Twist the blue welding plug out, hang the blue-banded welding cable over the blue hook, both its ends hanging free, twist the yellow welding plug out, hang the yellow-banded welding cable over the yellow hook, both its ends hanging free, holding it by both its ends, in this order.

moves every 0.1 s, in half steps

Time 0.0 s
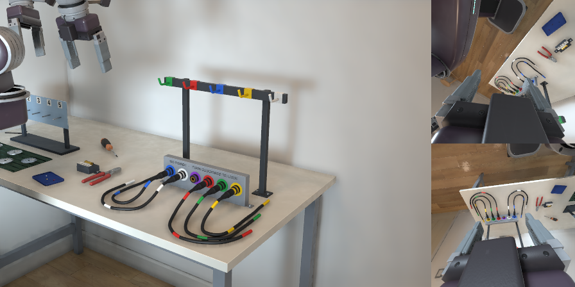C517 R422546549514596525414500551094e355456536 L362546612517595475522520595094e303455594

R498498499
B501497500
L498498499 B504490499
R502500501 B507480498
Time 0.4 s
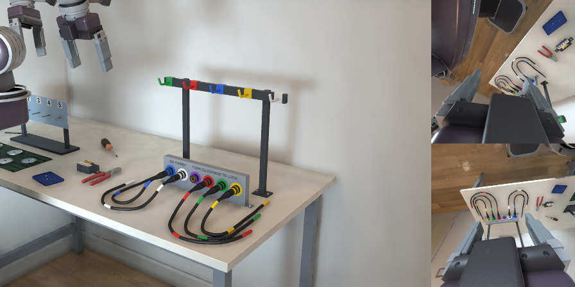C517 R424546549515596524414500551094e356456535 L364546611518595475522520595094e305455594

L507500499 B510470497
B514461497
B517453496
B519446495
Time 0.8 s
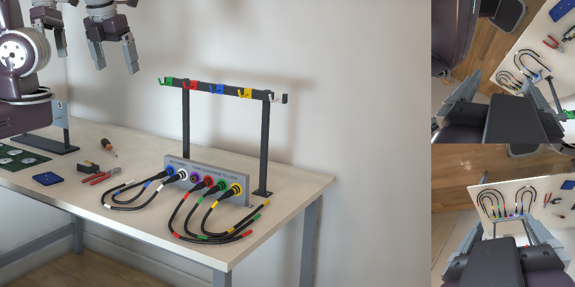C517 R443546543515596524414500552094e373456532 L384546607517595475523520595094e322455590

R502500501 B521441495
B522437495
B523435494
B523435494
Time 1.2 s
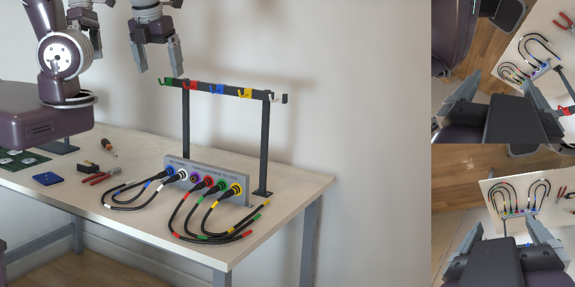C517 R471546535515596524415500553094e399456525 L413546599517595475525520595094e349455584

B522437494
B521439495
B520444495
B517451496
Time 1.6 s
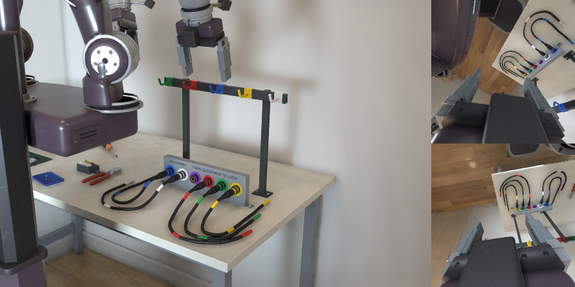C517 R497546527515596524416500554094e426456517 L440546592516595475526520594094e377455578

B515458496
B512467497
B508476498
B504487499
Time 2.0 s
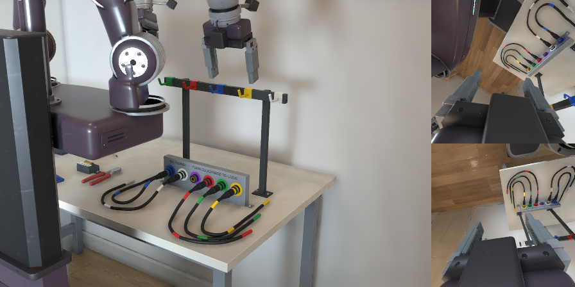C517 R510546523515596524416500555094e440456513 L454546588516595475527521594094e392455574

hold
hold
hold
hold
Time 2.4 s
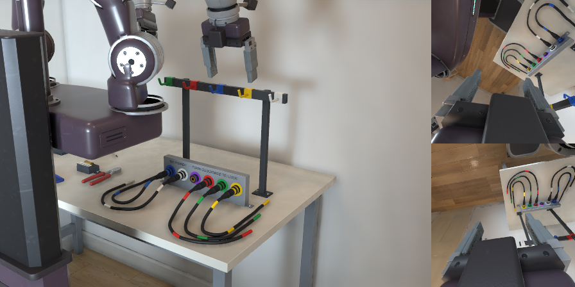C517 R509546523516596524416500555094e441456513 L452546588516595475527520594094e393455573

hold
hold
R500508500e500508500 L500506500e500508500
R497520501e500522500 L496522500e500522500
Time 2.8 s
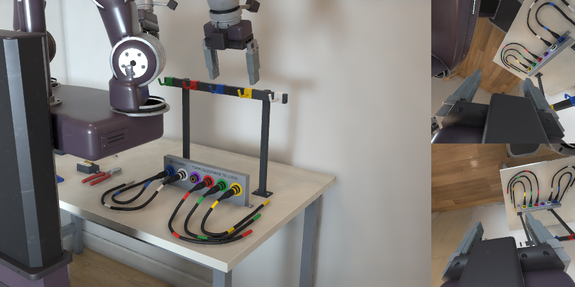C517 R510548523515596524416500555094e442456513 L453547588516595475527520594094e393456573

R496536500e500536500 L496538500e500536500
R497548501e504542500 L497548501e504544502
R500550500e504542500 L499550502e504544502
R500546500e502542501 L500546500e502544501
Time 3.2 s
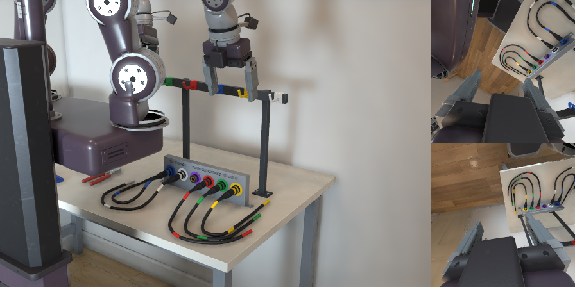C517 R510558523516596524416500555094e443465513 L453558588516595475527521594094e394464574

R498542499e500542500 L500542500e500542500
R498540499e500542500 L498540499e500542500
R498536499e498542499 L497538501e498542499
R497528501e491544501 L498528499e495540496
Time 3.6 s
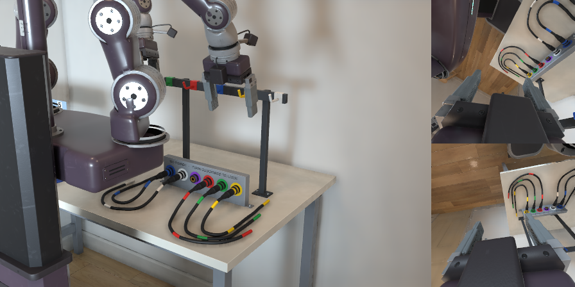C517 R510565523516596524416500555094e443473513 L453566588516595475527521594094e394473574

R497514501e491530501 L500514500e495526496
hold
hold
hold
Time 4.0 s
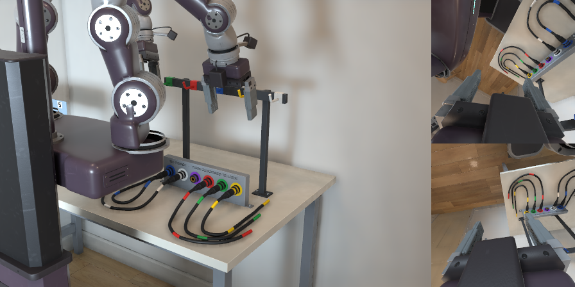C517 R509567523516596524416500555094e441477513 L453567588516595475527520594094e393477573

hold
R501510520500484494460 L490508513503506499460
R502522542498466488460 L480518528508516497460
R502534564494446483460 L467530545512524496460
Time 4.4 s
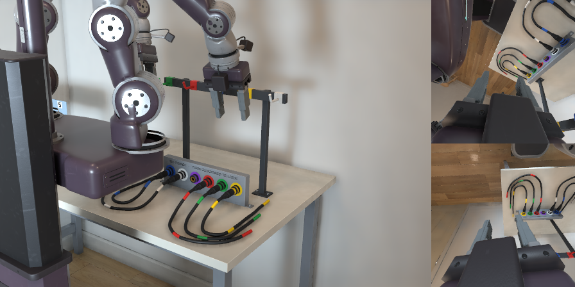C517 R510570528517595525409505541051e443477511 L451570592516596477535517592054e393477574

R500542580490432477481 L460538557516530498465
R498548590490428472500 L457542563520532499500
R496548589490430472500 L457542564519534501500
R493546588490432470500 L455542564521534502500
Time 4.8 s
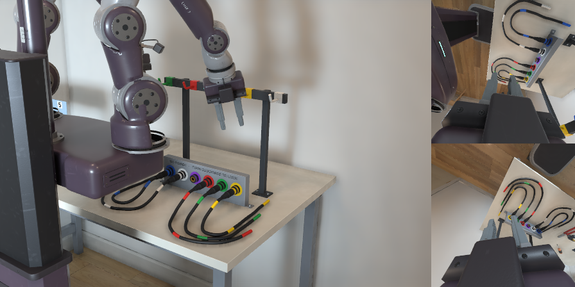C517 R510581546521594526404525490035e454477510 L442579605512598486556505583026e395478578

R489544586492434471500 L457542564522532500500
R478542580492438471500 L457542564522532500500
R468542578493438469500 L455542564523532501500
R455540573493438469500 L455540564525532502500
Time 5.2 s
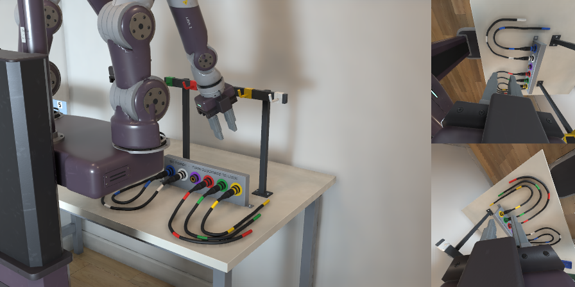C517 R507590561528592529421539452035e464479518 L434587617510599497572495570026e396480584

R446538569492438471500 L455540564524532503500
R439538566493438474500 L457540564524532503500
R436538567493438474500 L458540565524532503500
R433538564495440474500 L459540563524532503500
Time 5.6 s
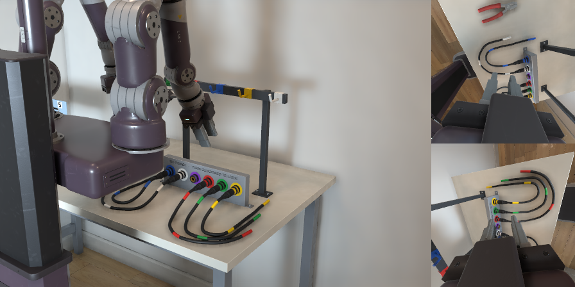C517 R494601577532587537465547419035e467484532 L424597633509599512587486547026e397482591

R434540562495440476500 L457538563524532503500
R432542561496440477500 L457538564526532506500
R432542561498442480500 L456538566526532506500
R433540559500446483500 L459536563524532505500
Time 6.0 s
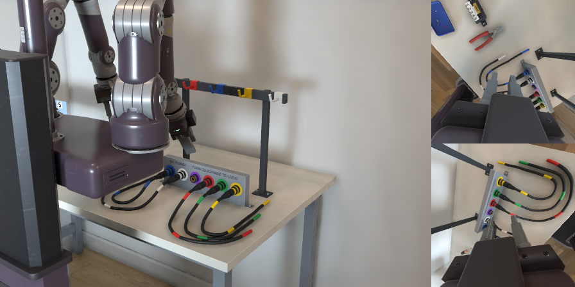C517 R483609588530584545503546411035e463493548 L416605645510596525595483525026e397488601

R434540557502448484500 L459534563524532505500
R435540558504450484500 L459532563526530506500
R435542558505452487500 L458534561527530509500
R442544558508458490500 L463536560525530508500
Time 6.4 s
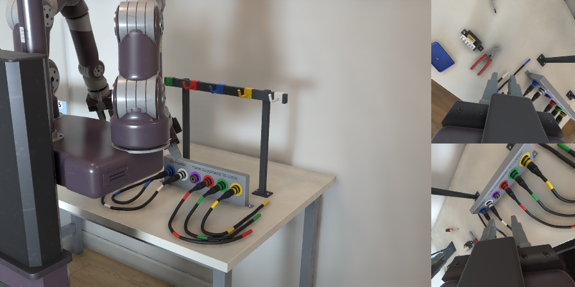C517 R468619603521580557542545421035e456503560 L407614659514591540599486497026e391499604

R449544561509462493500 L469538561522528509500
R457544563510468497500 L476540559520526508500
R462544562511472500500 L481540557520526508500
R467544560511474500500 L485542552520524510500
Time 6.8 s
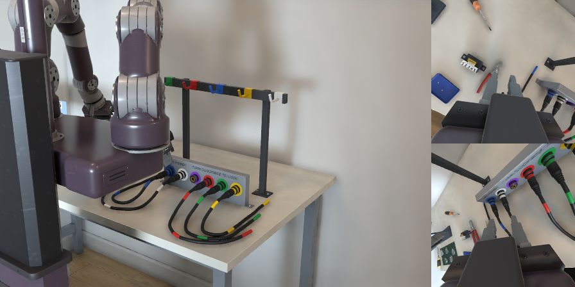C517 R459629617510575565559548435035e454516569 L402624672517586549597494476026e388512610

R470544559513476501500 L486544550520522510500
R471542560514478502500 L488544551520524510500
R474542559514482503500 L489542549518524509500
R479532546511486505500 L490532541515518510500
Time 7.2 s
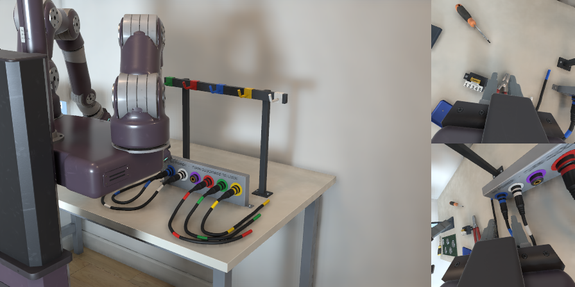C517 R454637628501570571567553448035e454529577 L400633681520581555592504461026e385525617

R486522529506490507500 L491520527511512509500
R493510512 L495508511
L499498502504502502500
L501496498
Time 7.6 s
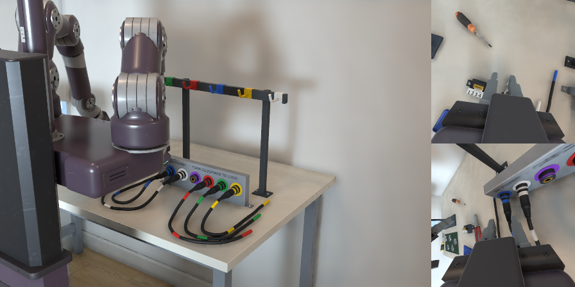C517 R453641632496568573568556452035e455533578 L399636685520579558589509456026e385529619

hold
R500498500
hold
hold
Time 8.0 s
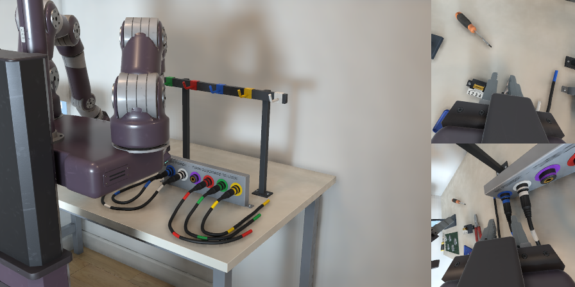C517 R453641633496568573568556452035e455533578 L399636686520579558589510456026e385529619

R502496496 L502496494
hold
hold
hold
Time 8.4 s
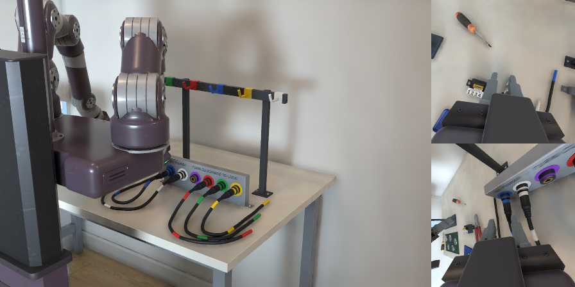C517 R453640633496568573568556452035e455533578 L399636685520579558589510456026e385529618

R504530512
R507558526
R505560536
R501546541
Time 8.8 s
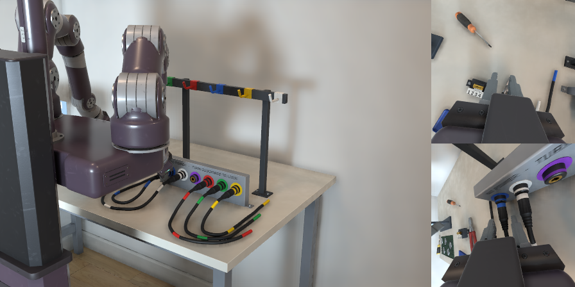C517 R453651639496568573568556452035e456543582 L399636685520579558589510456026e385529618

R499532534
R497522523502500501465
R498510510
R499502502
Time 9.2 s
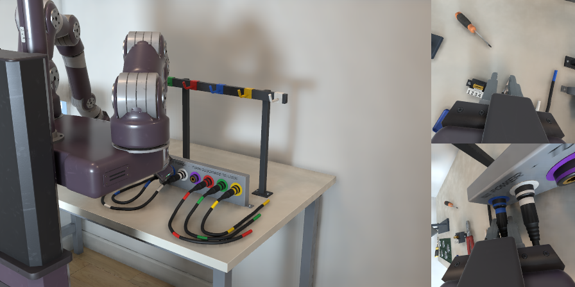C517 R453655644496568573567556452021e455549583 L399635685520579558589510456026e385529618

hold
R500498500499498497500
R502500501493498486500
R504500500485500474500
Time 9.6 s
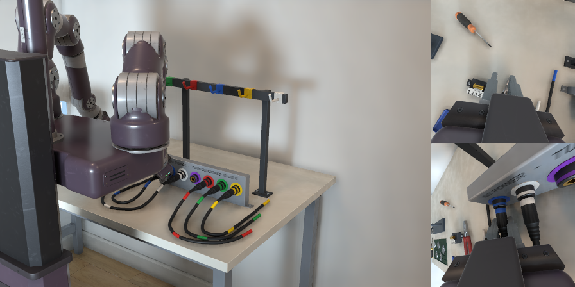C517 R453655643500571571571550450021e454549583 L399635685520579558589510456026e385529618

R507502499476500462500
R509502499471500456500
R510500497469500453500
R511500500469500453500
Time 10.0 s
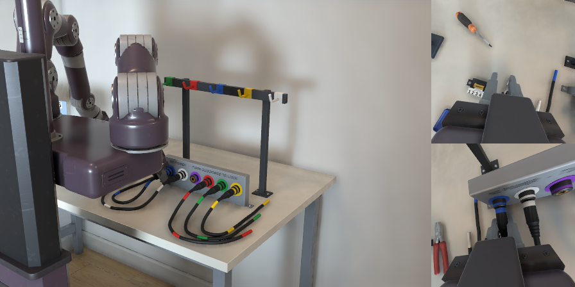C517 R454656643525581553581513443021e445545585 L399636685520579558590509456026e385529618

R512498498469500453500 L503498499
R512498498469500455500
R512496498469500453500
R512496498469500453500
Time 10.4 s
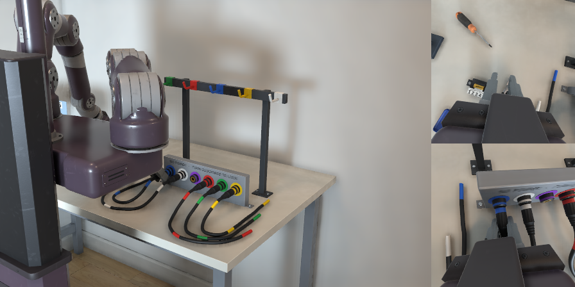C517 R455656642552579534578472444021e435550588 L399635685520579558590509456026e385529618

R512496498472500456500
R512496498476500464517
R509496499
R504500500502498501512
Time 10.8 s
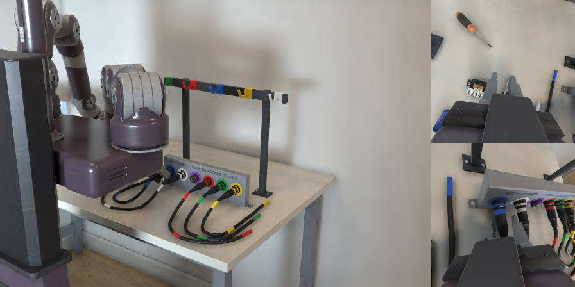C517 R457656642566571523571450450041e431561587 L399636685520579558589510456026e385529618

R500500500518498520500
R495500502528500537503
R492498503534500548500
R495498502535500553500
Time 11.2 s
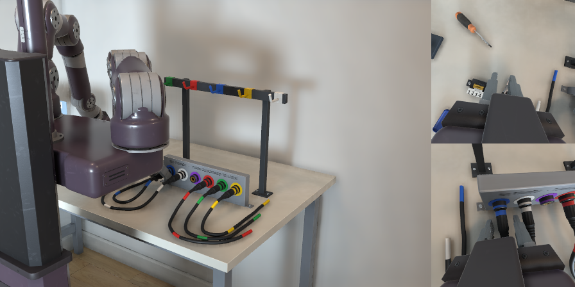C517 R456656643545580540580483443044e435550588 L399636685520579558589509456026e385529618

R493500501536500556500
R491500501536500556495
R492498499536498554500
R492496499535498553495
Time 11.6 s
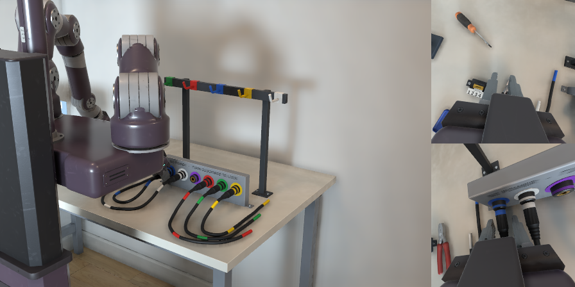C517 R455656643519579558579522444039e446545586 L399636685520579558589509456026e385529618

R491496501534498550500
R492496503529498544466
R493496501518498529500
hold
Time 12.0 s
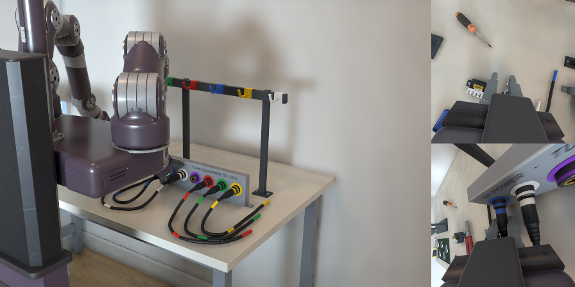C517 R453655644496568573568555452021e455549583 L399636685520579558589510456026e385529618

R498498499501500503500
R500498500500500500500
R503500499494500489500
R505500498484500476500
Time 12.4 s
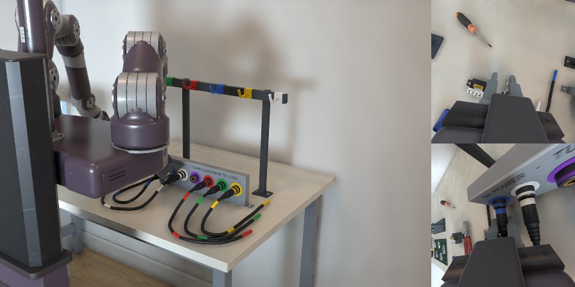C517 R453655644498569572570553451021e455549583 L399635685520579558589510456026e385529618

R508500497478500465500
R508500497473500459500e459490494 Le499500502
R508500497472500456500
R510498497472500456500
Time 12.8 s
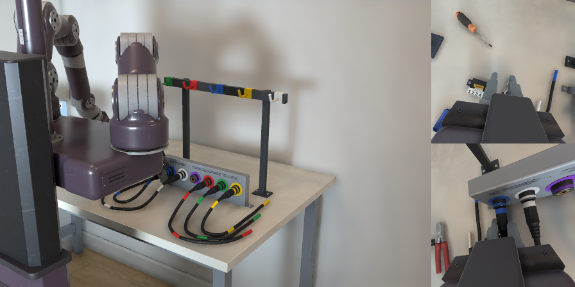C517 R454656643523581554581516443021e446546584 L399636685520579558590509456026e385529618

R510498497472500456500
R510498497471500456500
R512496498471500456500
R512496496471498454500
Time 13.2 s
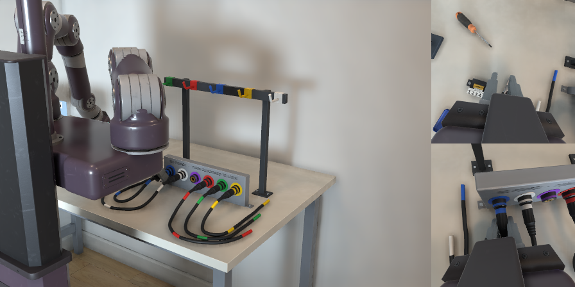C517 R455656642548580536580478444021e437549588 L399635685520579558590510456026e385529618

R512496496471498454500
R512496496471500456500
R510496496473500461500
R510496496479500468500
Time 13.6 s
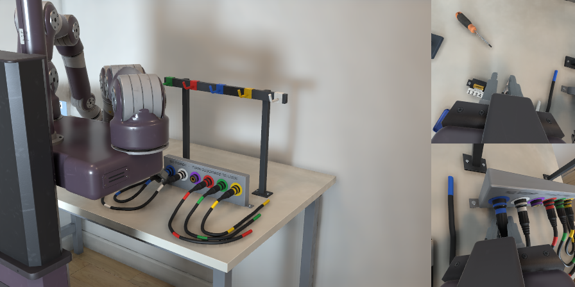C517 R456655641569570521569447451021e431561587 L399636685520579558589509456026e385529618

R508496497487498478500
R508498497494498489500
hold
hold
R504498500504500506500 L516504493493504506506
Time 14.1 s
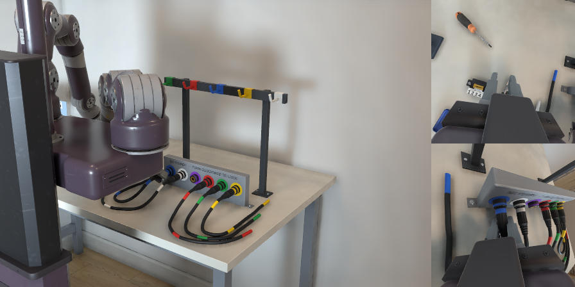C517 R456655641572567519566442453021e429566586 L399635685520579558589509456026e385529618

R501498498511500515500 L535510488485510511500
R497498492 L556516484481516514500
R493496484 L568520480481518516500
R487496478499500497500 L574520478480520513500
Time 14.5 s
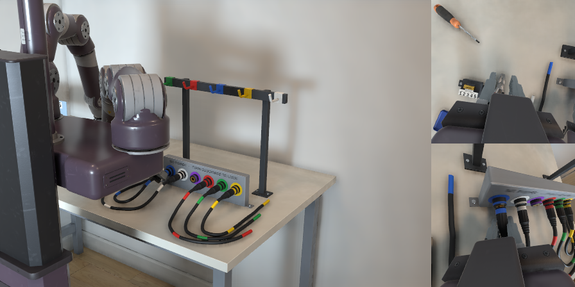C517 R455655641567570523570449451021e429561586 L410639683517587546584512446032e392529621

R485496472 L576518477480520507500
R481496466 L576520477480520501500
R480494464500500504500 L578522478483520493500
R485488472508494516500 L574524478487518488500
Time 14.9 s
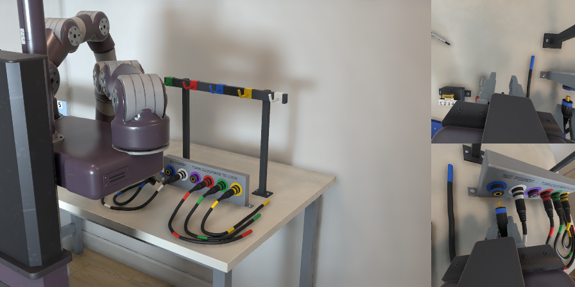C517 R451655634567571523571449451021e426557585 L426644679521593530575505434032e404527634

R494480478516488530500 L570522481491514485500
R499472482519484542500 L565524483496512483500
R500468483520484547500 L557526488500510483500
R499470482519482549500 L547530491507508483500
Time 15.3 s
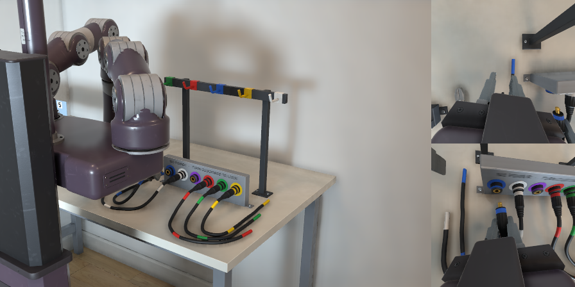C517 R450651632547580538584472454021e432539584 L438649676531592524569496427032e410534636

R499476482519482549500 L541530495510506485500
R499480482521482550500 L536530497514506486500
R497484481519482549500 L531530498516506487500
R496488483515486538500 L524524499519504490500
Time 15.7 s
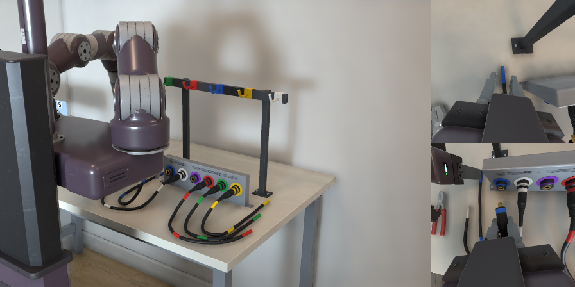C517 R450646628509583556593514465021e446531579 L447658674542586529564495423032e413543636

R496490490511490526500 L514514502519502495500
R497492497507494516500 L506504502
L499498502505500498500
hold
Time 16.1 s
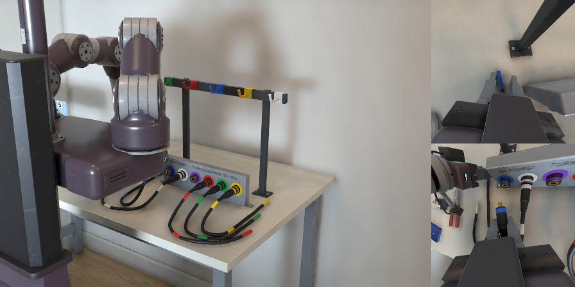C517 R449645626496580560592527471021e452531578 L449660675544582536563500422032e414546635

hold
L501498498502498501503
L500502500502496501500
L497506501500492500500
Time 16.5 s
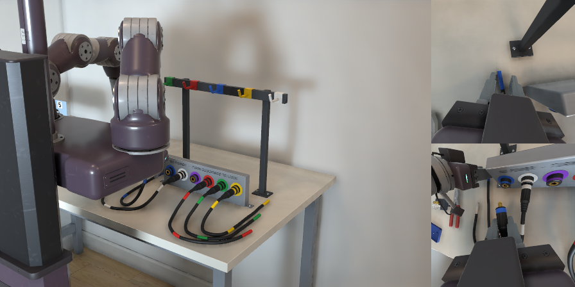C517 R449645627496580560592527471021e452531578 L449660675544582537564500423032e414547635

L495508502500490500500
L497508501500492500500
L498508499
L501508498
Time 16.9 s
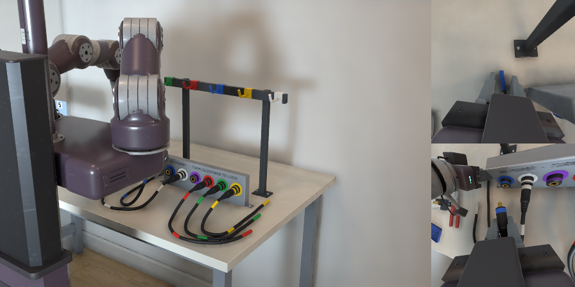C517 R449645627496580560592527471021e452531578 L448663676542582539568500427035e415549635

L500510496
L500510496
L501508498
L501498498
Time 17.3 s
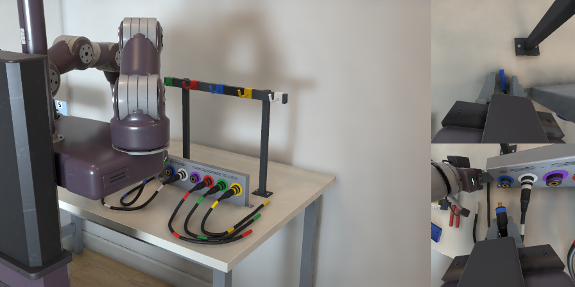C517 R449645626496580560592527471021e452531578 L448664676542582539568500427035e415551635

hold
hold
hold
hold
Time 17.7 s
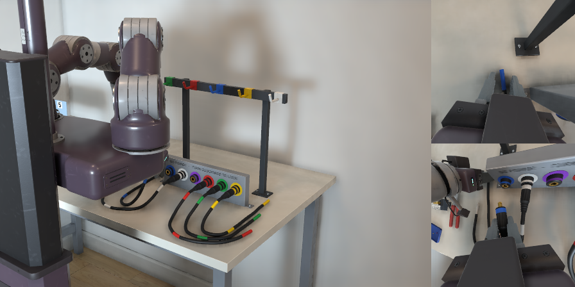C517 R449645627496580560592527471021e452531578 L448664676542582539568500427035e415550635

hold
L500498500500500500465
hold
L501496498
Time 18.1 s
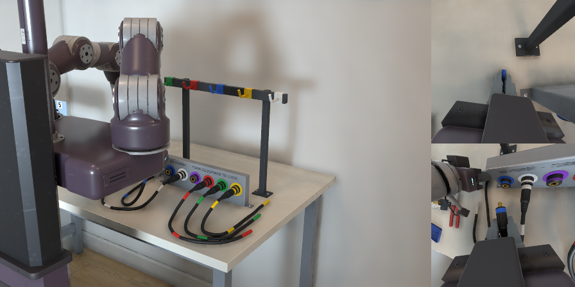C517 R449645627496580560592527471021e452531578 L448664676542582539568500427009e415550635

hold
hold
L501498498
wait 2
R502496496 L499494497
R509488495499504502500 L494480493501492498500
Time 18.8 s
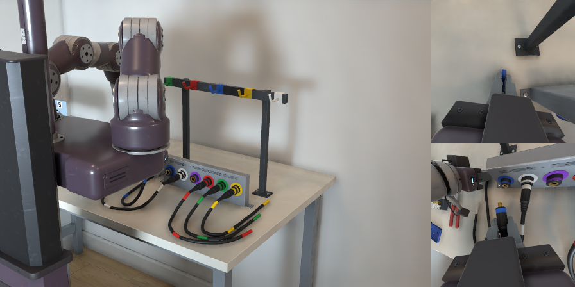C517 R449645627496580560592527471021e452531578 L448664676542582539568500427009e415550635

R516476493499510502500 L488460487501484498500
R525460491500516504500 L480438479501476498500
R533450488500522506500 L474422474500468496500
R538446485498524506500 L470414473498464495500
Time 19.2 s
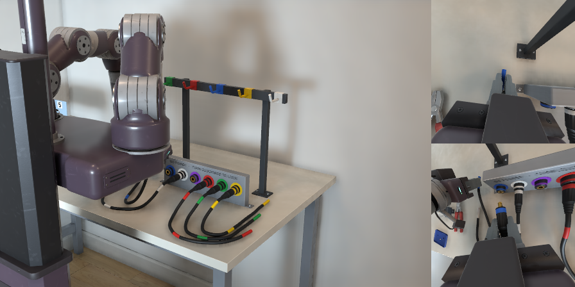C517 R454637625500580560587530461021e454524575 L444652673537581546580498439009e415538631

R538444485498526506500 L468412472498464495500
R540440486499528508500 L469410470497462492500
R545434486501532509500 L469406466497458490500
R549424481502540512500 L468400463496454488500
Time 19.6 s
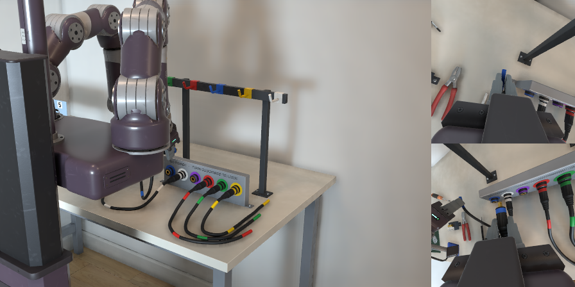C517 R462627622506581559577534446021e458512568 L438636667529580552591492460009e414519623

R555416477503548514500 L465396458493450484500
R556412473503550514500 L467396454492450482500
R559412472505552515500 L469396455493450480500
R558414474507552516500 L480400459494450478500
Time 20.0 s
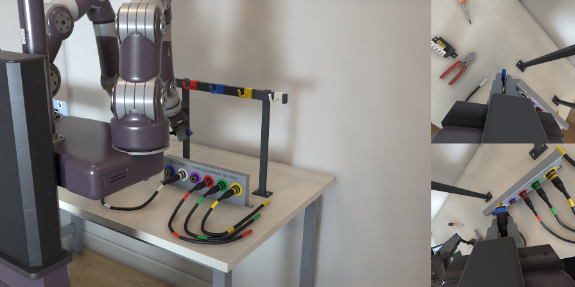C517 R474607617518580557547543423021e461498555 L430611658519579558597477499009e408499607

R559418472507552516500 L491406464493452475500
R561424473509554515500 L508414471492456473500
R561428473511554515500 L521418476492458471500
R561432471513554516500 L529420482492460471500
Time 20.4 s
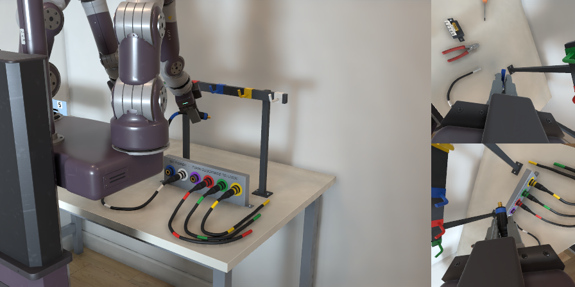C517 R487591611530580553510553416021e463487543 L431592651515579559586460532009e401486592

R560432470514554514500 L533422483493460469500
R560434468512554513500 L534422481492462467500
R558434468512554513500 L534422481492462467500
R558434469514556514500 L535422482492462467500
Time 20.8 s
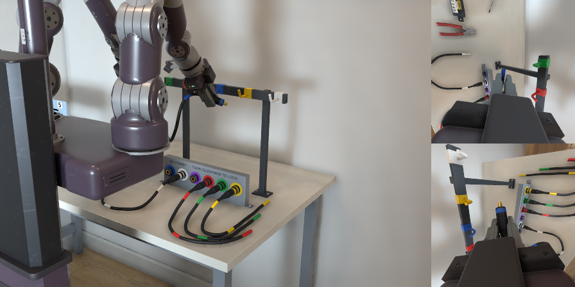C517 R499577605540578547472560425021e463480533 L437576648516579559562445556009e395479581

R558434469514556514500 L535422482491462468500
R556432473514554514500 L534420486491462468500
R553430481516552515500 L533420492492460467500
R546428497519548516500 L533418503492460467500
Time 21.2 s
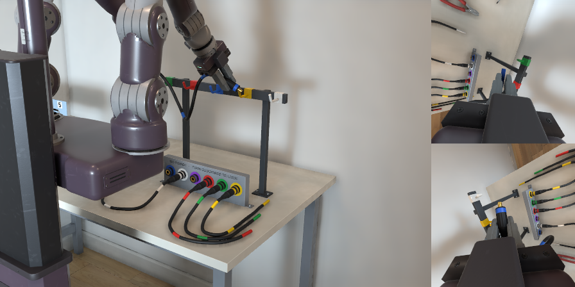C517 R511563599548579538440562449021e463477525 L444560645518579559530438573009e390477574

R540422512524546516500 L534416516493460465500
R536418528524544514500 L531416530495460465500
R532420537525542512500 L530416538495462465500
R523438533522532509500 L523432533496470472500
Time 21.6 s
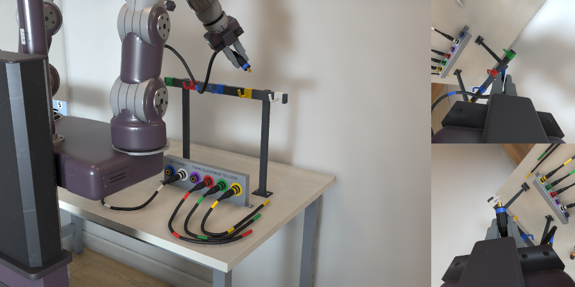C517 R519547604551578536421559482021e463477525 L451542651520577560491440580009e389477573

R515456521517520505500 L515456521499480482500
R507476509509510504500 L505474509499490491500
hold
R499496497 L497496497501500498500
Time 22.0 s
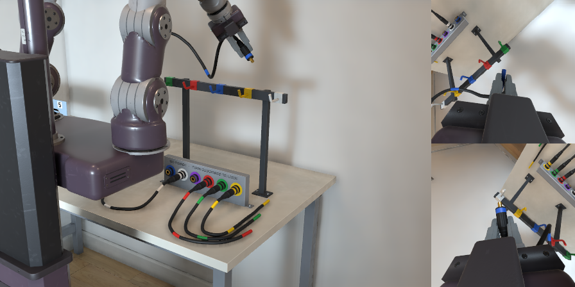C517 R522542607552577537418558495021e464478526 L454536654521577561479443579009e390477574

R499498497501500498500 L498500499
hold
hold
hold
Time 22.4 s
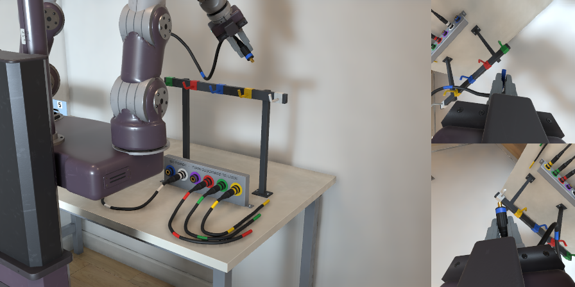C517 R522542607553577537419558495021e464478526 L454537654521576561479443579009e390477574

R497496497
hold
L495496496
hold
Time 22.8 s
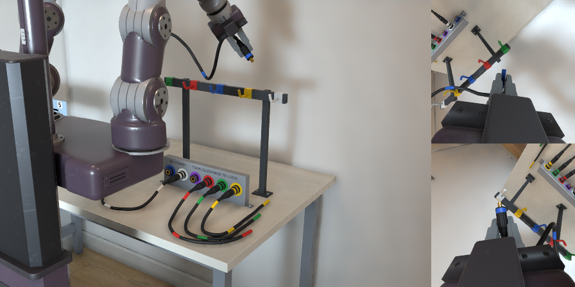C517 R522541607553577537419558495021e464477526 L453536654521576561479442579009e390477574

hold
hold
hold
hold
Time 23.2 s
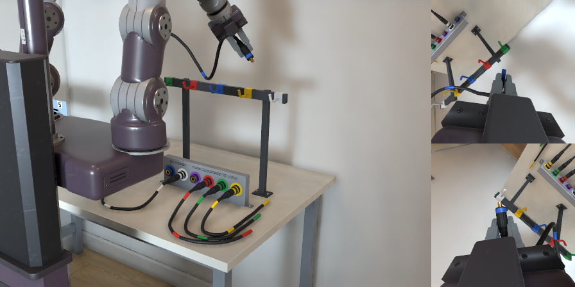C517 R522541607553577537419558495021e464478526 L453536654521576561479443579009e390477574

hold
R504500510 L504500510500498500500
R511502526 L513504527
R519508542 L521508545502498501500
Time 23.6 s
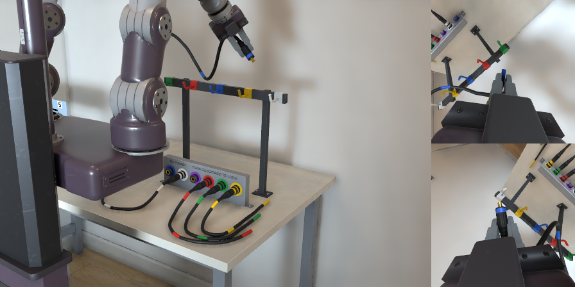C517 R523542609553577537419558495021e465478529 L454537656520577561478443579009e393478577

R524510553 L526510558502498501500
R526510558502498501500 L529510561
R522512557 L529512557502498501500
R512518546 L527518541
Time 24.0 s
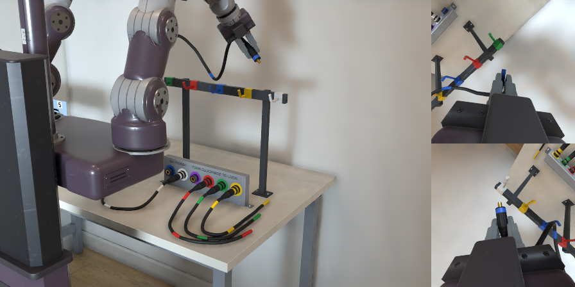C517 R529545622552577537418557494021e470482540 L461540669518577561478442579009e401482586

R500524537504498500500 L524526525501500498500
R490532524 L522534505
R480538513504500502500 L519542486500500496500
R469536496505500504500 L511542468498500495500
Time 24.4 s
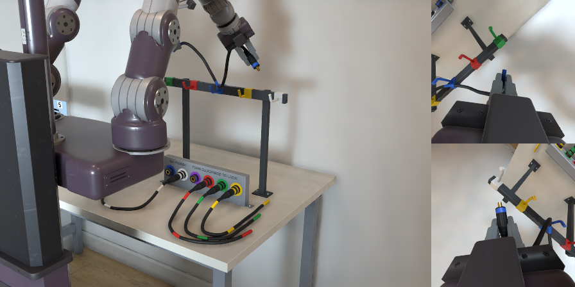C517 R528552628551577539418557495021e472485546 L466547672519577561477443579009e406484590

R461532480504502506500 L500538452496500494500
R454526460503504508500 L488532435494498493500
R449522445503504508500 L479530424492496493500
R449526440503504510500 L475532423492496493500
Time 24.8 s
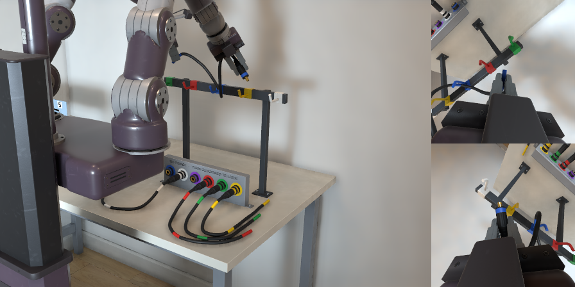C517 R519558621549577541416554498021e468482540 L465555660522578559473446580009e403482585

R453536444501506509500 L477542430491496494500
R463556459499506508500 L481562445491498496500
R471574471500504506500 L486582460493498497500
R476588479500502506500 L490596470494498498500
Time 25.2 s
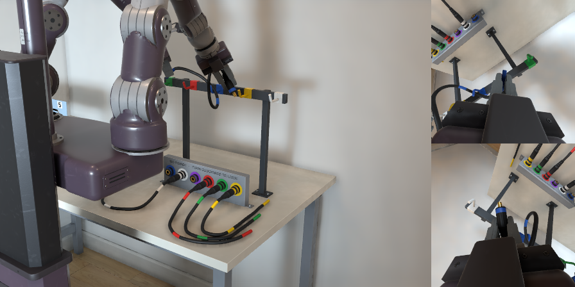C517 R510570612546580539413549502021e466481538 L461568648524580556470452582009e402481582

R479592483500500504500 L492600473
R479596487500498504500 L493602475494500498500
R480596492502496505500e515536560 L496600479494500498500e541546527
R484596502503492503500 L500598489493498495500
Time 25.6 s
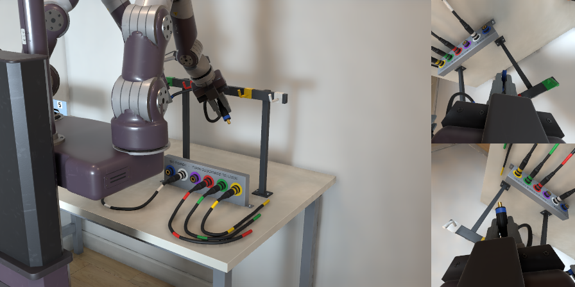C517 R507590610543581539411546501021e469488549 L460590643524581553469455584009e411488588

R488598514502488501500 L506594502495498491500
R491596529502482501500 L513588512494498489500
R494594536502478501500 L517584518494500487500
R498588542504478500500 L520578521495500485500
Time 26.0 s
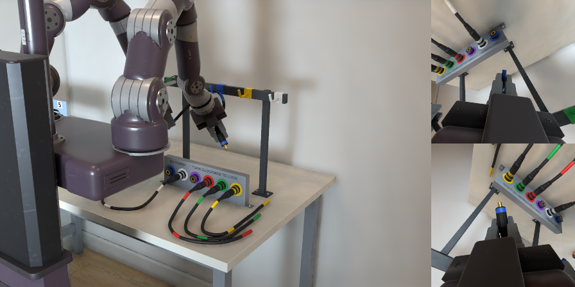C517 R505612615537582544411545490021e474502563 L463610645529582549466461585009e417503594

R500578548505478498500 L521570522497500486500
R503556555505478498500 L520554521499500487500
R507538561505480498500 L518538518500502489500
R512520565508484497500 L519524516500502489500
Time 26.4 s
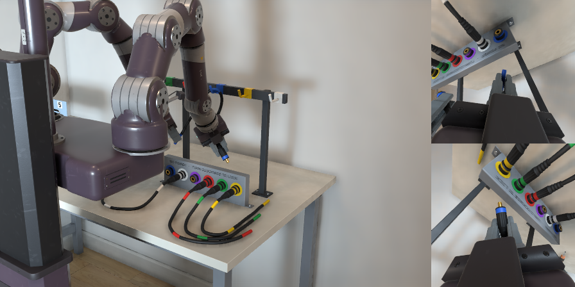C517 R506626627531580551414547478021e478516571 L467622649537580548463466586009e417518597

R514510566510488497500 L518516514502502490500
R514508562511494500500 L518512514502502490500
R510512556512498503500 L519510512502504490500
R503518545516506509500 L518510509504504491500
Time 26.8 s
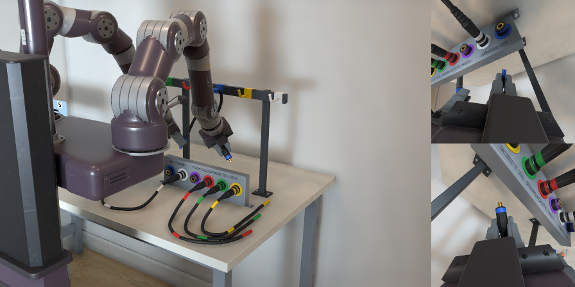C517 R509629640528577557415548477021e480524576 L472626652543577547463468587009e416526597

R499522534516512513500 L517510507503502493500
R497520523514512512500 L514506503500500494500
R498512514511510509500 L508502501500500496500
R498506506 L504500502
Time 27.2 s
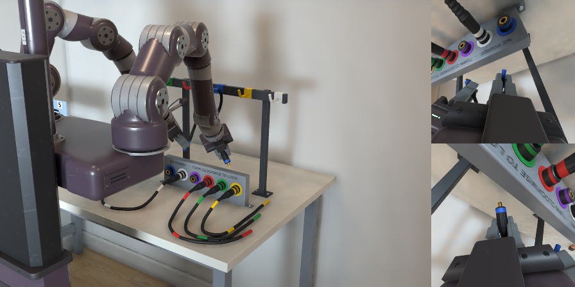C517 R508634645526574562410542488021e481531578 L474628653547575547462469587009e416530597

hold
L500498500501500498500
hold
hold
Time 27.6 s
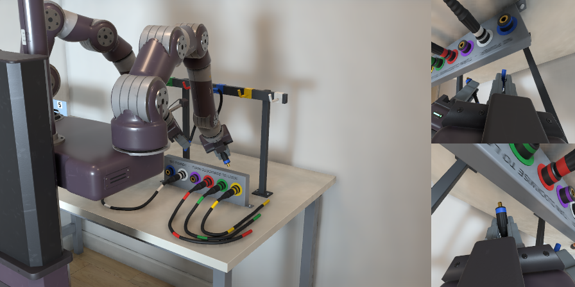C517 R508634645526573563410541489021e481531578 L475628653548574547462469587009e416531597

R499496497500500500514
R500496496 L498498499
R499496493498500499500
R496494490499498497500 L498498499500500500517
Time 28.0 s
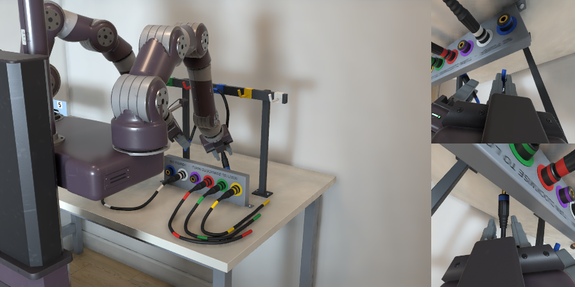C517 R508634645526574562410541489035e481531578 L475628653548574547462469587009e415531597

R491488479497494497500 L493496495501502503500
R488484467494492493500 L484494491502504505500
R486480454492488493500 L472486484504506506500
R485476442489486489500 L459482479505510509500
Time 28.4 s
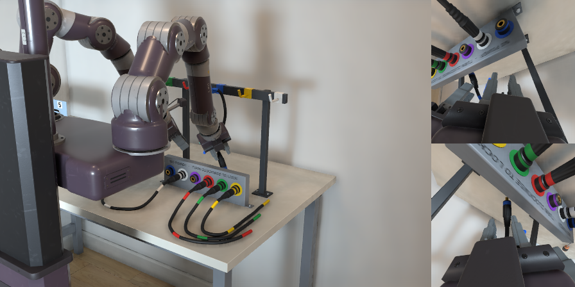C517 R506631638526575561412545482035e480525575 L472627652547575547466466588026e414528596

R489474431488484487500 L448480474508516516500
R495472422485480483500 L439480475513524522500
R507474412483478482500 L435482480517534528500
R515476405480476479500 L432484486521542534500
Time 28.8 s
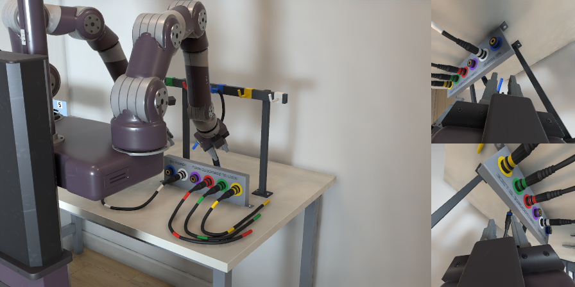C517 R505626622526578557421552466035e480516568 L459623647544577546487455588026e407521593

R519476400479474476500 L433486490524546538500
R520476402481476477500 L436488493522546537500
R517482421484480481500 L448490496518538531500
R511488446488488487500 L465492496511524522500
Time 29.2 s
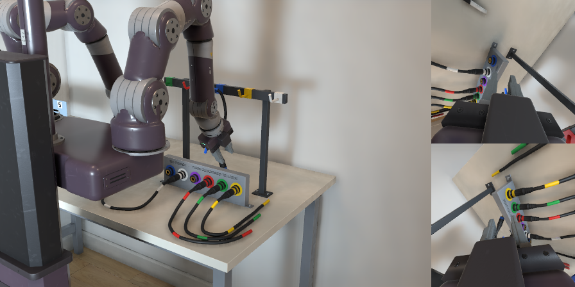C517 R509621603529580552438557446035e483508559 L447621645538580546526443578026e401516591

R507494473494494493500 L483496500506512511500
hold
hold
R499498497
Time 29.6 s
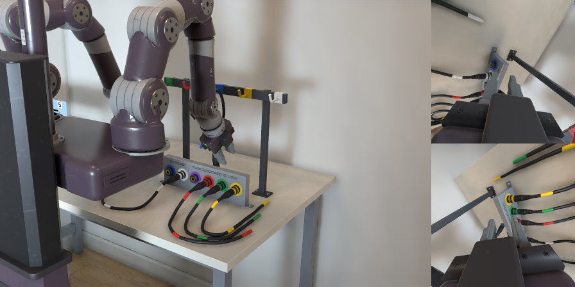C517 R510621600530581551441557443035e484507557 L445621645537581546533442575026e400515590

hold
hold
R497498497
hold
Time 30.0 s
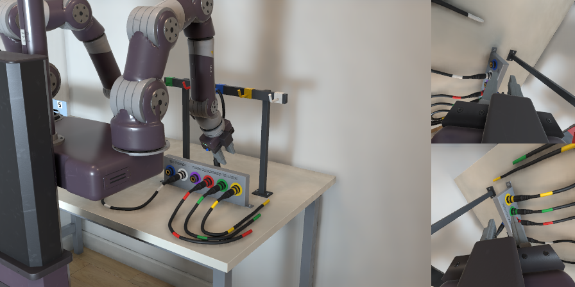C517 R509620599530581551441557443035e484507557 L445621645537581546533442575026e400515590

hold
R499498497
hold
hold
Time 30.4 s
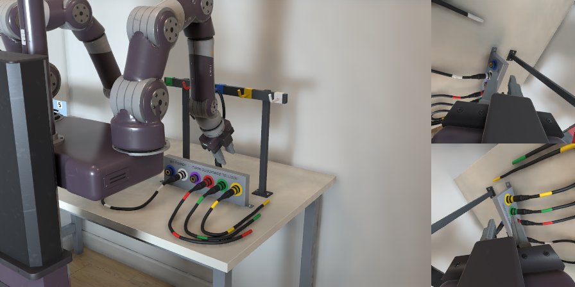C517 R509621599530581551441557443035e484507557 L445621645537581546533442575026e400515590

hold
hold
hold
hold
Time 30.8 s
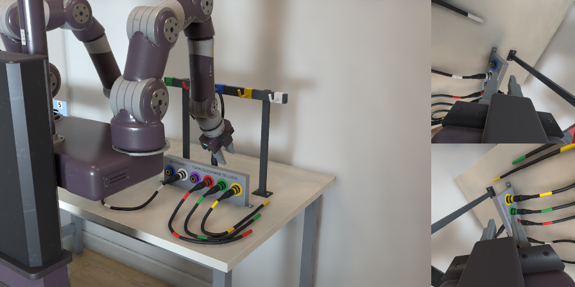C517 R509620599530581551441557443035e484507557 L445621645537581546533442575026e400515590

hold
hold
hold
hold
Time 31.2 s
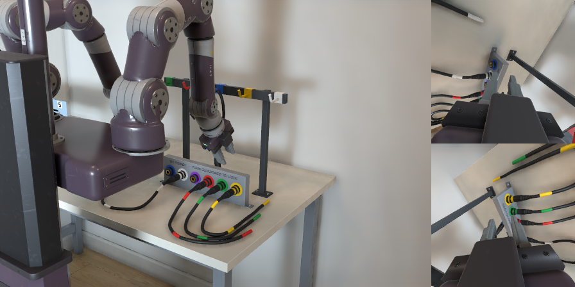C517 R509620599530581551441557443035e484507557 L445621645537581546533442575026e400515590

hold
hold
hold
hold
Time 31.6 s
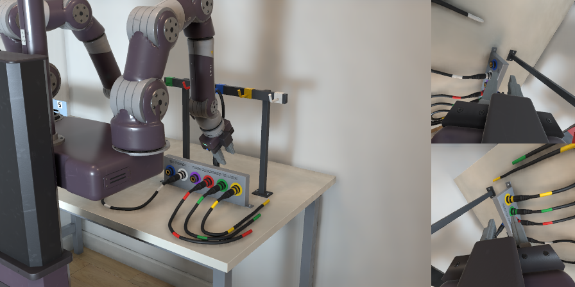C517 R509620599530581551441557443035e484507557 L445621645537581546533442575026e400515590

hold
R511500489494492493491 L512502486503508508510
R524502479488484487500 L530504469508518516500
R539506468484476481500 L548508450514530525500
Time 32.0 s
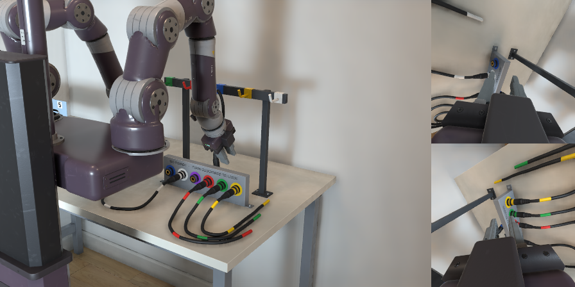C517 R511621598531581550445558439026e485507556 L446621644536581546538442572036e403514590

R550506462479470476500 L560514438516536535500
R554508457478468474500 L566516432518538540500
R554508457476468473500 L566514432518540540500
R555506455476466473500 L566514432518540540500
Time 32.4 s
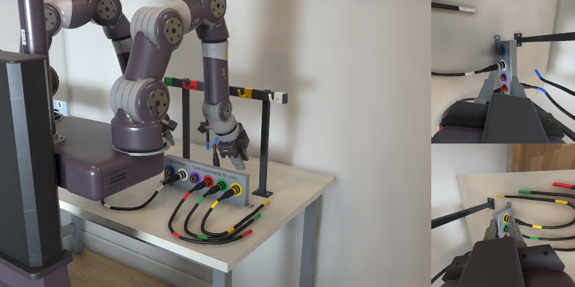C517 R523623589535583544474553420026e492508552 L461625629525584549572450548036e424512589

R552504456476466475500 L566512434517540539500
R551504458477468476500 L566512434517540539500
R553504459477468476500 L568512435517540539500
R553506459477468476500 L567512436517538539500
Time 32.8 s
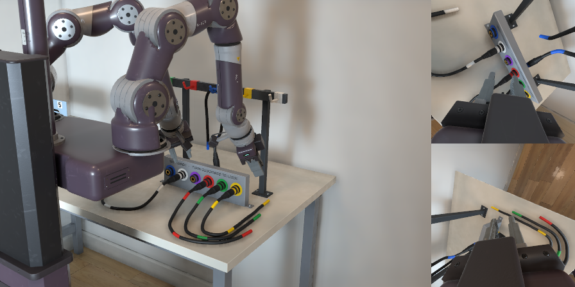C517 R534624580539583539504541409026e499509547 L476628615515583554594471519036e442515578

R553506459477466476500 L568512435516538541500
R553506461477466476500 L567512436514538540500
R553504461477468476500 L565512436514540540500
R552508463479468476500 L563514439514540540500
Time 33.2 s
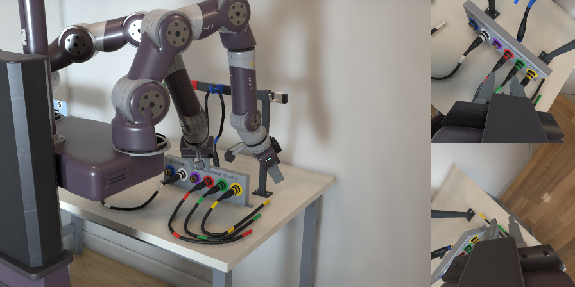C517 R546626571544583535533522408026e505512542 L490631601505579560599501490036e452525566

R552512467481468477500 L562518448514538540500
R555522475480470479500 L556526462512538539500
R559530483480470479500 L550534477510538539500
R560540490482470480500 L544542492511536537500
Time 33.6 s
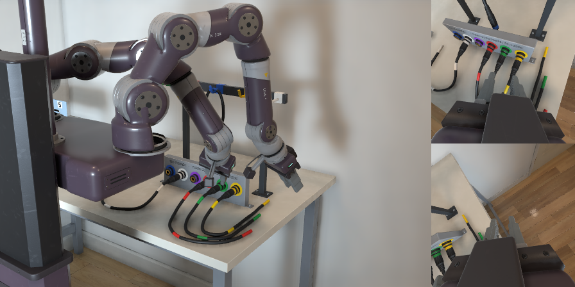C517 R559631566548581535556503417026e513518538 L503636592499574567588532466036e458541558

R558544495484472481500 L540544501510534534500
R544534498488480487500 L530536506507528526500
R528522501493486491500 L519524506504520517500
R511508500 L507510503503510508500
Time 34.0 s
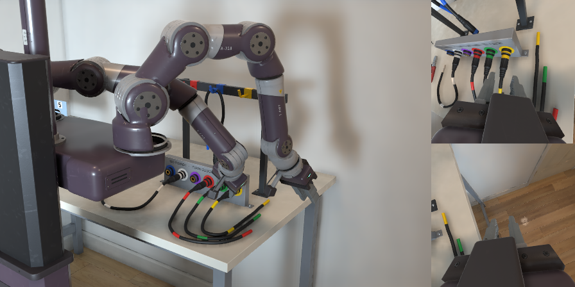C517 R569639565550579535567490427026e519528537 L510644592497571571573550453036e460557556

hold
R497498501
R497498501
hold
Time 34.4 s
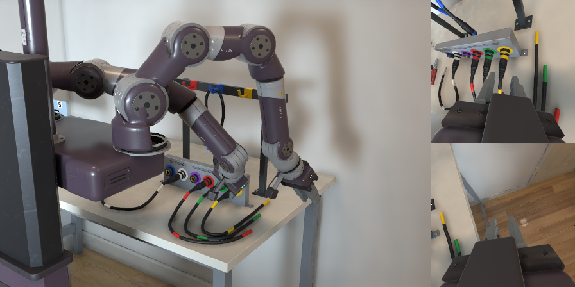C517 R570639565550579536569489428026e519528537 L510645592498570571570552451036e460559556

hold
R497498501 L497498503
R497496503 L498496506
hold
hold
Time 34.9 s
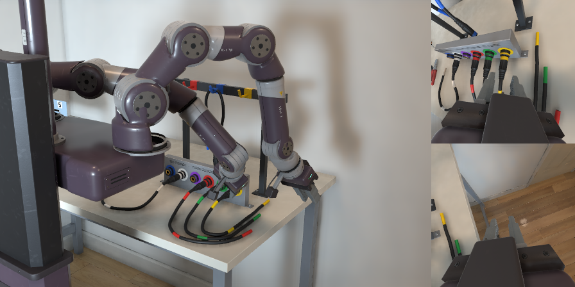C517 R570639565550579536568489428026e519528537 L510644593498570571570552451036e460559557

L496498498
hold
L495506507
L491520518498502499500
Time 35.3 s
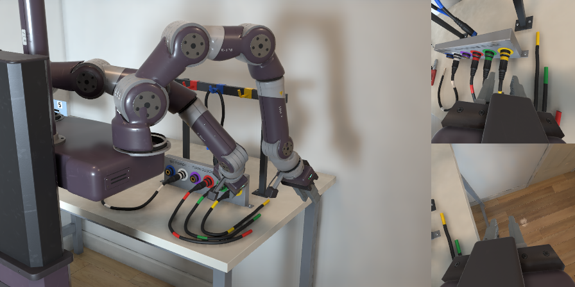C517 R569639565550579536568489428026e519528537 L510646594498570571570552451036e460559557

L487532532
L491540539
L495538539
L498530532
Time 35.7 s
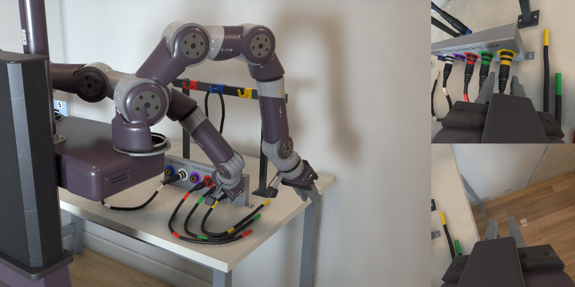C517 R569639565550579536568489428026e519528537 L509654602498571571570552450036e460565562

L496518520501500498464
hold
hold
hold
L498498499497500492500
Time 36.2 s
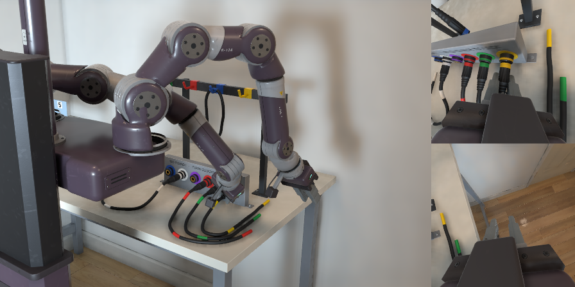C517 R570639565550579536568489428026e519528537 L509656604498570571570551451021e459567563

L501500498489500480500
L503500499479500468500
L503500497471500460500
L503500497468500457500
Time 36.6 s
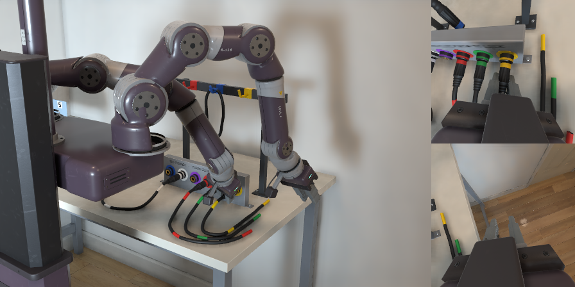C517 R569639565550579536568489428026e519528537 L510656603514578561578529445021e460556567

L505498498467500454500
L506498496465500453500
L506498496465500453500
L505496498466500456500
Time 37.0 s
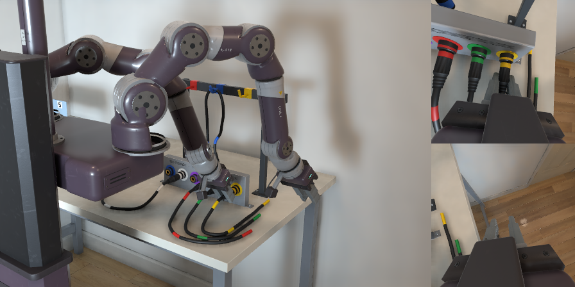C517 R569639565550579536569489428026e519528537 L511656602539581544581492442021e454548574

L503496497466498456500
L503496497469498459500
L503496499473498461500
L501496498479498472515
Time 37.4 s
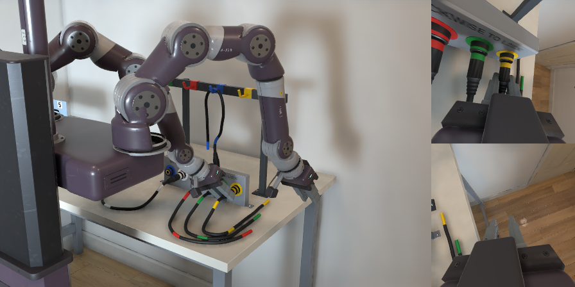C517 R570639565550579536568489428026e519528537 L512656601567571523571451449021e442553580

L498498499491498490500
L498498504508498512511
L498498506525500529500
L495498502530500542503
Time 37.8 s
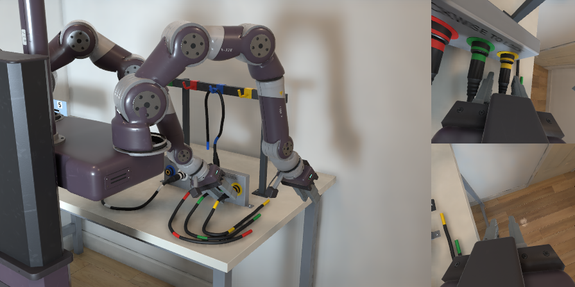C517 R570639565550579536568489428026e519528537 L512656602563573526573456448040e443552580

L493500501534500548500
L494498504535500551500
L489498506539500553500
L488498504540500555497
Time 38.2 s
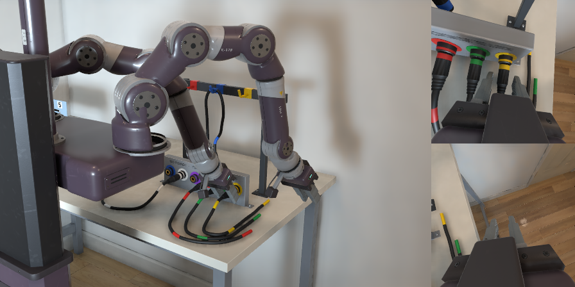C517 R570639565550579536568489428026e519528537 L512656603539581543581492442043e457549573

L486498503540498555500
L487496501536498554496
L488496502532500548500
L489498500524500536464
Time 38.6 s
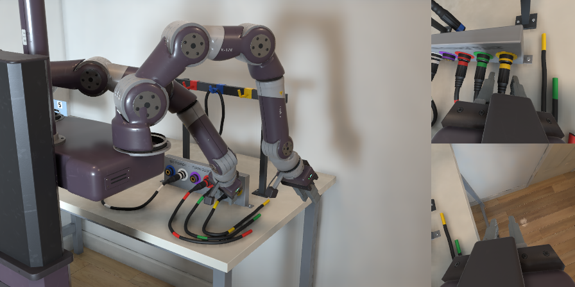C517 R569639565550579536568489428026e519528537 L510656604505574567574542448036e460561565

L491498501514500519500
hold
hold
L496500498496500494500
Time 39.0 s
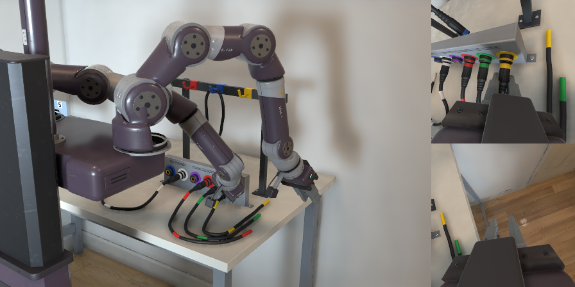C517 R570639565550579536568489428026e519528537 L509655604499570571570551450021e460567563

L499500497488500482500
L501500498480500470500
L502500496474500463500
L502500496472500458500
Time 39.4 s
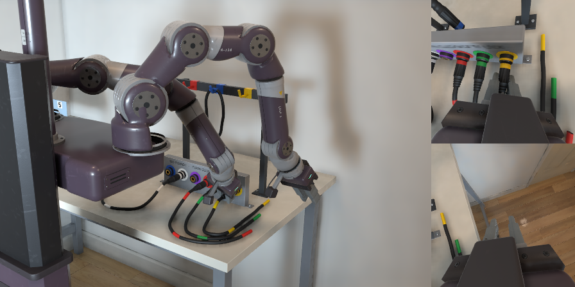C517 R569639565550579536568489428026e519528537 L510656603513578561578530445021e460556567

L503500497470500458500
L504498495468500457500
L504498495468500457500
L504498495467500459500
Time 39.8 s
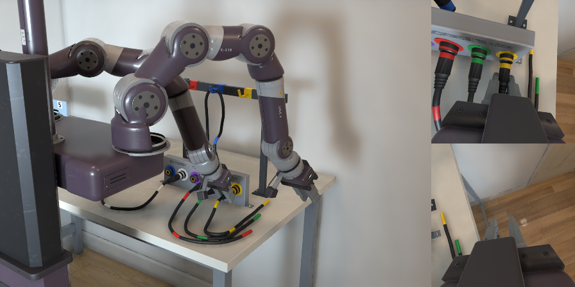C517 R569639565550579536569489428026e519528537 L511656603540581543581490442021e456548574

L503496497467498459500
L503496497468498457500
L503494497470498458500
L503494497471498460500
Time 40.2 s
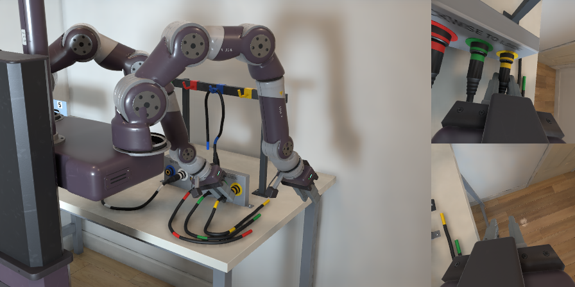C517 R570639565550579536568489428026e519528537 L512656602563573525573455448021e446551580

L503494497474498463500
L501496498481498473500
L500496500
hold
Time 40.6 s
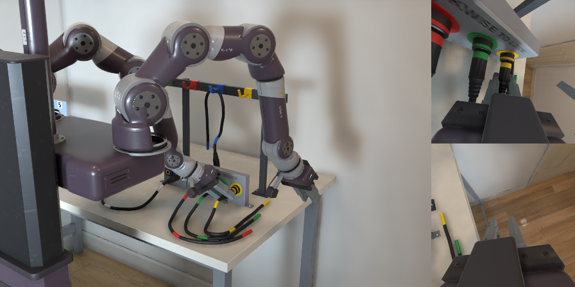C517 R570639565550579536568489428026e519528537 L512655601575564516563437455020e443555584

hold
hold
L499496502499496497512
L499496502503494499516
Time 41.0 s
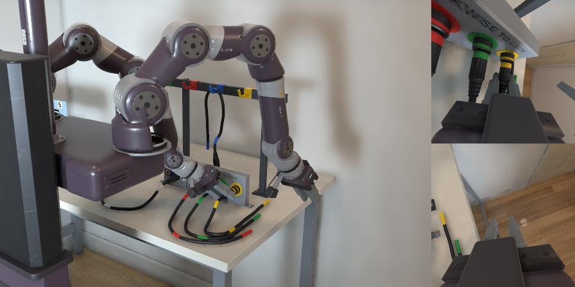C517 R570639565550579536568489428026e519528537 L512655601575564517563437455026e443555584

L498496504513496512500
L497498503519498527505
L495500502524500536500
L493500501527500539500
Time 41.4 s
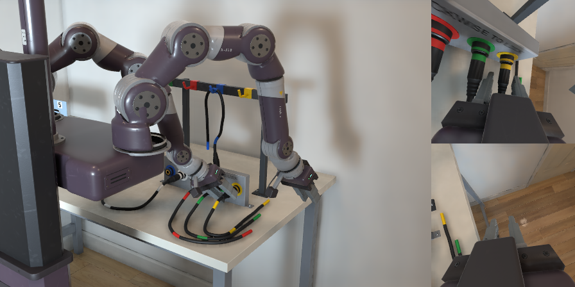C517 R569639565550579536568489428026e519528537 L512655602564572526573453450041e445551580

L493500501528500542500
L495498502528500542503
L492498503528500542500
L490498503528500542500
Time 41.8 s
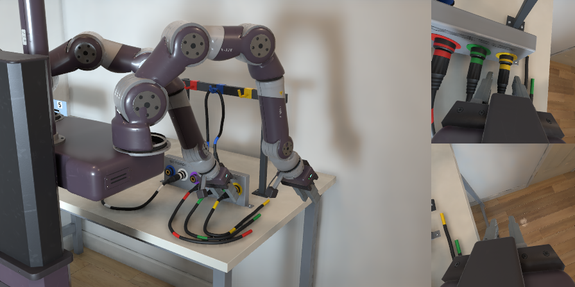C517 R570639565550579536568489428026e519528537 L512656603541581542582488444044e455548574

L489500500525498538500
L489500500521498532460
L491498501513500520460
L496498500505500509474
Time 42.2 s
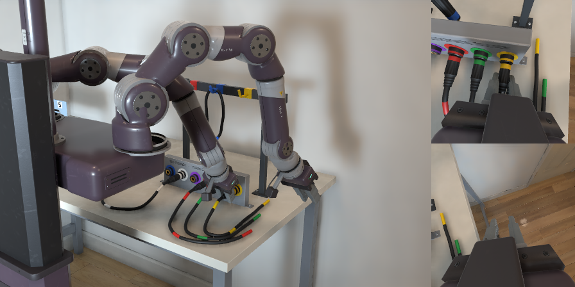C517 R570639565550579536568489428026e519528537 L510656603522581554582515444021e459551569

L496498498
L496498498499500497500
L498498499494500489500
L499498497489500480500
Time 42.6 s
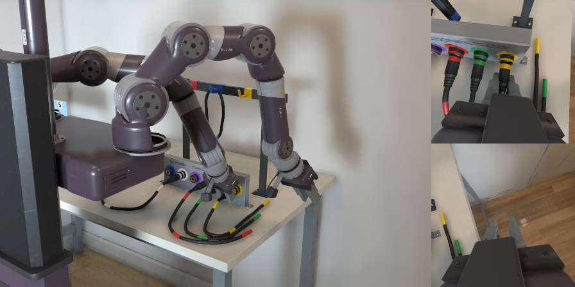C517 R569639565550579536568489428026e519528537 L510656603524581553582512444021e459551570

L501498498482500471500
L502498496479500468500
L502496496474500463500
L502496496472500463500
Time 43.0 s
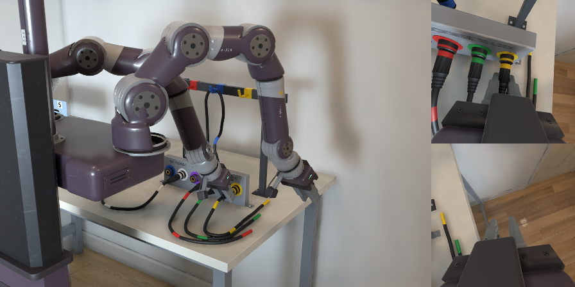C517 R569639565550579536568489428026e519528537 L511656603540581544582490444021e455548575

L502496496472500463500
L502496496474498463500
L502494496474498463500
L502494496474498463500
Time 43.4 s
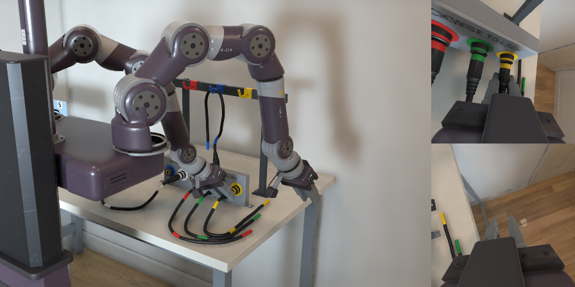C517 R569639565550579536569489428026e519528537 L512656602563573527573455449021e447551580

L501494498475500466500
L501494498478500469500
L501496498486498481500
hold
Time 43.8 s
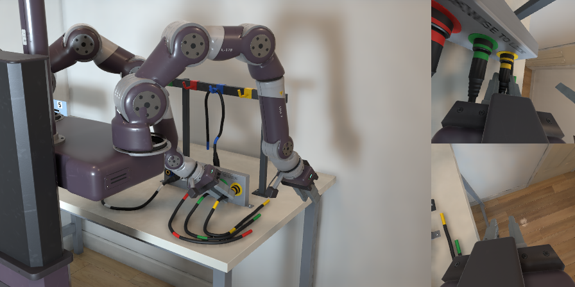C517 R570639565550579536568489428026e519528537 L513655601576563518563436457021e444555584

hold
L498498499499500497500
hold
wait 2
L498498499504500506500
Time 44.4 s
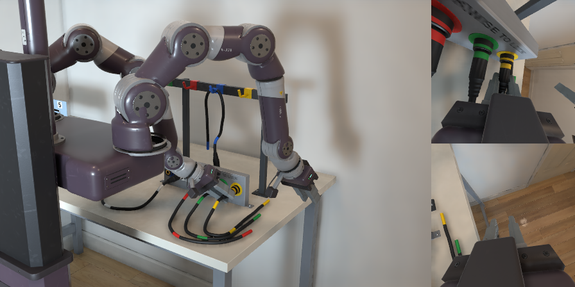C517 R569639565550579536568489428026e519528537 L513655601576562518563436456020e444555584

L496498498508500512500
L493498495507500509500
L492498493
L490498487
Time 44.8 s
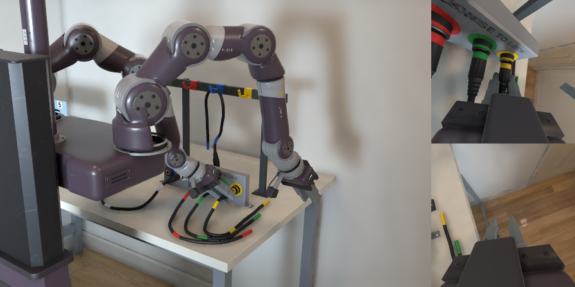C517 R570639566550579536569489428026e519528537 L512655601573566521566441454020e445553583

L487498484
L496496498
L496498498
hold
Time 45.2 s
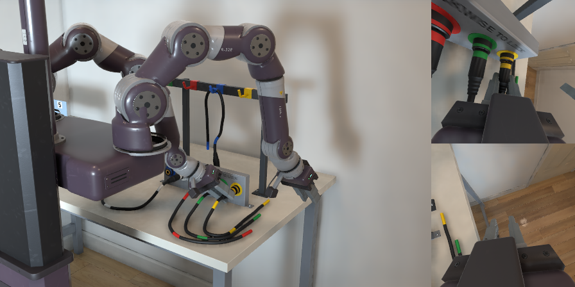C517 R569639565550579536568489428026e519528537 L512655601572566521567441454020e445553582

hold
hold
hold
L496498498500502504514
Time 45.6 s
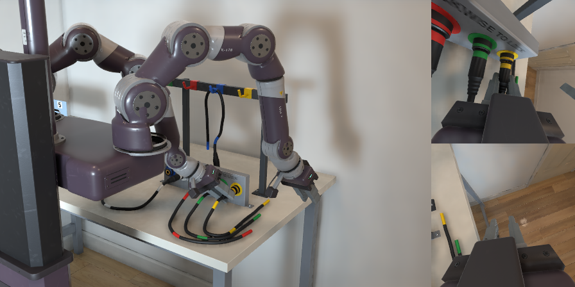C517 R569639565550579536568489428026e519528537 L512655601572566521567441454020e445553582

L496500498501504507500
hold
hold
hold
L497498501
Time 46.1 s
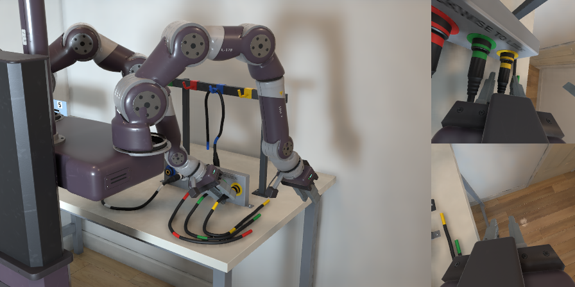C517 R569639565550579536568489428026e519528537 L512655601571568520568443453034e445553583

hold
hold
L498498499500500500494
hold
L498498499500500500494
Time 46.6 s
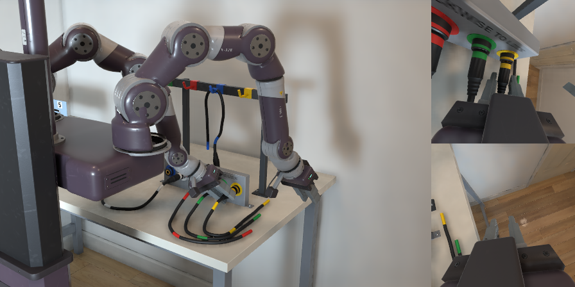C517 R569639565550579536568489428026e519528537 L512656601571568520568443453022e445553583

hold
L498498499501500498494
hold
hold
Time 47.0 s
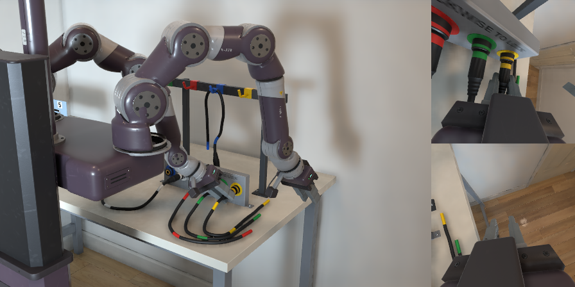C517 R569639565550579536568489428026e519528537 L512656601571568520567443453021e445553583

L498496499497500497500
L499496497495500491494
L499496497494500489500
L497496497494500489500
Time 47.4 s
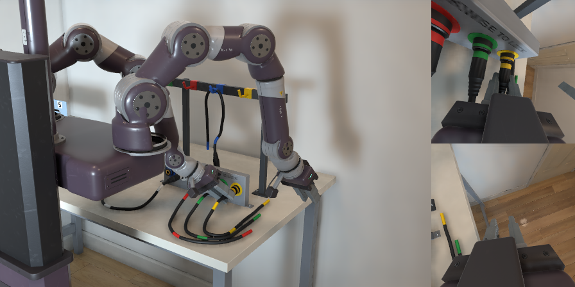C517 R570639566550579536568489428026e519528537 L512655601575564517564438455021e444554584

L498496495494500489500
L498496495495500491500
hold
L495496496
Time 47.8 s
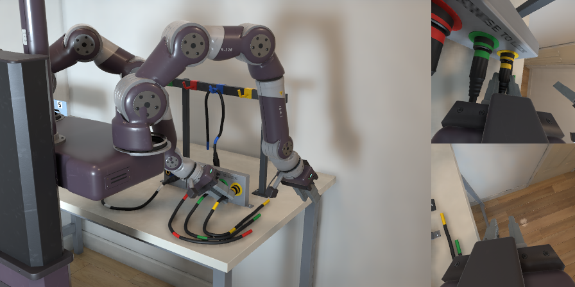C517 R569639565550579536568489428026e519528537 L512655601577561516561434457021e444555585

L495496496502500501500
L493498495505500504500
L493498495504502506500
L491498494504502506500
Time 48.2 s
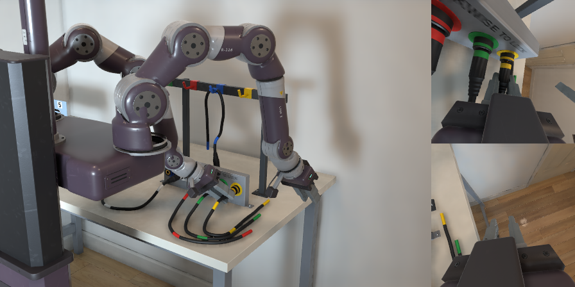C517 R570639565550579536568489428026e519528537 L512655601575564517563436456021e444554584

L492498493505502504500
hold
L491498490
L489498489
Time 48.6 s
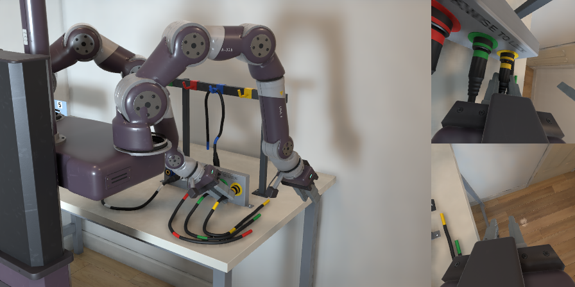C517 R570639566550579536568489428026e519528537 L512655601575564518564438456021e444554583

L488498487
L485498483
L496496498500500500500
L496498498
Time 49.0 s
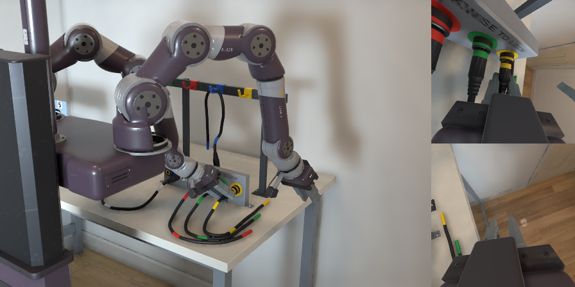C517 R569639565550579536568489428026e519528537 L512655601575564518564438456021e444554583

hold
L496498498502502501500
hold
hold
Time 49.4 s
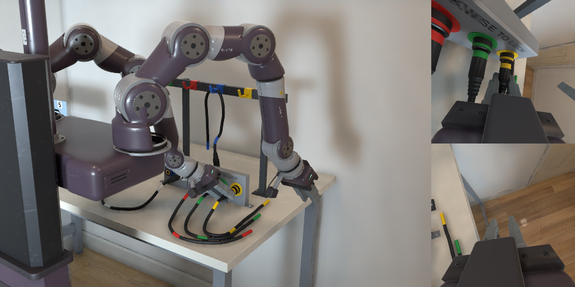C517 R570639565550579536568489428026e519528537 L512655601574564518564438455021e444554583

L493498495503502503500
L490500494505502509500
L490500494510500513500
L490500494511500515500
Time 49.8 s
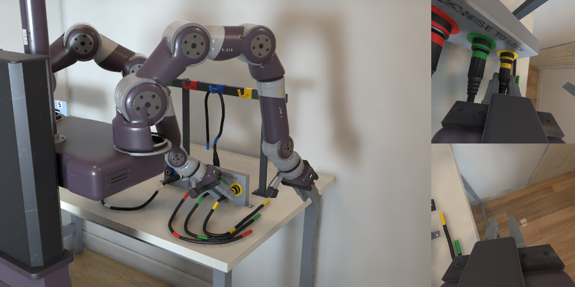C517 R570639566550579536568489428026e519528537 L512656601570568522568445452021e445553582

L490500494512502518500
L488500493514502519500
L488500493514502519500
L488498493513502520500
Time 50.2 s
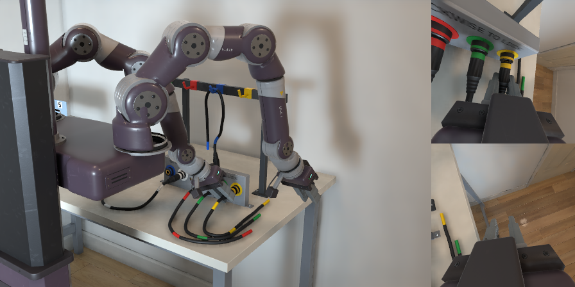C517 R570639566550579536568489428026e519528537 L512656601560574529575459448021e447550579

L489498495512504518500
L490498494511504515500
L490498492507502509500
L490498492
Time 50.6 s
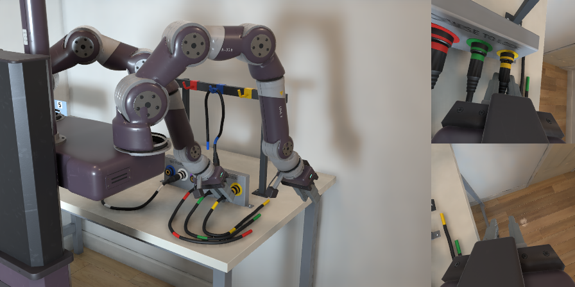C517 R570639566550579536568489428026e519528537 L511656602554578533578469446021e450549577

hold
hold
L492498493495502496500
L493496491490502487500
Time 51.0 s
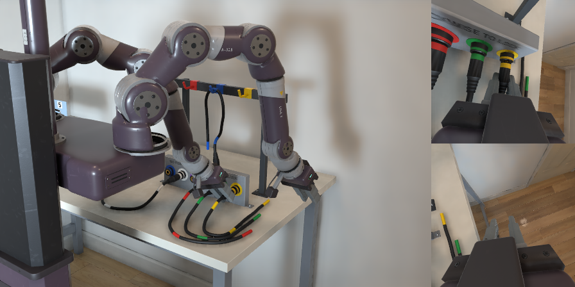C517 R570639565550579536568489428026e519528537 L511656602556577531577466446021e449549578

L493496491488500482500
L491496490485500479500
L492496488484500481500
L492498488486500481500
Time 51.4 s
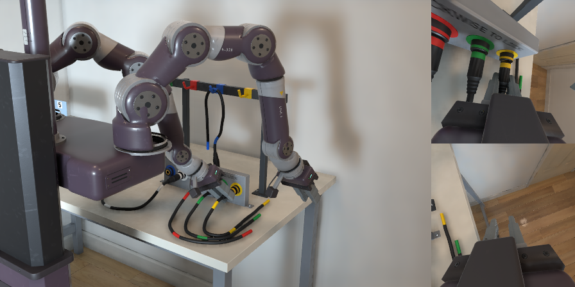C517 R570639566550579536569489428026e519528537 L512655601567570523570449450021e445551580

L491498490487500484500
L491498490488500487500
L491498490491500490500
L491498490493502491500
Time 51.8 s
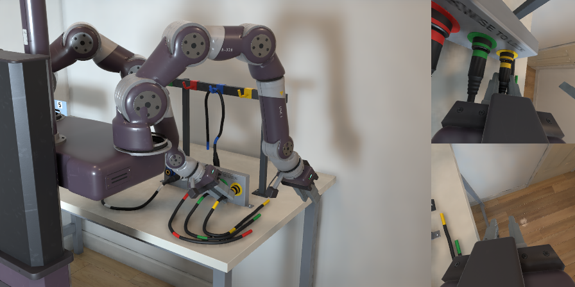C517 R570639565550579536568489428026e519528537 L512655601574565519565439454021e444553582

L489498489492502493500
L489498489494502493500
L489500489
hold
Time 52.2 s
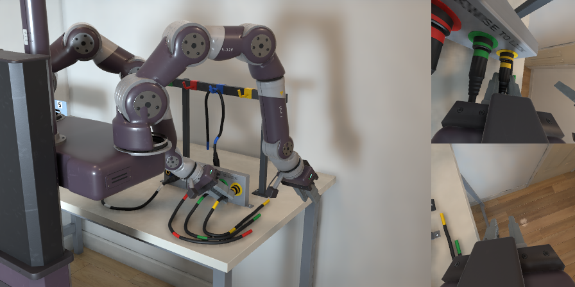C517 R570639566550579536568489428026e519528537 L512655601577562517562435456021e443555583

hold
L491500494
L494500498499502502513
L496500498
hold
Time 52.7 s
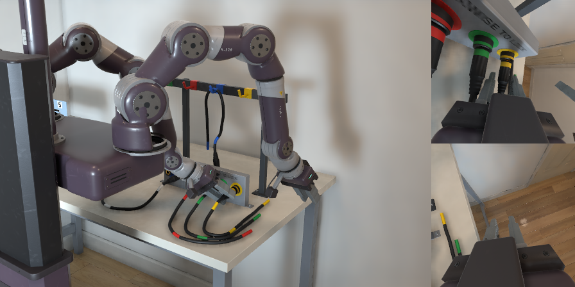C517 R569639565550579536568489428026e519528537 L512655600576562516562436456034e443555584

hold
L497498503502500501500
L497498503507500509500
L497500503513500520506
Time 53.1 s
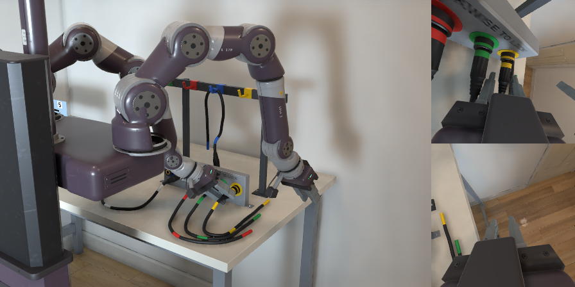C517 R569639565550579536568489428026e519528537 L512655601575564518564438454034e443554584

L496500500521500528500
L493500501523500533503
L493500501524500536500
L493500501524500536500
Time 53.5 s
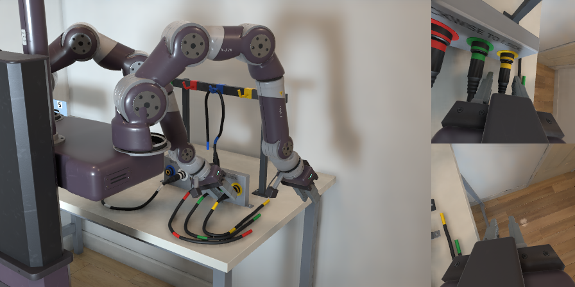C517 R569639565550579536568489428026e519528537 L511656602559575529575462446043e447550579

L493500501524500536500
L493500501524500536500
L490500503526498537500
L490498503527498535500
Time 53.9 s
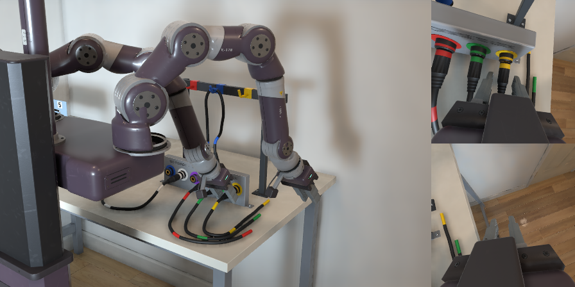C517 R570639565550579536568489428026e519528537 L511656602539581543581492442043e456548573

L490498503525500534500
L490498503524500536500
L490498503525500534500
L492498503523500533496
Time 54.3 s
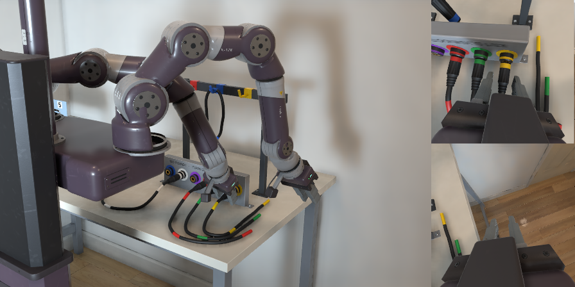C517 R569639565550579536568489428026e519528537 L510656603518580558579523444043e460553568

L493498501519500527500
L493496501515500521500
hold
L496498500503500503500
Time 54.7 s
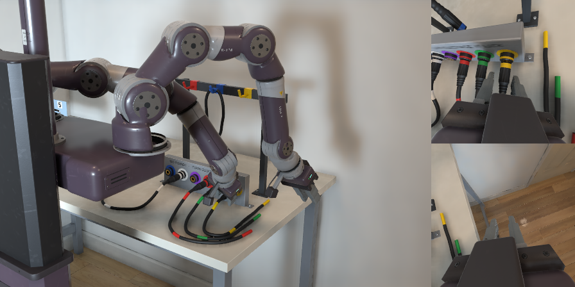C517 R570639565550579536568489428026e519528537 L509656603506575566574541447039e460560565

L498498499
hold
hold
hold
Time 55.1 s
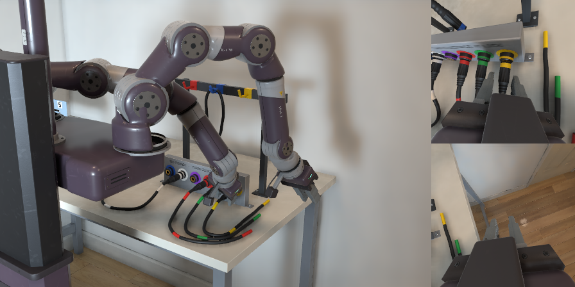C517 R570639565550579536568489428026e519528537 L509656603506575566574541447039e460560565

L497496503509500510497
L497496503516500519500
L495498502516500519500
L496498500511500515500
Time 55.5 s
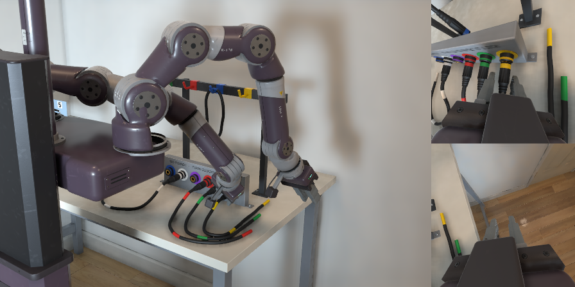C517 R570639565550579536568489428026e519528537 L509656604497569572569554451036e460568563

hold
hold
hold
L497498501500500500495
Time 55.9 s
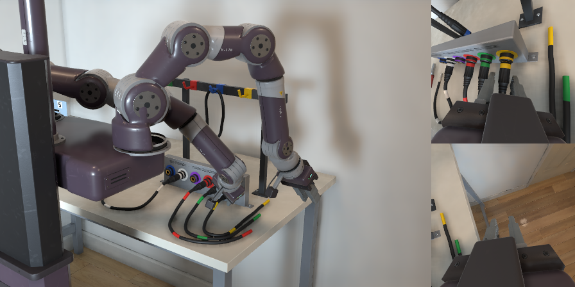C517 R569639565550579536568489428026e519528537 L509656604495568573567556452036e459571563

hold
L496498500500500500495
L496496498
L498496499501500498495
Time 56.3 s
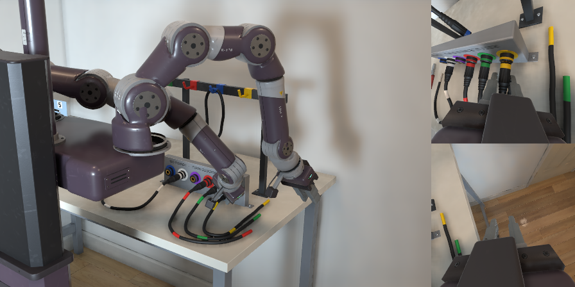C517 R570639565550579536568489428026e519528537 L509655604495568573567556452022e459571563

hold
L496498500500500500495
hold
L496498498499500497495
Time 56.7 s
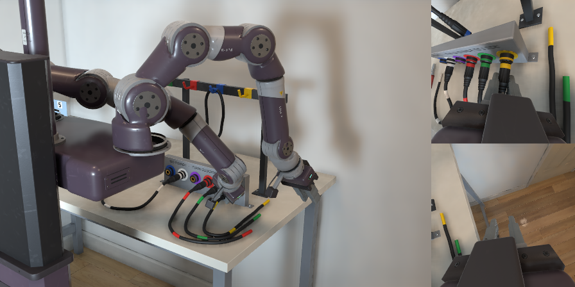C517 R570639565550579536568489428026e519528537 L509655604496568573568556452021e459571563

L497498497494500489500
L496498494486500481500
L496500494482500475500
L497500492479498472500
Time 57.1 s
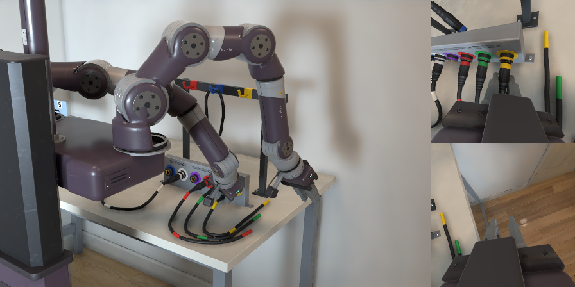C517 R570639566550579536569489428026e519528537 L509656603507575566575540447021e460562564

L497498492478498469500
L497498490478498469500
L497498490478500469500
L497498492478500469500
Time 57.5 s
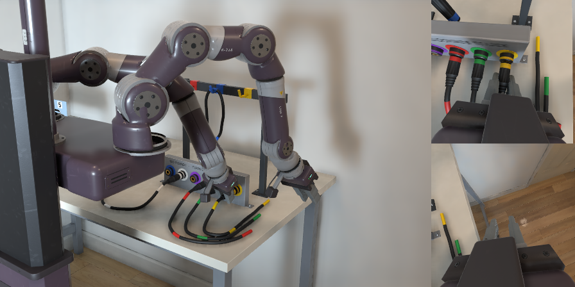C517 R570639566550579536569489428026e519528537 L510656603525581554580514442021e459551569

L497498490478498469500
L497498490478498469500
L497498492477500471500
L497498492475500471500
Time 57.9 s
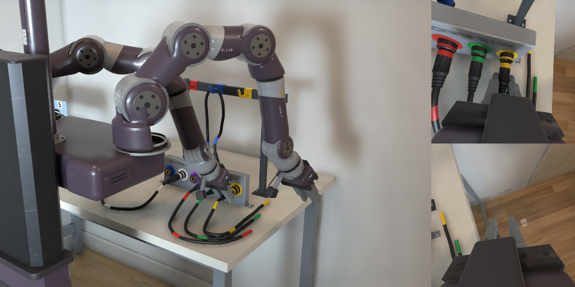C517 R570639565550579536569489428026e519528537 L511656602543581541580486442021e456547574

L497498492477498471500
L497498492478498469500
L497498492478500469500
L497496492476500469500
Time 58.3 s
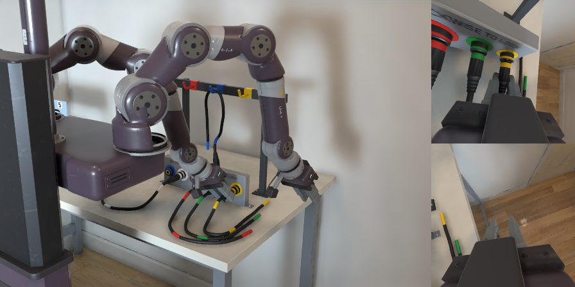C517 R570639565550579536569489428026e519528537 L511656601561574528574459447021e449549578

L499496493476500469500
L499496493477500471500
L499496493479500472500
L498496495484500476500
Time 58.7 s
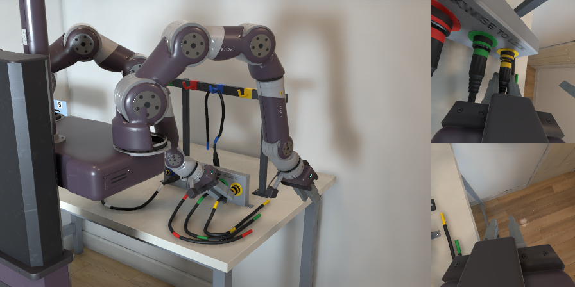C517 R569639565550579536568489428026e519528537 L512655600575564517564438455021e445553583

L499498497489500485500
L498498499
hold
hold
hold
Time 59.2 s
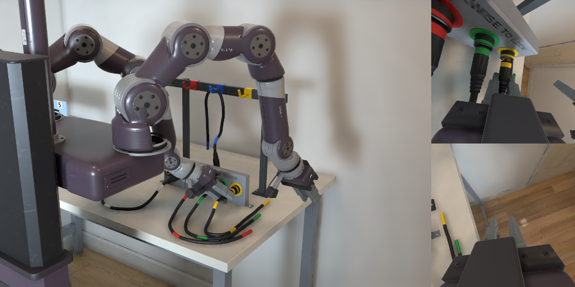C517 R570639565550579536568489428026e519528537 L512655600577561515561434457021e444554585

L496498498503500503500
L494498498504500506500
L493496495
L492496493502500501500
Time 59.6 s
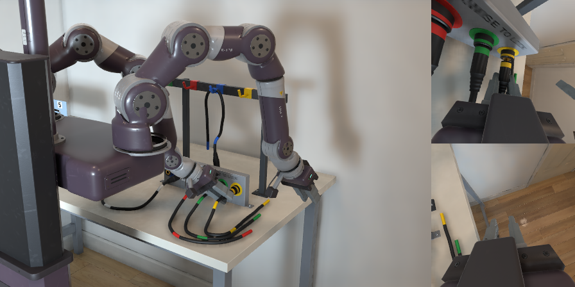C517 R570639565550579536568489428026e519528537 L511655600576563516563436456021e444553584

L491498490
L491498490
L493496491
L495496491
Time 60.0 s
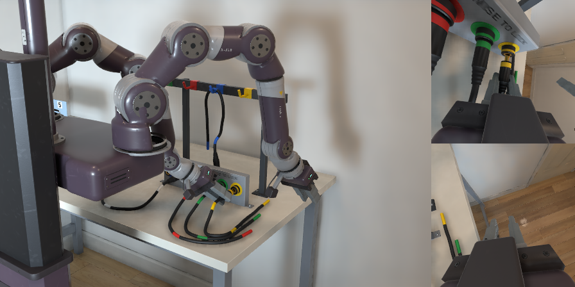C517 R569639565550579536568489428026e519528537 L510655598576563517563437455021e444553582

L496498494
hold
hold
hold
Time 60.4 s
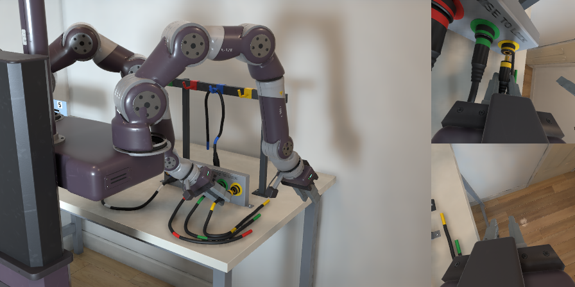C517 R569639565550579536568489428026e519528537 L510655597576563517563437455021e444553582

R485502520499492502510 L493496495500498500490
R472506543498482504500 L489496489
R458512567500472506500 L486500486501498503500
R446516586501464509500 L486502486504500506500
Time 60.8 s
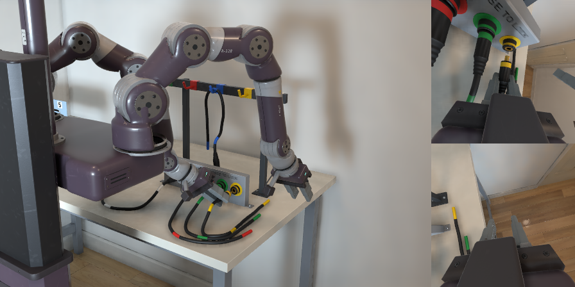C517 R564642576542581542579491439036e519529541 L508655595574564518565438456020e444552580

R440518594503462510500 L489504489508502516500
R438518594505460509500 L490508492514502525500
R442520589506462507500 L491510494517502533500
R445524583506464507500 L491512494517502537500
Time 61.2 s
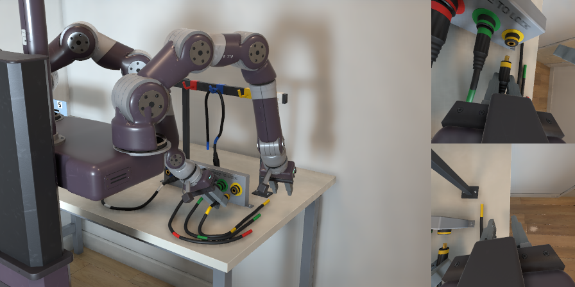C517 R552646596524581553593497463036e517534551 L506658594561575524574456449020e446550576

R450530570506470507500 L493512497518502540500
R459536559507474505500 L493514501518502540500
R468542547506480502500 L496516505519502538500
R471544540506482500500 L497518507519502538500
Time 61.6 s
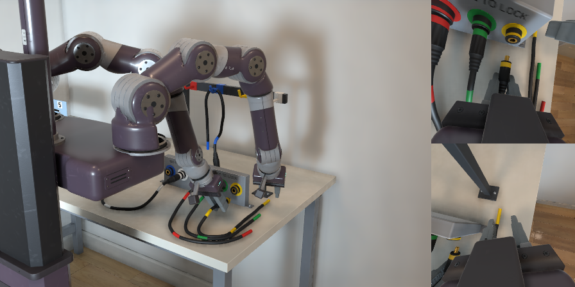C517 R545655608512580559598500480036e517543558 L506661595539586535581486444020e454548572

R480534528507488499500 L495516507516502530500
R486522518507492499500 L494510504510500519514
R491508507 L495504502505500509500
hold
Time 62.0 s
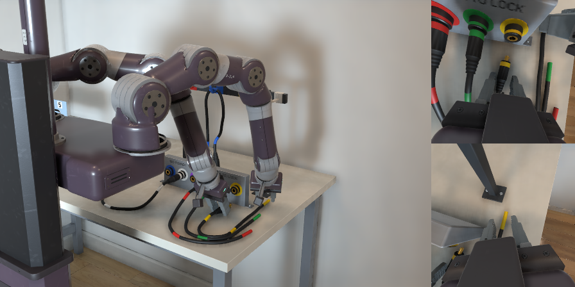C517 R543659612509578562599500485036e516550560 L505664595528587540582500443034e459551570

hold
L496498498
L489498489503500499500
R497498501 L480496475506500496500
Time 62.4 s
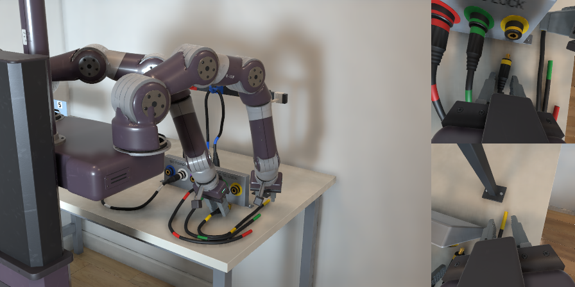C517 R543659612509578562599500485036e516550560 L504664594528587541582500443034e459551569

L472496463509500493500
L467498459509500493500
L473498465509500493500
R498498499 L482496475506500496500
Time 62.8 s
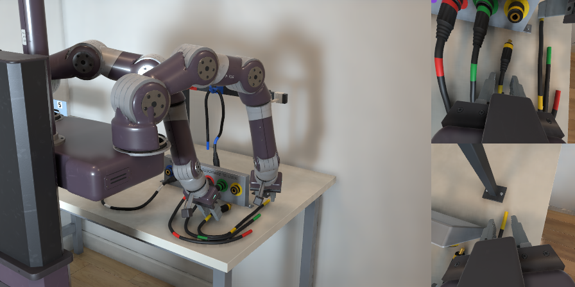C517 R542659612509578562599500485036e516550560 L499663586533582546582500443034e457550561

L487498488503500499500
hold
hold
L498498499
hold
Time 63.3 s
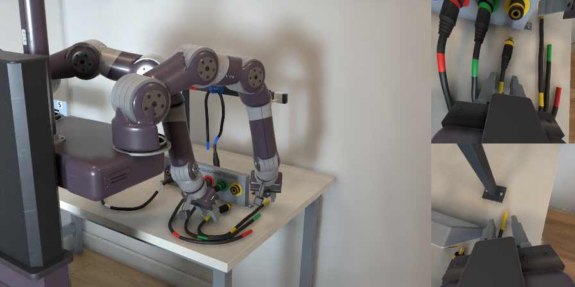C517 R543659612509578562599500485036e516550560 L498663585533582547582500443034e457550559

R498500504 L496500498
R500504506501502498500 L496500500
R499506508 L495500502
R499504508500502500500
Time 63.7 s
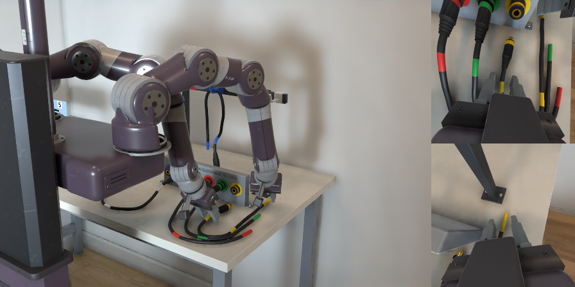C517 R543661613510578562599500484036e516552561 L498663585533582547582500443034e457550559

R499504508 L496500500
R498506504
R498510499
R498510499
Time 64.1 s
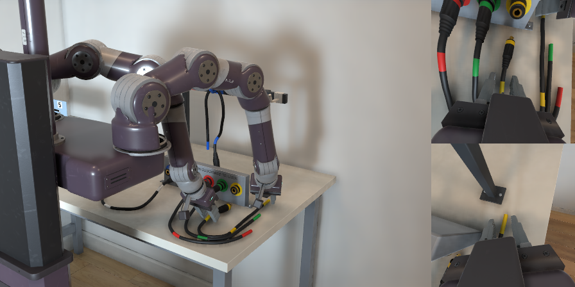C517 R543663614510578562599500483036e516554561 L498664585533582547582500443034e457551559

R498508499
R496508498
R496510498
R498498499
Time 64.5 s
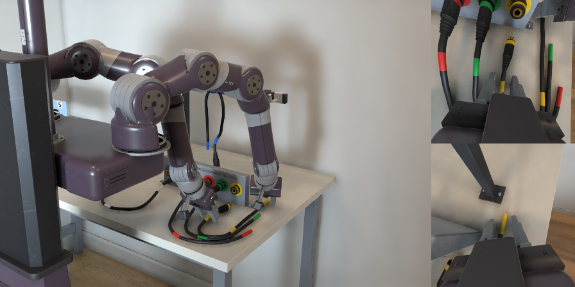C517 R543664614511577563599500483036e516556561 L497663585533582547582500443034e457551559

hold
R497498501
hold
hold
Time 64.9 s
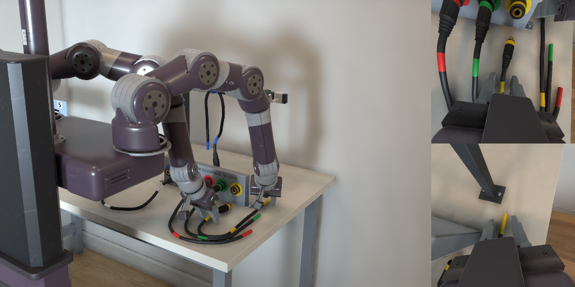C517 R543664614511578562599500483036e516555561 L498664585533582547582500443034e457551559

hold
R498498499500500500464 L498498499500500500466
hold
R498496499
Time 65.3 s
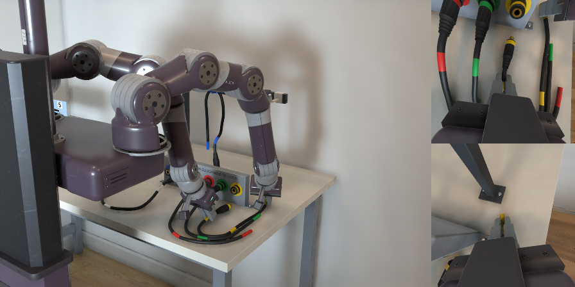C517 R543664614510578562599500483009e516555561 L498664585532582547582500443009e457551559

R496496500
hold
hold
hold
R499482491500512500500 L495478502501504498500
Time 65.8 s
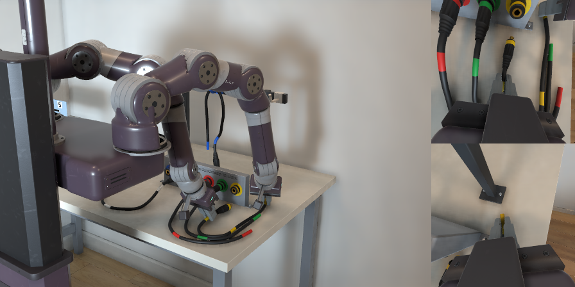C517 R543664614510578562599500483009e516555561 L498664585532582547582500443009e457551559

R500464483498524499500 L495456502500508496500
R500444474497536501500 L496432505498510495500
R498432467497544503500 L493414506498514495500
R499424461498550504500 L493404506497516492500
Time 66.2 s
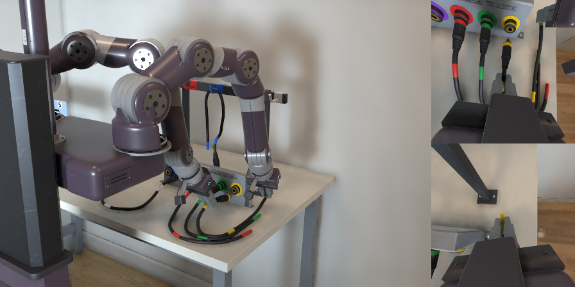C517 R544653609524579557591501460009e512543561 L497651586539581543577497436009e453537562

R497424460498550504500 L493406506497514492500
R499422461498550504500 L492406510497510492500
R496420462500550506500 L490406515493506491500
R489418459503550508500 L477408525489492489500
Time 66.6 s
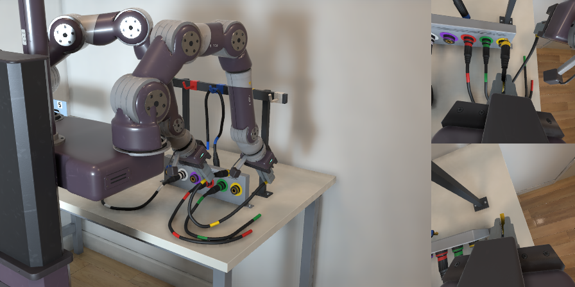C517 R543637600540580545571504430009e503526559 L496631588547580536571489430009e445519566

R484412459508548507500 L468408537486478486500
R480408459510544506500 L456410545483466482500
R477408461511542509500 L451410551480458481500
R475406460513544510500 L450412555477454482500
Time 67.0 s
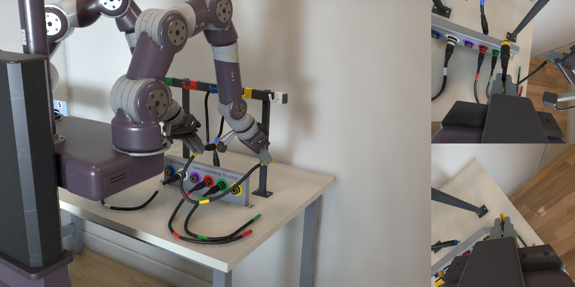C517 R539619592548580537544514411009e493508553 L487612597549579536582472449009e431503572

R477404461515544510500 L451412556478452480500
R481410466516544509500 L456416551478452480500
R486412471518544509500 L461418549478450480500
R492416477521546511500 L472424543480450479500
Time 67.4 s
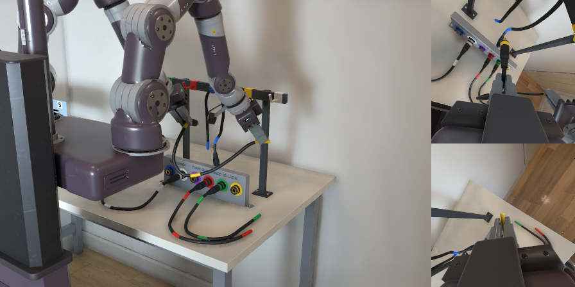C517 R535602585553579531517526405009e482493542 L479597607548579538588456481009e415491575

R500420485524546510500 L481428536483450478500
R505424489524546510500 L487432532483450478500
R506424490526548511500 L492432531483448478500
R508424490527548509500 L492432531483448478500
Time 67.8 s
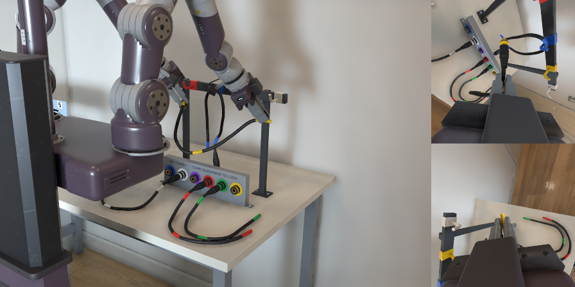C517 R535583582556578526478545413009e475484534 L475580615545577545577441523009e406483574

R506424491527548509500 L490434530481450477500
R506424491528548511500 L491434529481450477500
R505424493528548511500 L491432527481450477500
R507422494528548511500 L492430529481450477500
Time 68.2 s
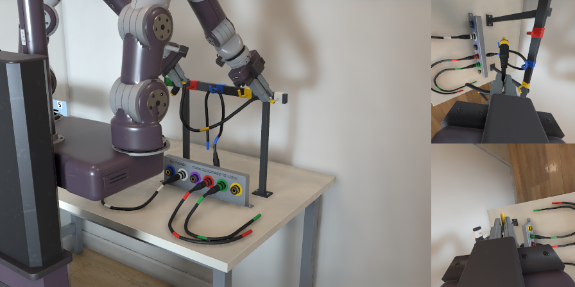C517 R536570580559578523451556433009e469479526 L473568621540577549556436553009e399479573

R507422499528546511500 L496430531481452477500
R511420511530544510500 L506426533482454475500
R515416526533542509500 L516420535483454474500
R522414537535540510500 L524416538483456472500
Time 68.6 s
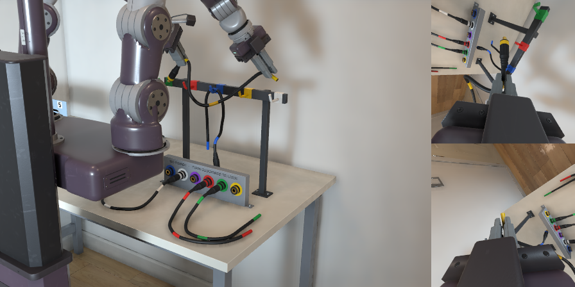C517 R538553581559578520430562466009e465477522 L474553627537577552522439576009e396478573

R524416542533538509500 L527418539485458472500
R519436534526528506500 L524436531489468478500
R512456524518518503500 L516456519493480484500
R504474510511510500500 L507474509497490490500
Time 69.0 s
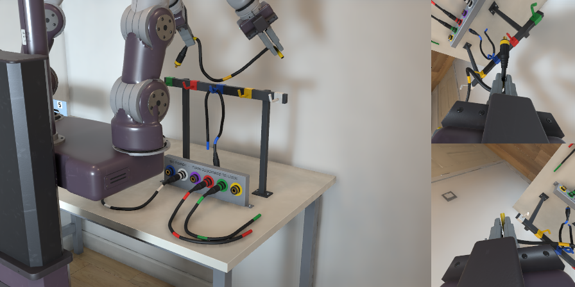C517 R543538590560577522421561499009e467478524 L480538635536577553489447584009e398479574

hold
hold
L497498497500500500500
hold
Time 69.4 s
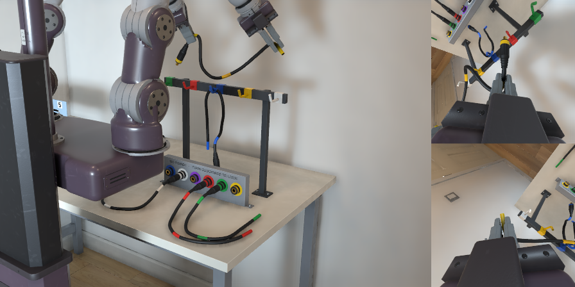C517 R543536590560576523421562502009e467478524 L480536635536576553487448584009e398479575

hold
hold
L496498498
L494498498
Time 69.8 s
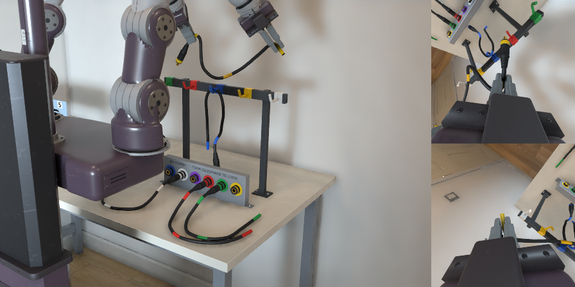C517 R543536590560576523421562501009e467478524 L480536635536577553487448584009e398479575

R497498497
L497498497
hold
hold
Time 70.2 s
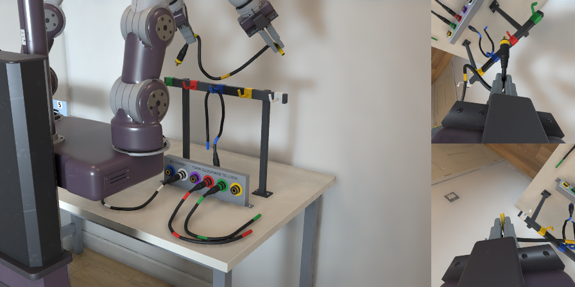C517 R543537590560576523421562501009e467478524 L480537635536577553487448584009e398479574

L496498498
hold
hold
hold
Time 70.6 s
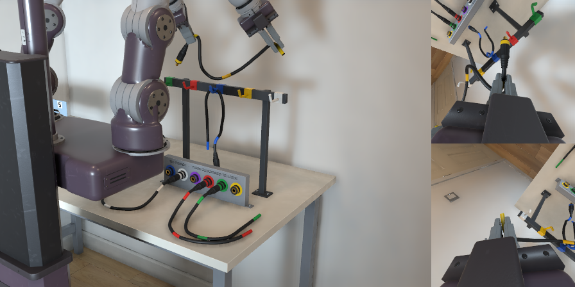C517 R543537590560576523421562501009e467478524 L480537635536577553487448584009e398479574

R496498498
hold
hold
hold
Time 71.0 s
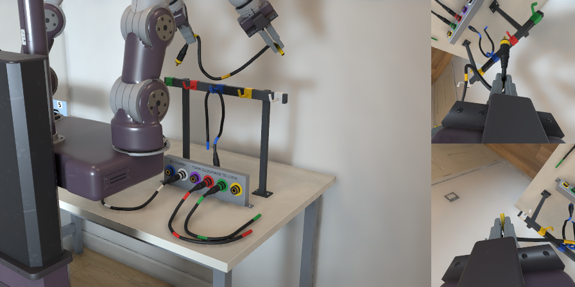C517 R543537590560576523421562501009e467478524 L480537635536577553487448584009e398479574

hold
hold
R510500506 L510500506
R526502515 L526502515
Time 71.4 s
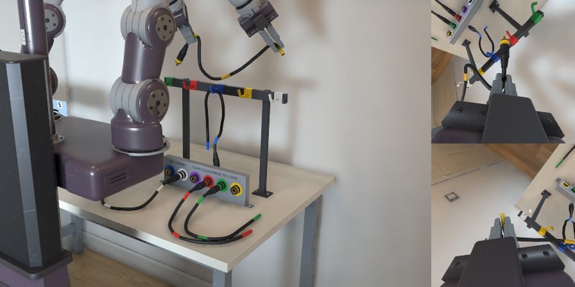C517 R544537590560576523421562501009e467478525 L481537636536577553487448584009e399479575

R545506527500502500500 L545504527501500498500
R556508533 L557506534
R554512537501502498500 L560510533502500496500
R542516534503502499500 L555514524502500494500
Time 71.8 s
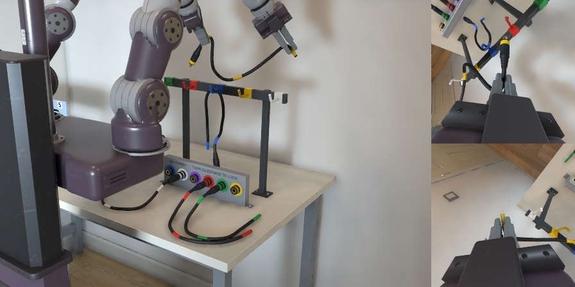C517 R555539597560577522421561502009e476481533 L492539642536577553487448584009e410484581

R518524529506504500500 L546520510501498492500
R495532522508506501500 L535526495499496491500
R473538513508506501500 L519528480497494490500
R458542502509504504500 L505530472495494491500
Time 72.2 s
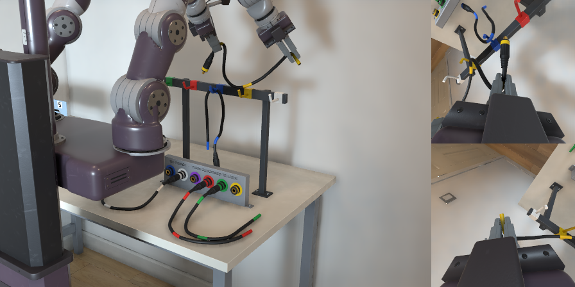C517 R556546602560577523420560508009e478484538 L501544642539575554481449584009e416487582

R444538488509502506500 L479526461491496494500
R436532472506502507500 L458522455490498498500
R431534461501502507500 L444522451491498501500
R433542458501502507500 L442532451490498503500
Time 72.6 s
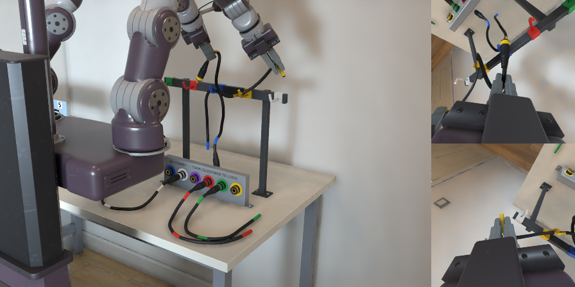C517 R544554598558578526419557512009e473481533 L494550634540577550478455586009e411484579

R449562460500502506500 L458552455
R468580468498502504500 L475570462493500501500
R485598474499504502500 L489586468
R489606478 L497596471496502498500
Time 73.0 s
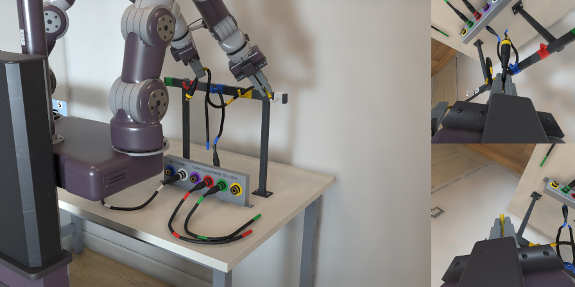C517 R537571591556579524417555513009e473482534 L488564625539579547478458588009e410483577

R490606481502502501500 L502598475499504497500
R492606484506504502500e541540549 L505598476497506497500
R498604495510506506500 L518594482498510495500
R507604509513508510500 L532596489500514494500
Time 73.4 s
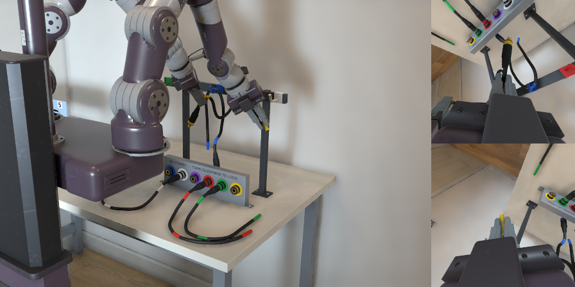C517 R536594588554580525416552517009e481490544 L491586621542579544481460590009e420491579

R517600522519510512500 L546592499501518492500
R518592529523510512500 L553586507502520490500
R517578533522506509500 L559572513502518486500
R512562535520502508500 L562554519503516482500
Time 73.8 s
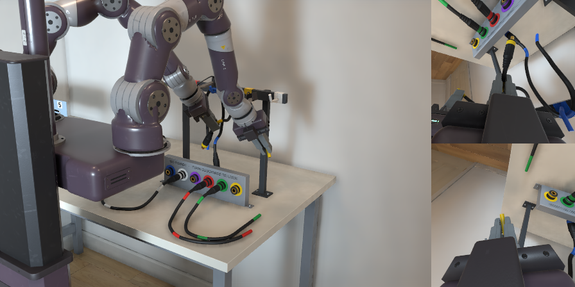C517 R540615594550581532414541529009e490507551 L502605622552576539490460591009e428509584

R507546535517498505500 L560536527502510479500
R504532534515494500500 L557524530502506479500
R502522533514494497500 L549522528501504481500
R499518530512494498500e506520507 L540522525502502486500e506568513
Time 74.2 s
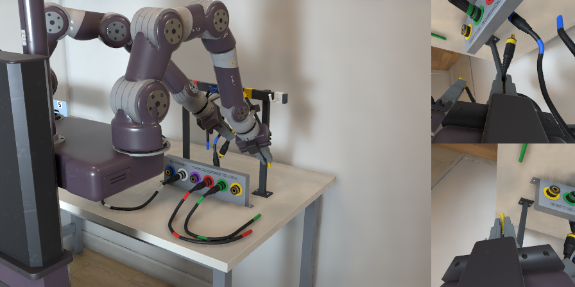C517 R541624601547578542412537531009e493517554 L514613628563569536491461592009e429528586

R499514523510494497500 L527528519502502490500
R499512519510496497500 L518530514501502492500
R497508514507498499500 L510526508
R495506507504498500500 L504516506
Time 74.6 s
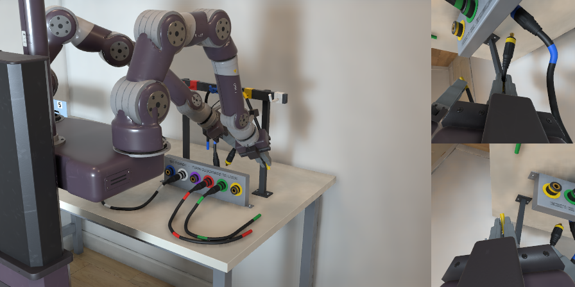C517 R541627605546575548412536530009e494521555 L519620630567566535490462592009e430540588

L500504504502500496500
hold
hold
hold
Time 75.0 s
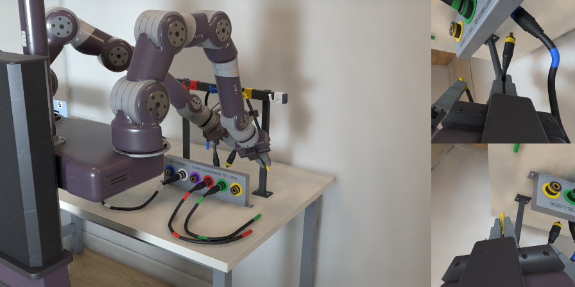C517 R541627605546574549411535530009e494522555 L519621631568564535490461592009e429542588

hold
hold
R499498502 L500498500
hold
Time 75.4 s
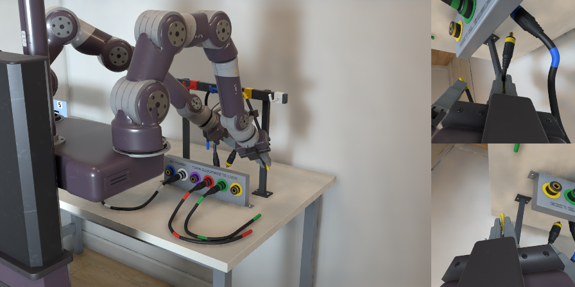C517 R541627606546574549411535530009e494522556 L519621631568564535489461592009e429542588

L500498500
hold
hold
hold
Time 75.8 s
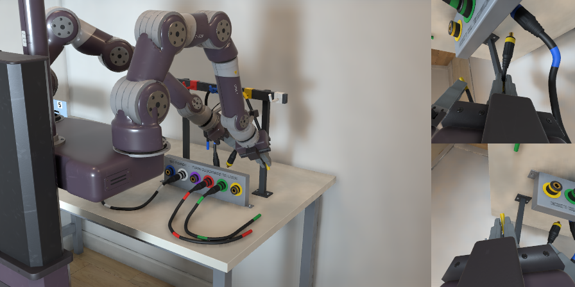C517 R541627606546574549411535530009e494522556 L519621631568564535490461592009e429542588

L496496498500502500526
L494496498
L491496496501502503500
R498498499500500500517 L488494493500502504500
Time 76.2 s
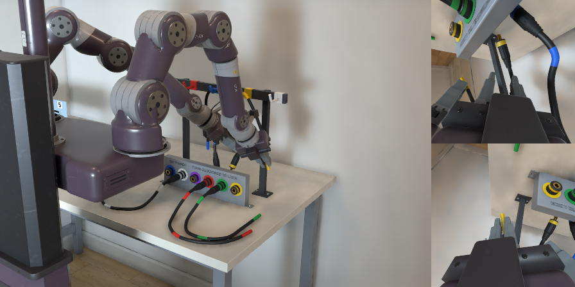C517 R541627606546574549411535530009e494522556 L519621631568565535491461592035e429542588

R496496494498500499500 L479490487501502507500
R493494486496498498500 L469486481502502512500
R486490475493494495500 L454480475505504515500
R482486465491490494540 L438478471507508520540
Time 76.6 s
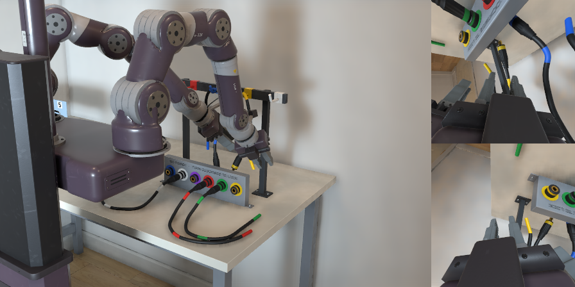C517 R540627603546575548411538527026e494520554 L513618627563569534496459591035e428532587

R480482453486484492540 L426482470508512523540
R481480445481480488524 L414486472510516523533
R486478438476474484500 L402492475513518522500
R491476436471466482500 L391498475514522523500
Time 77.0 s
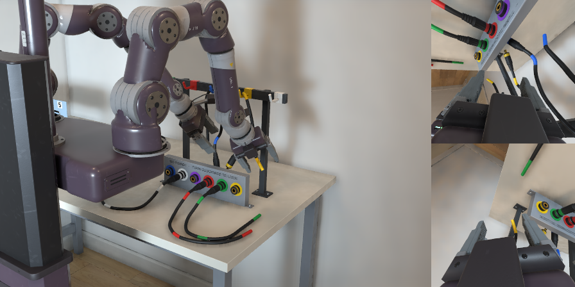C517 R536623592546577545412547509080e492514548 L496615622556576534512452587080e422519584

R496476436467462480500 L387502476516524524500
R500476435466460478500 L390502479514524523500
R502478436467460476500 L413502486512518518500
R503478439468462478500 L439502490508512512500
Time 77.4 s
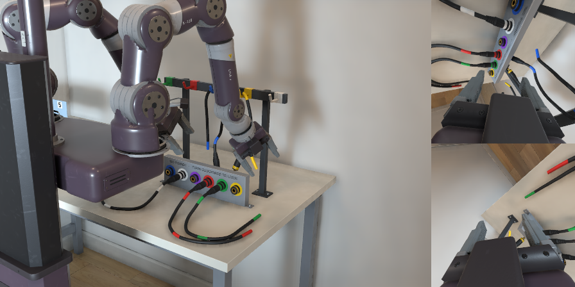C517 R536619580546580540421557476080e491507541 L476615617551580533532447579080e410512580

R502482451474470483500 L467502495503506508500
R503488467481480488500
R500494483490490494500
L498500499
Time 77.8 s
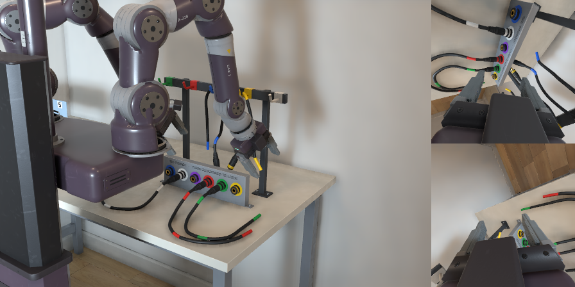C517 R536616571547581535435559452080e490504536 L471615617548581534537446576080e409511580

hold
hold
hold
hold
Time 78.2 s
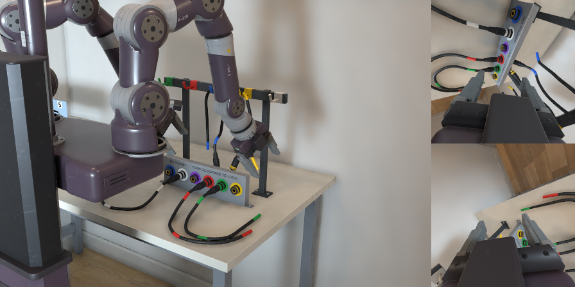C517 R536616571547581535435559452080e490504536 L471616617548581534537447576080e409511580

hold
hold
hold
hold
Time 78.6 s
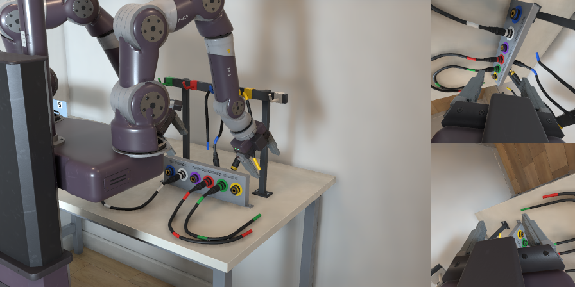C517 R536616571547581535435559452080e490504536 L471616617548581534537447576080e409511580

hold
hold
hold
hold
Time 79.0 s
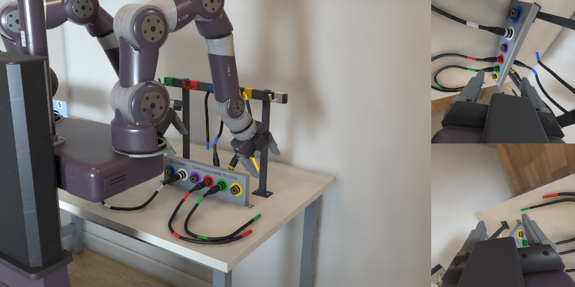C517 R536616571547581535435559452080e490504536 L471616617548581534537447576080e409511580

hold
hold
hold
hold
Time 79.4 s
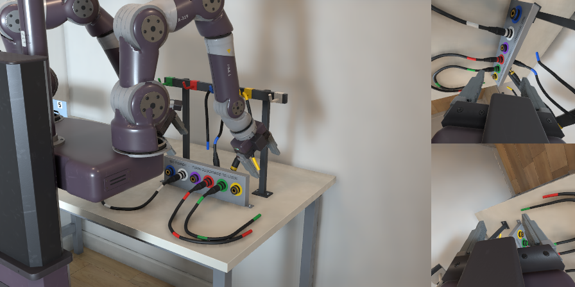C517 R536616571547581535435559452080e490504536 L471616617548581534537446576080e409511580

hold
hold
hold
hold
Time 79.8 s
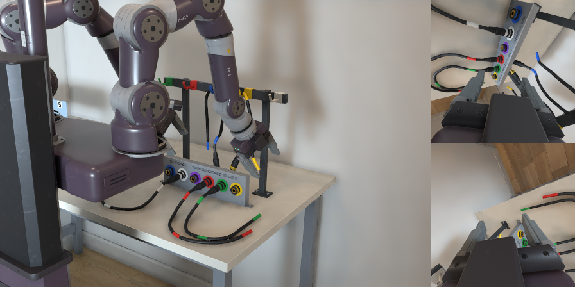C517 R536616571547581535435559452080e490504536 L471616617548581534537446576080e409511580

hold
hold
hold
hold
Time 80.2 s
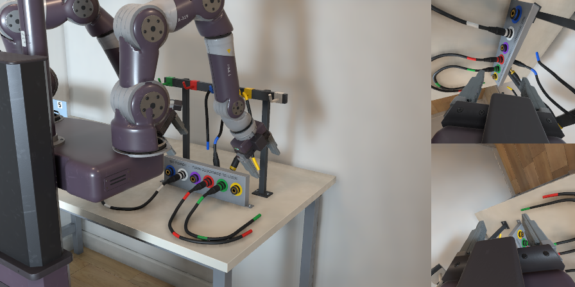C517 R536616571547581535435559452080e490504536 L471616617548581534537447576080e409511580

hold
hold
hold
hold
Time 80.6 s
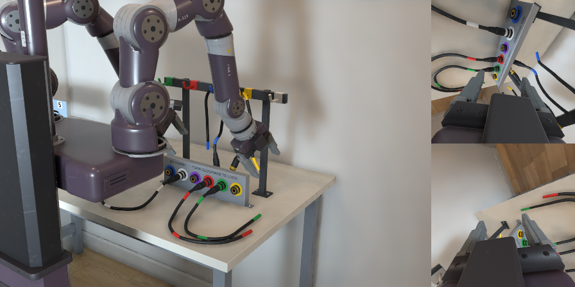C517 R536616571547581535435559452080e490504536 L471616617548581534537447576080e409511580

done
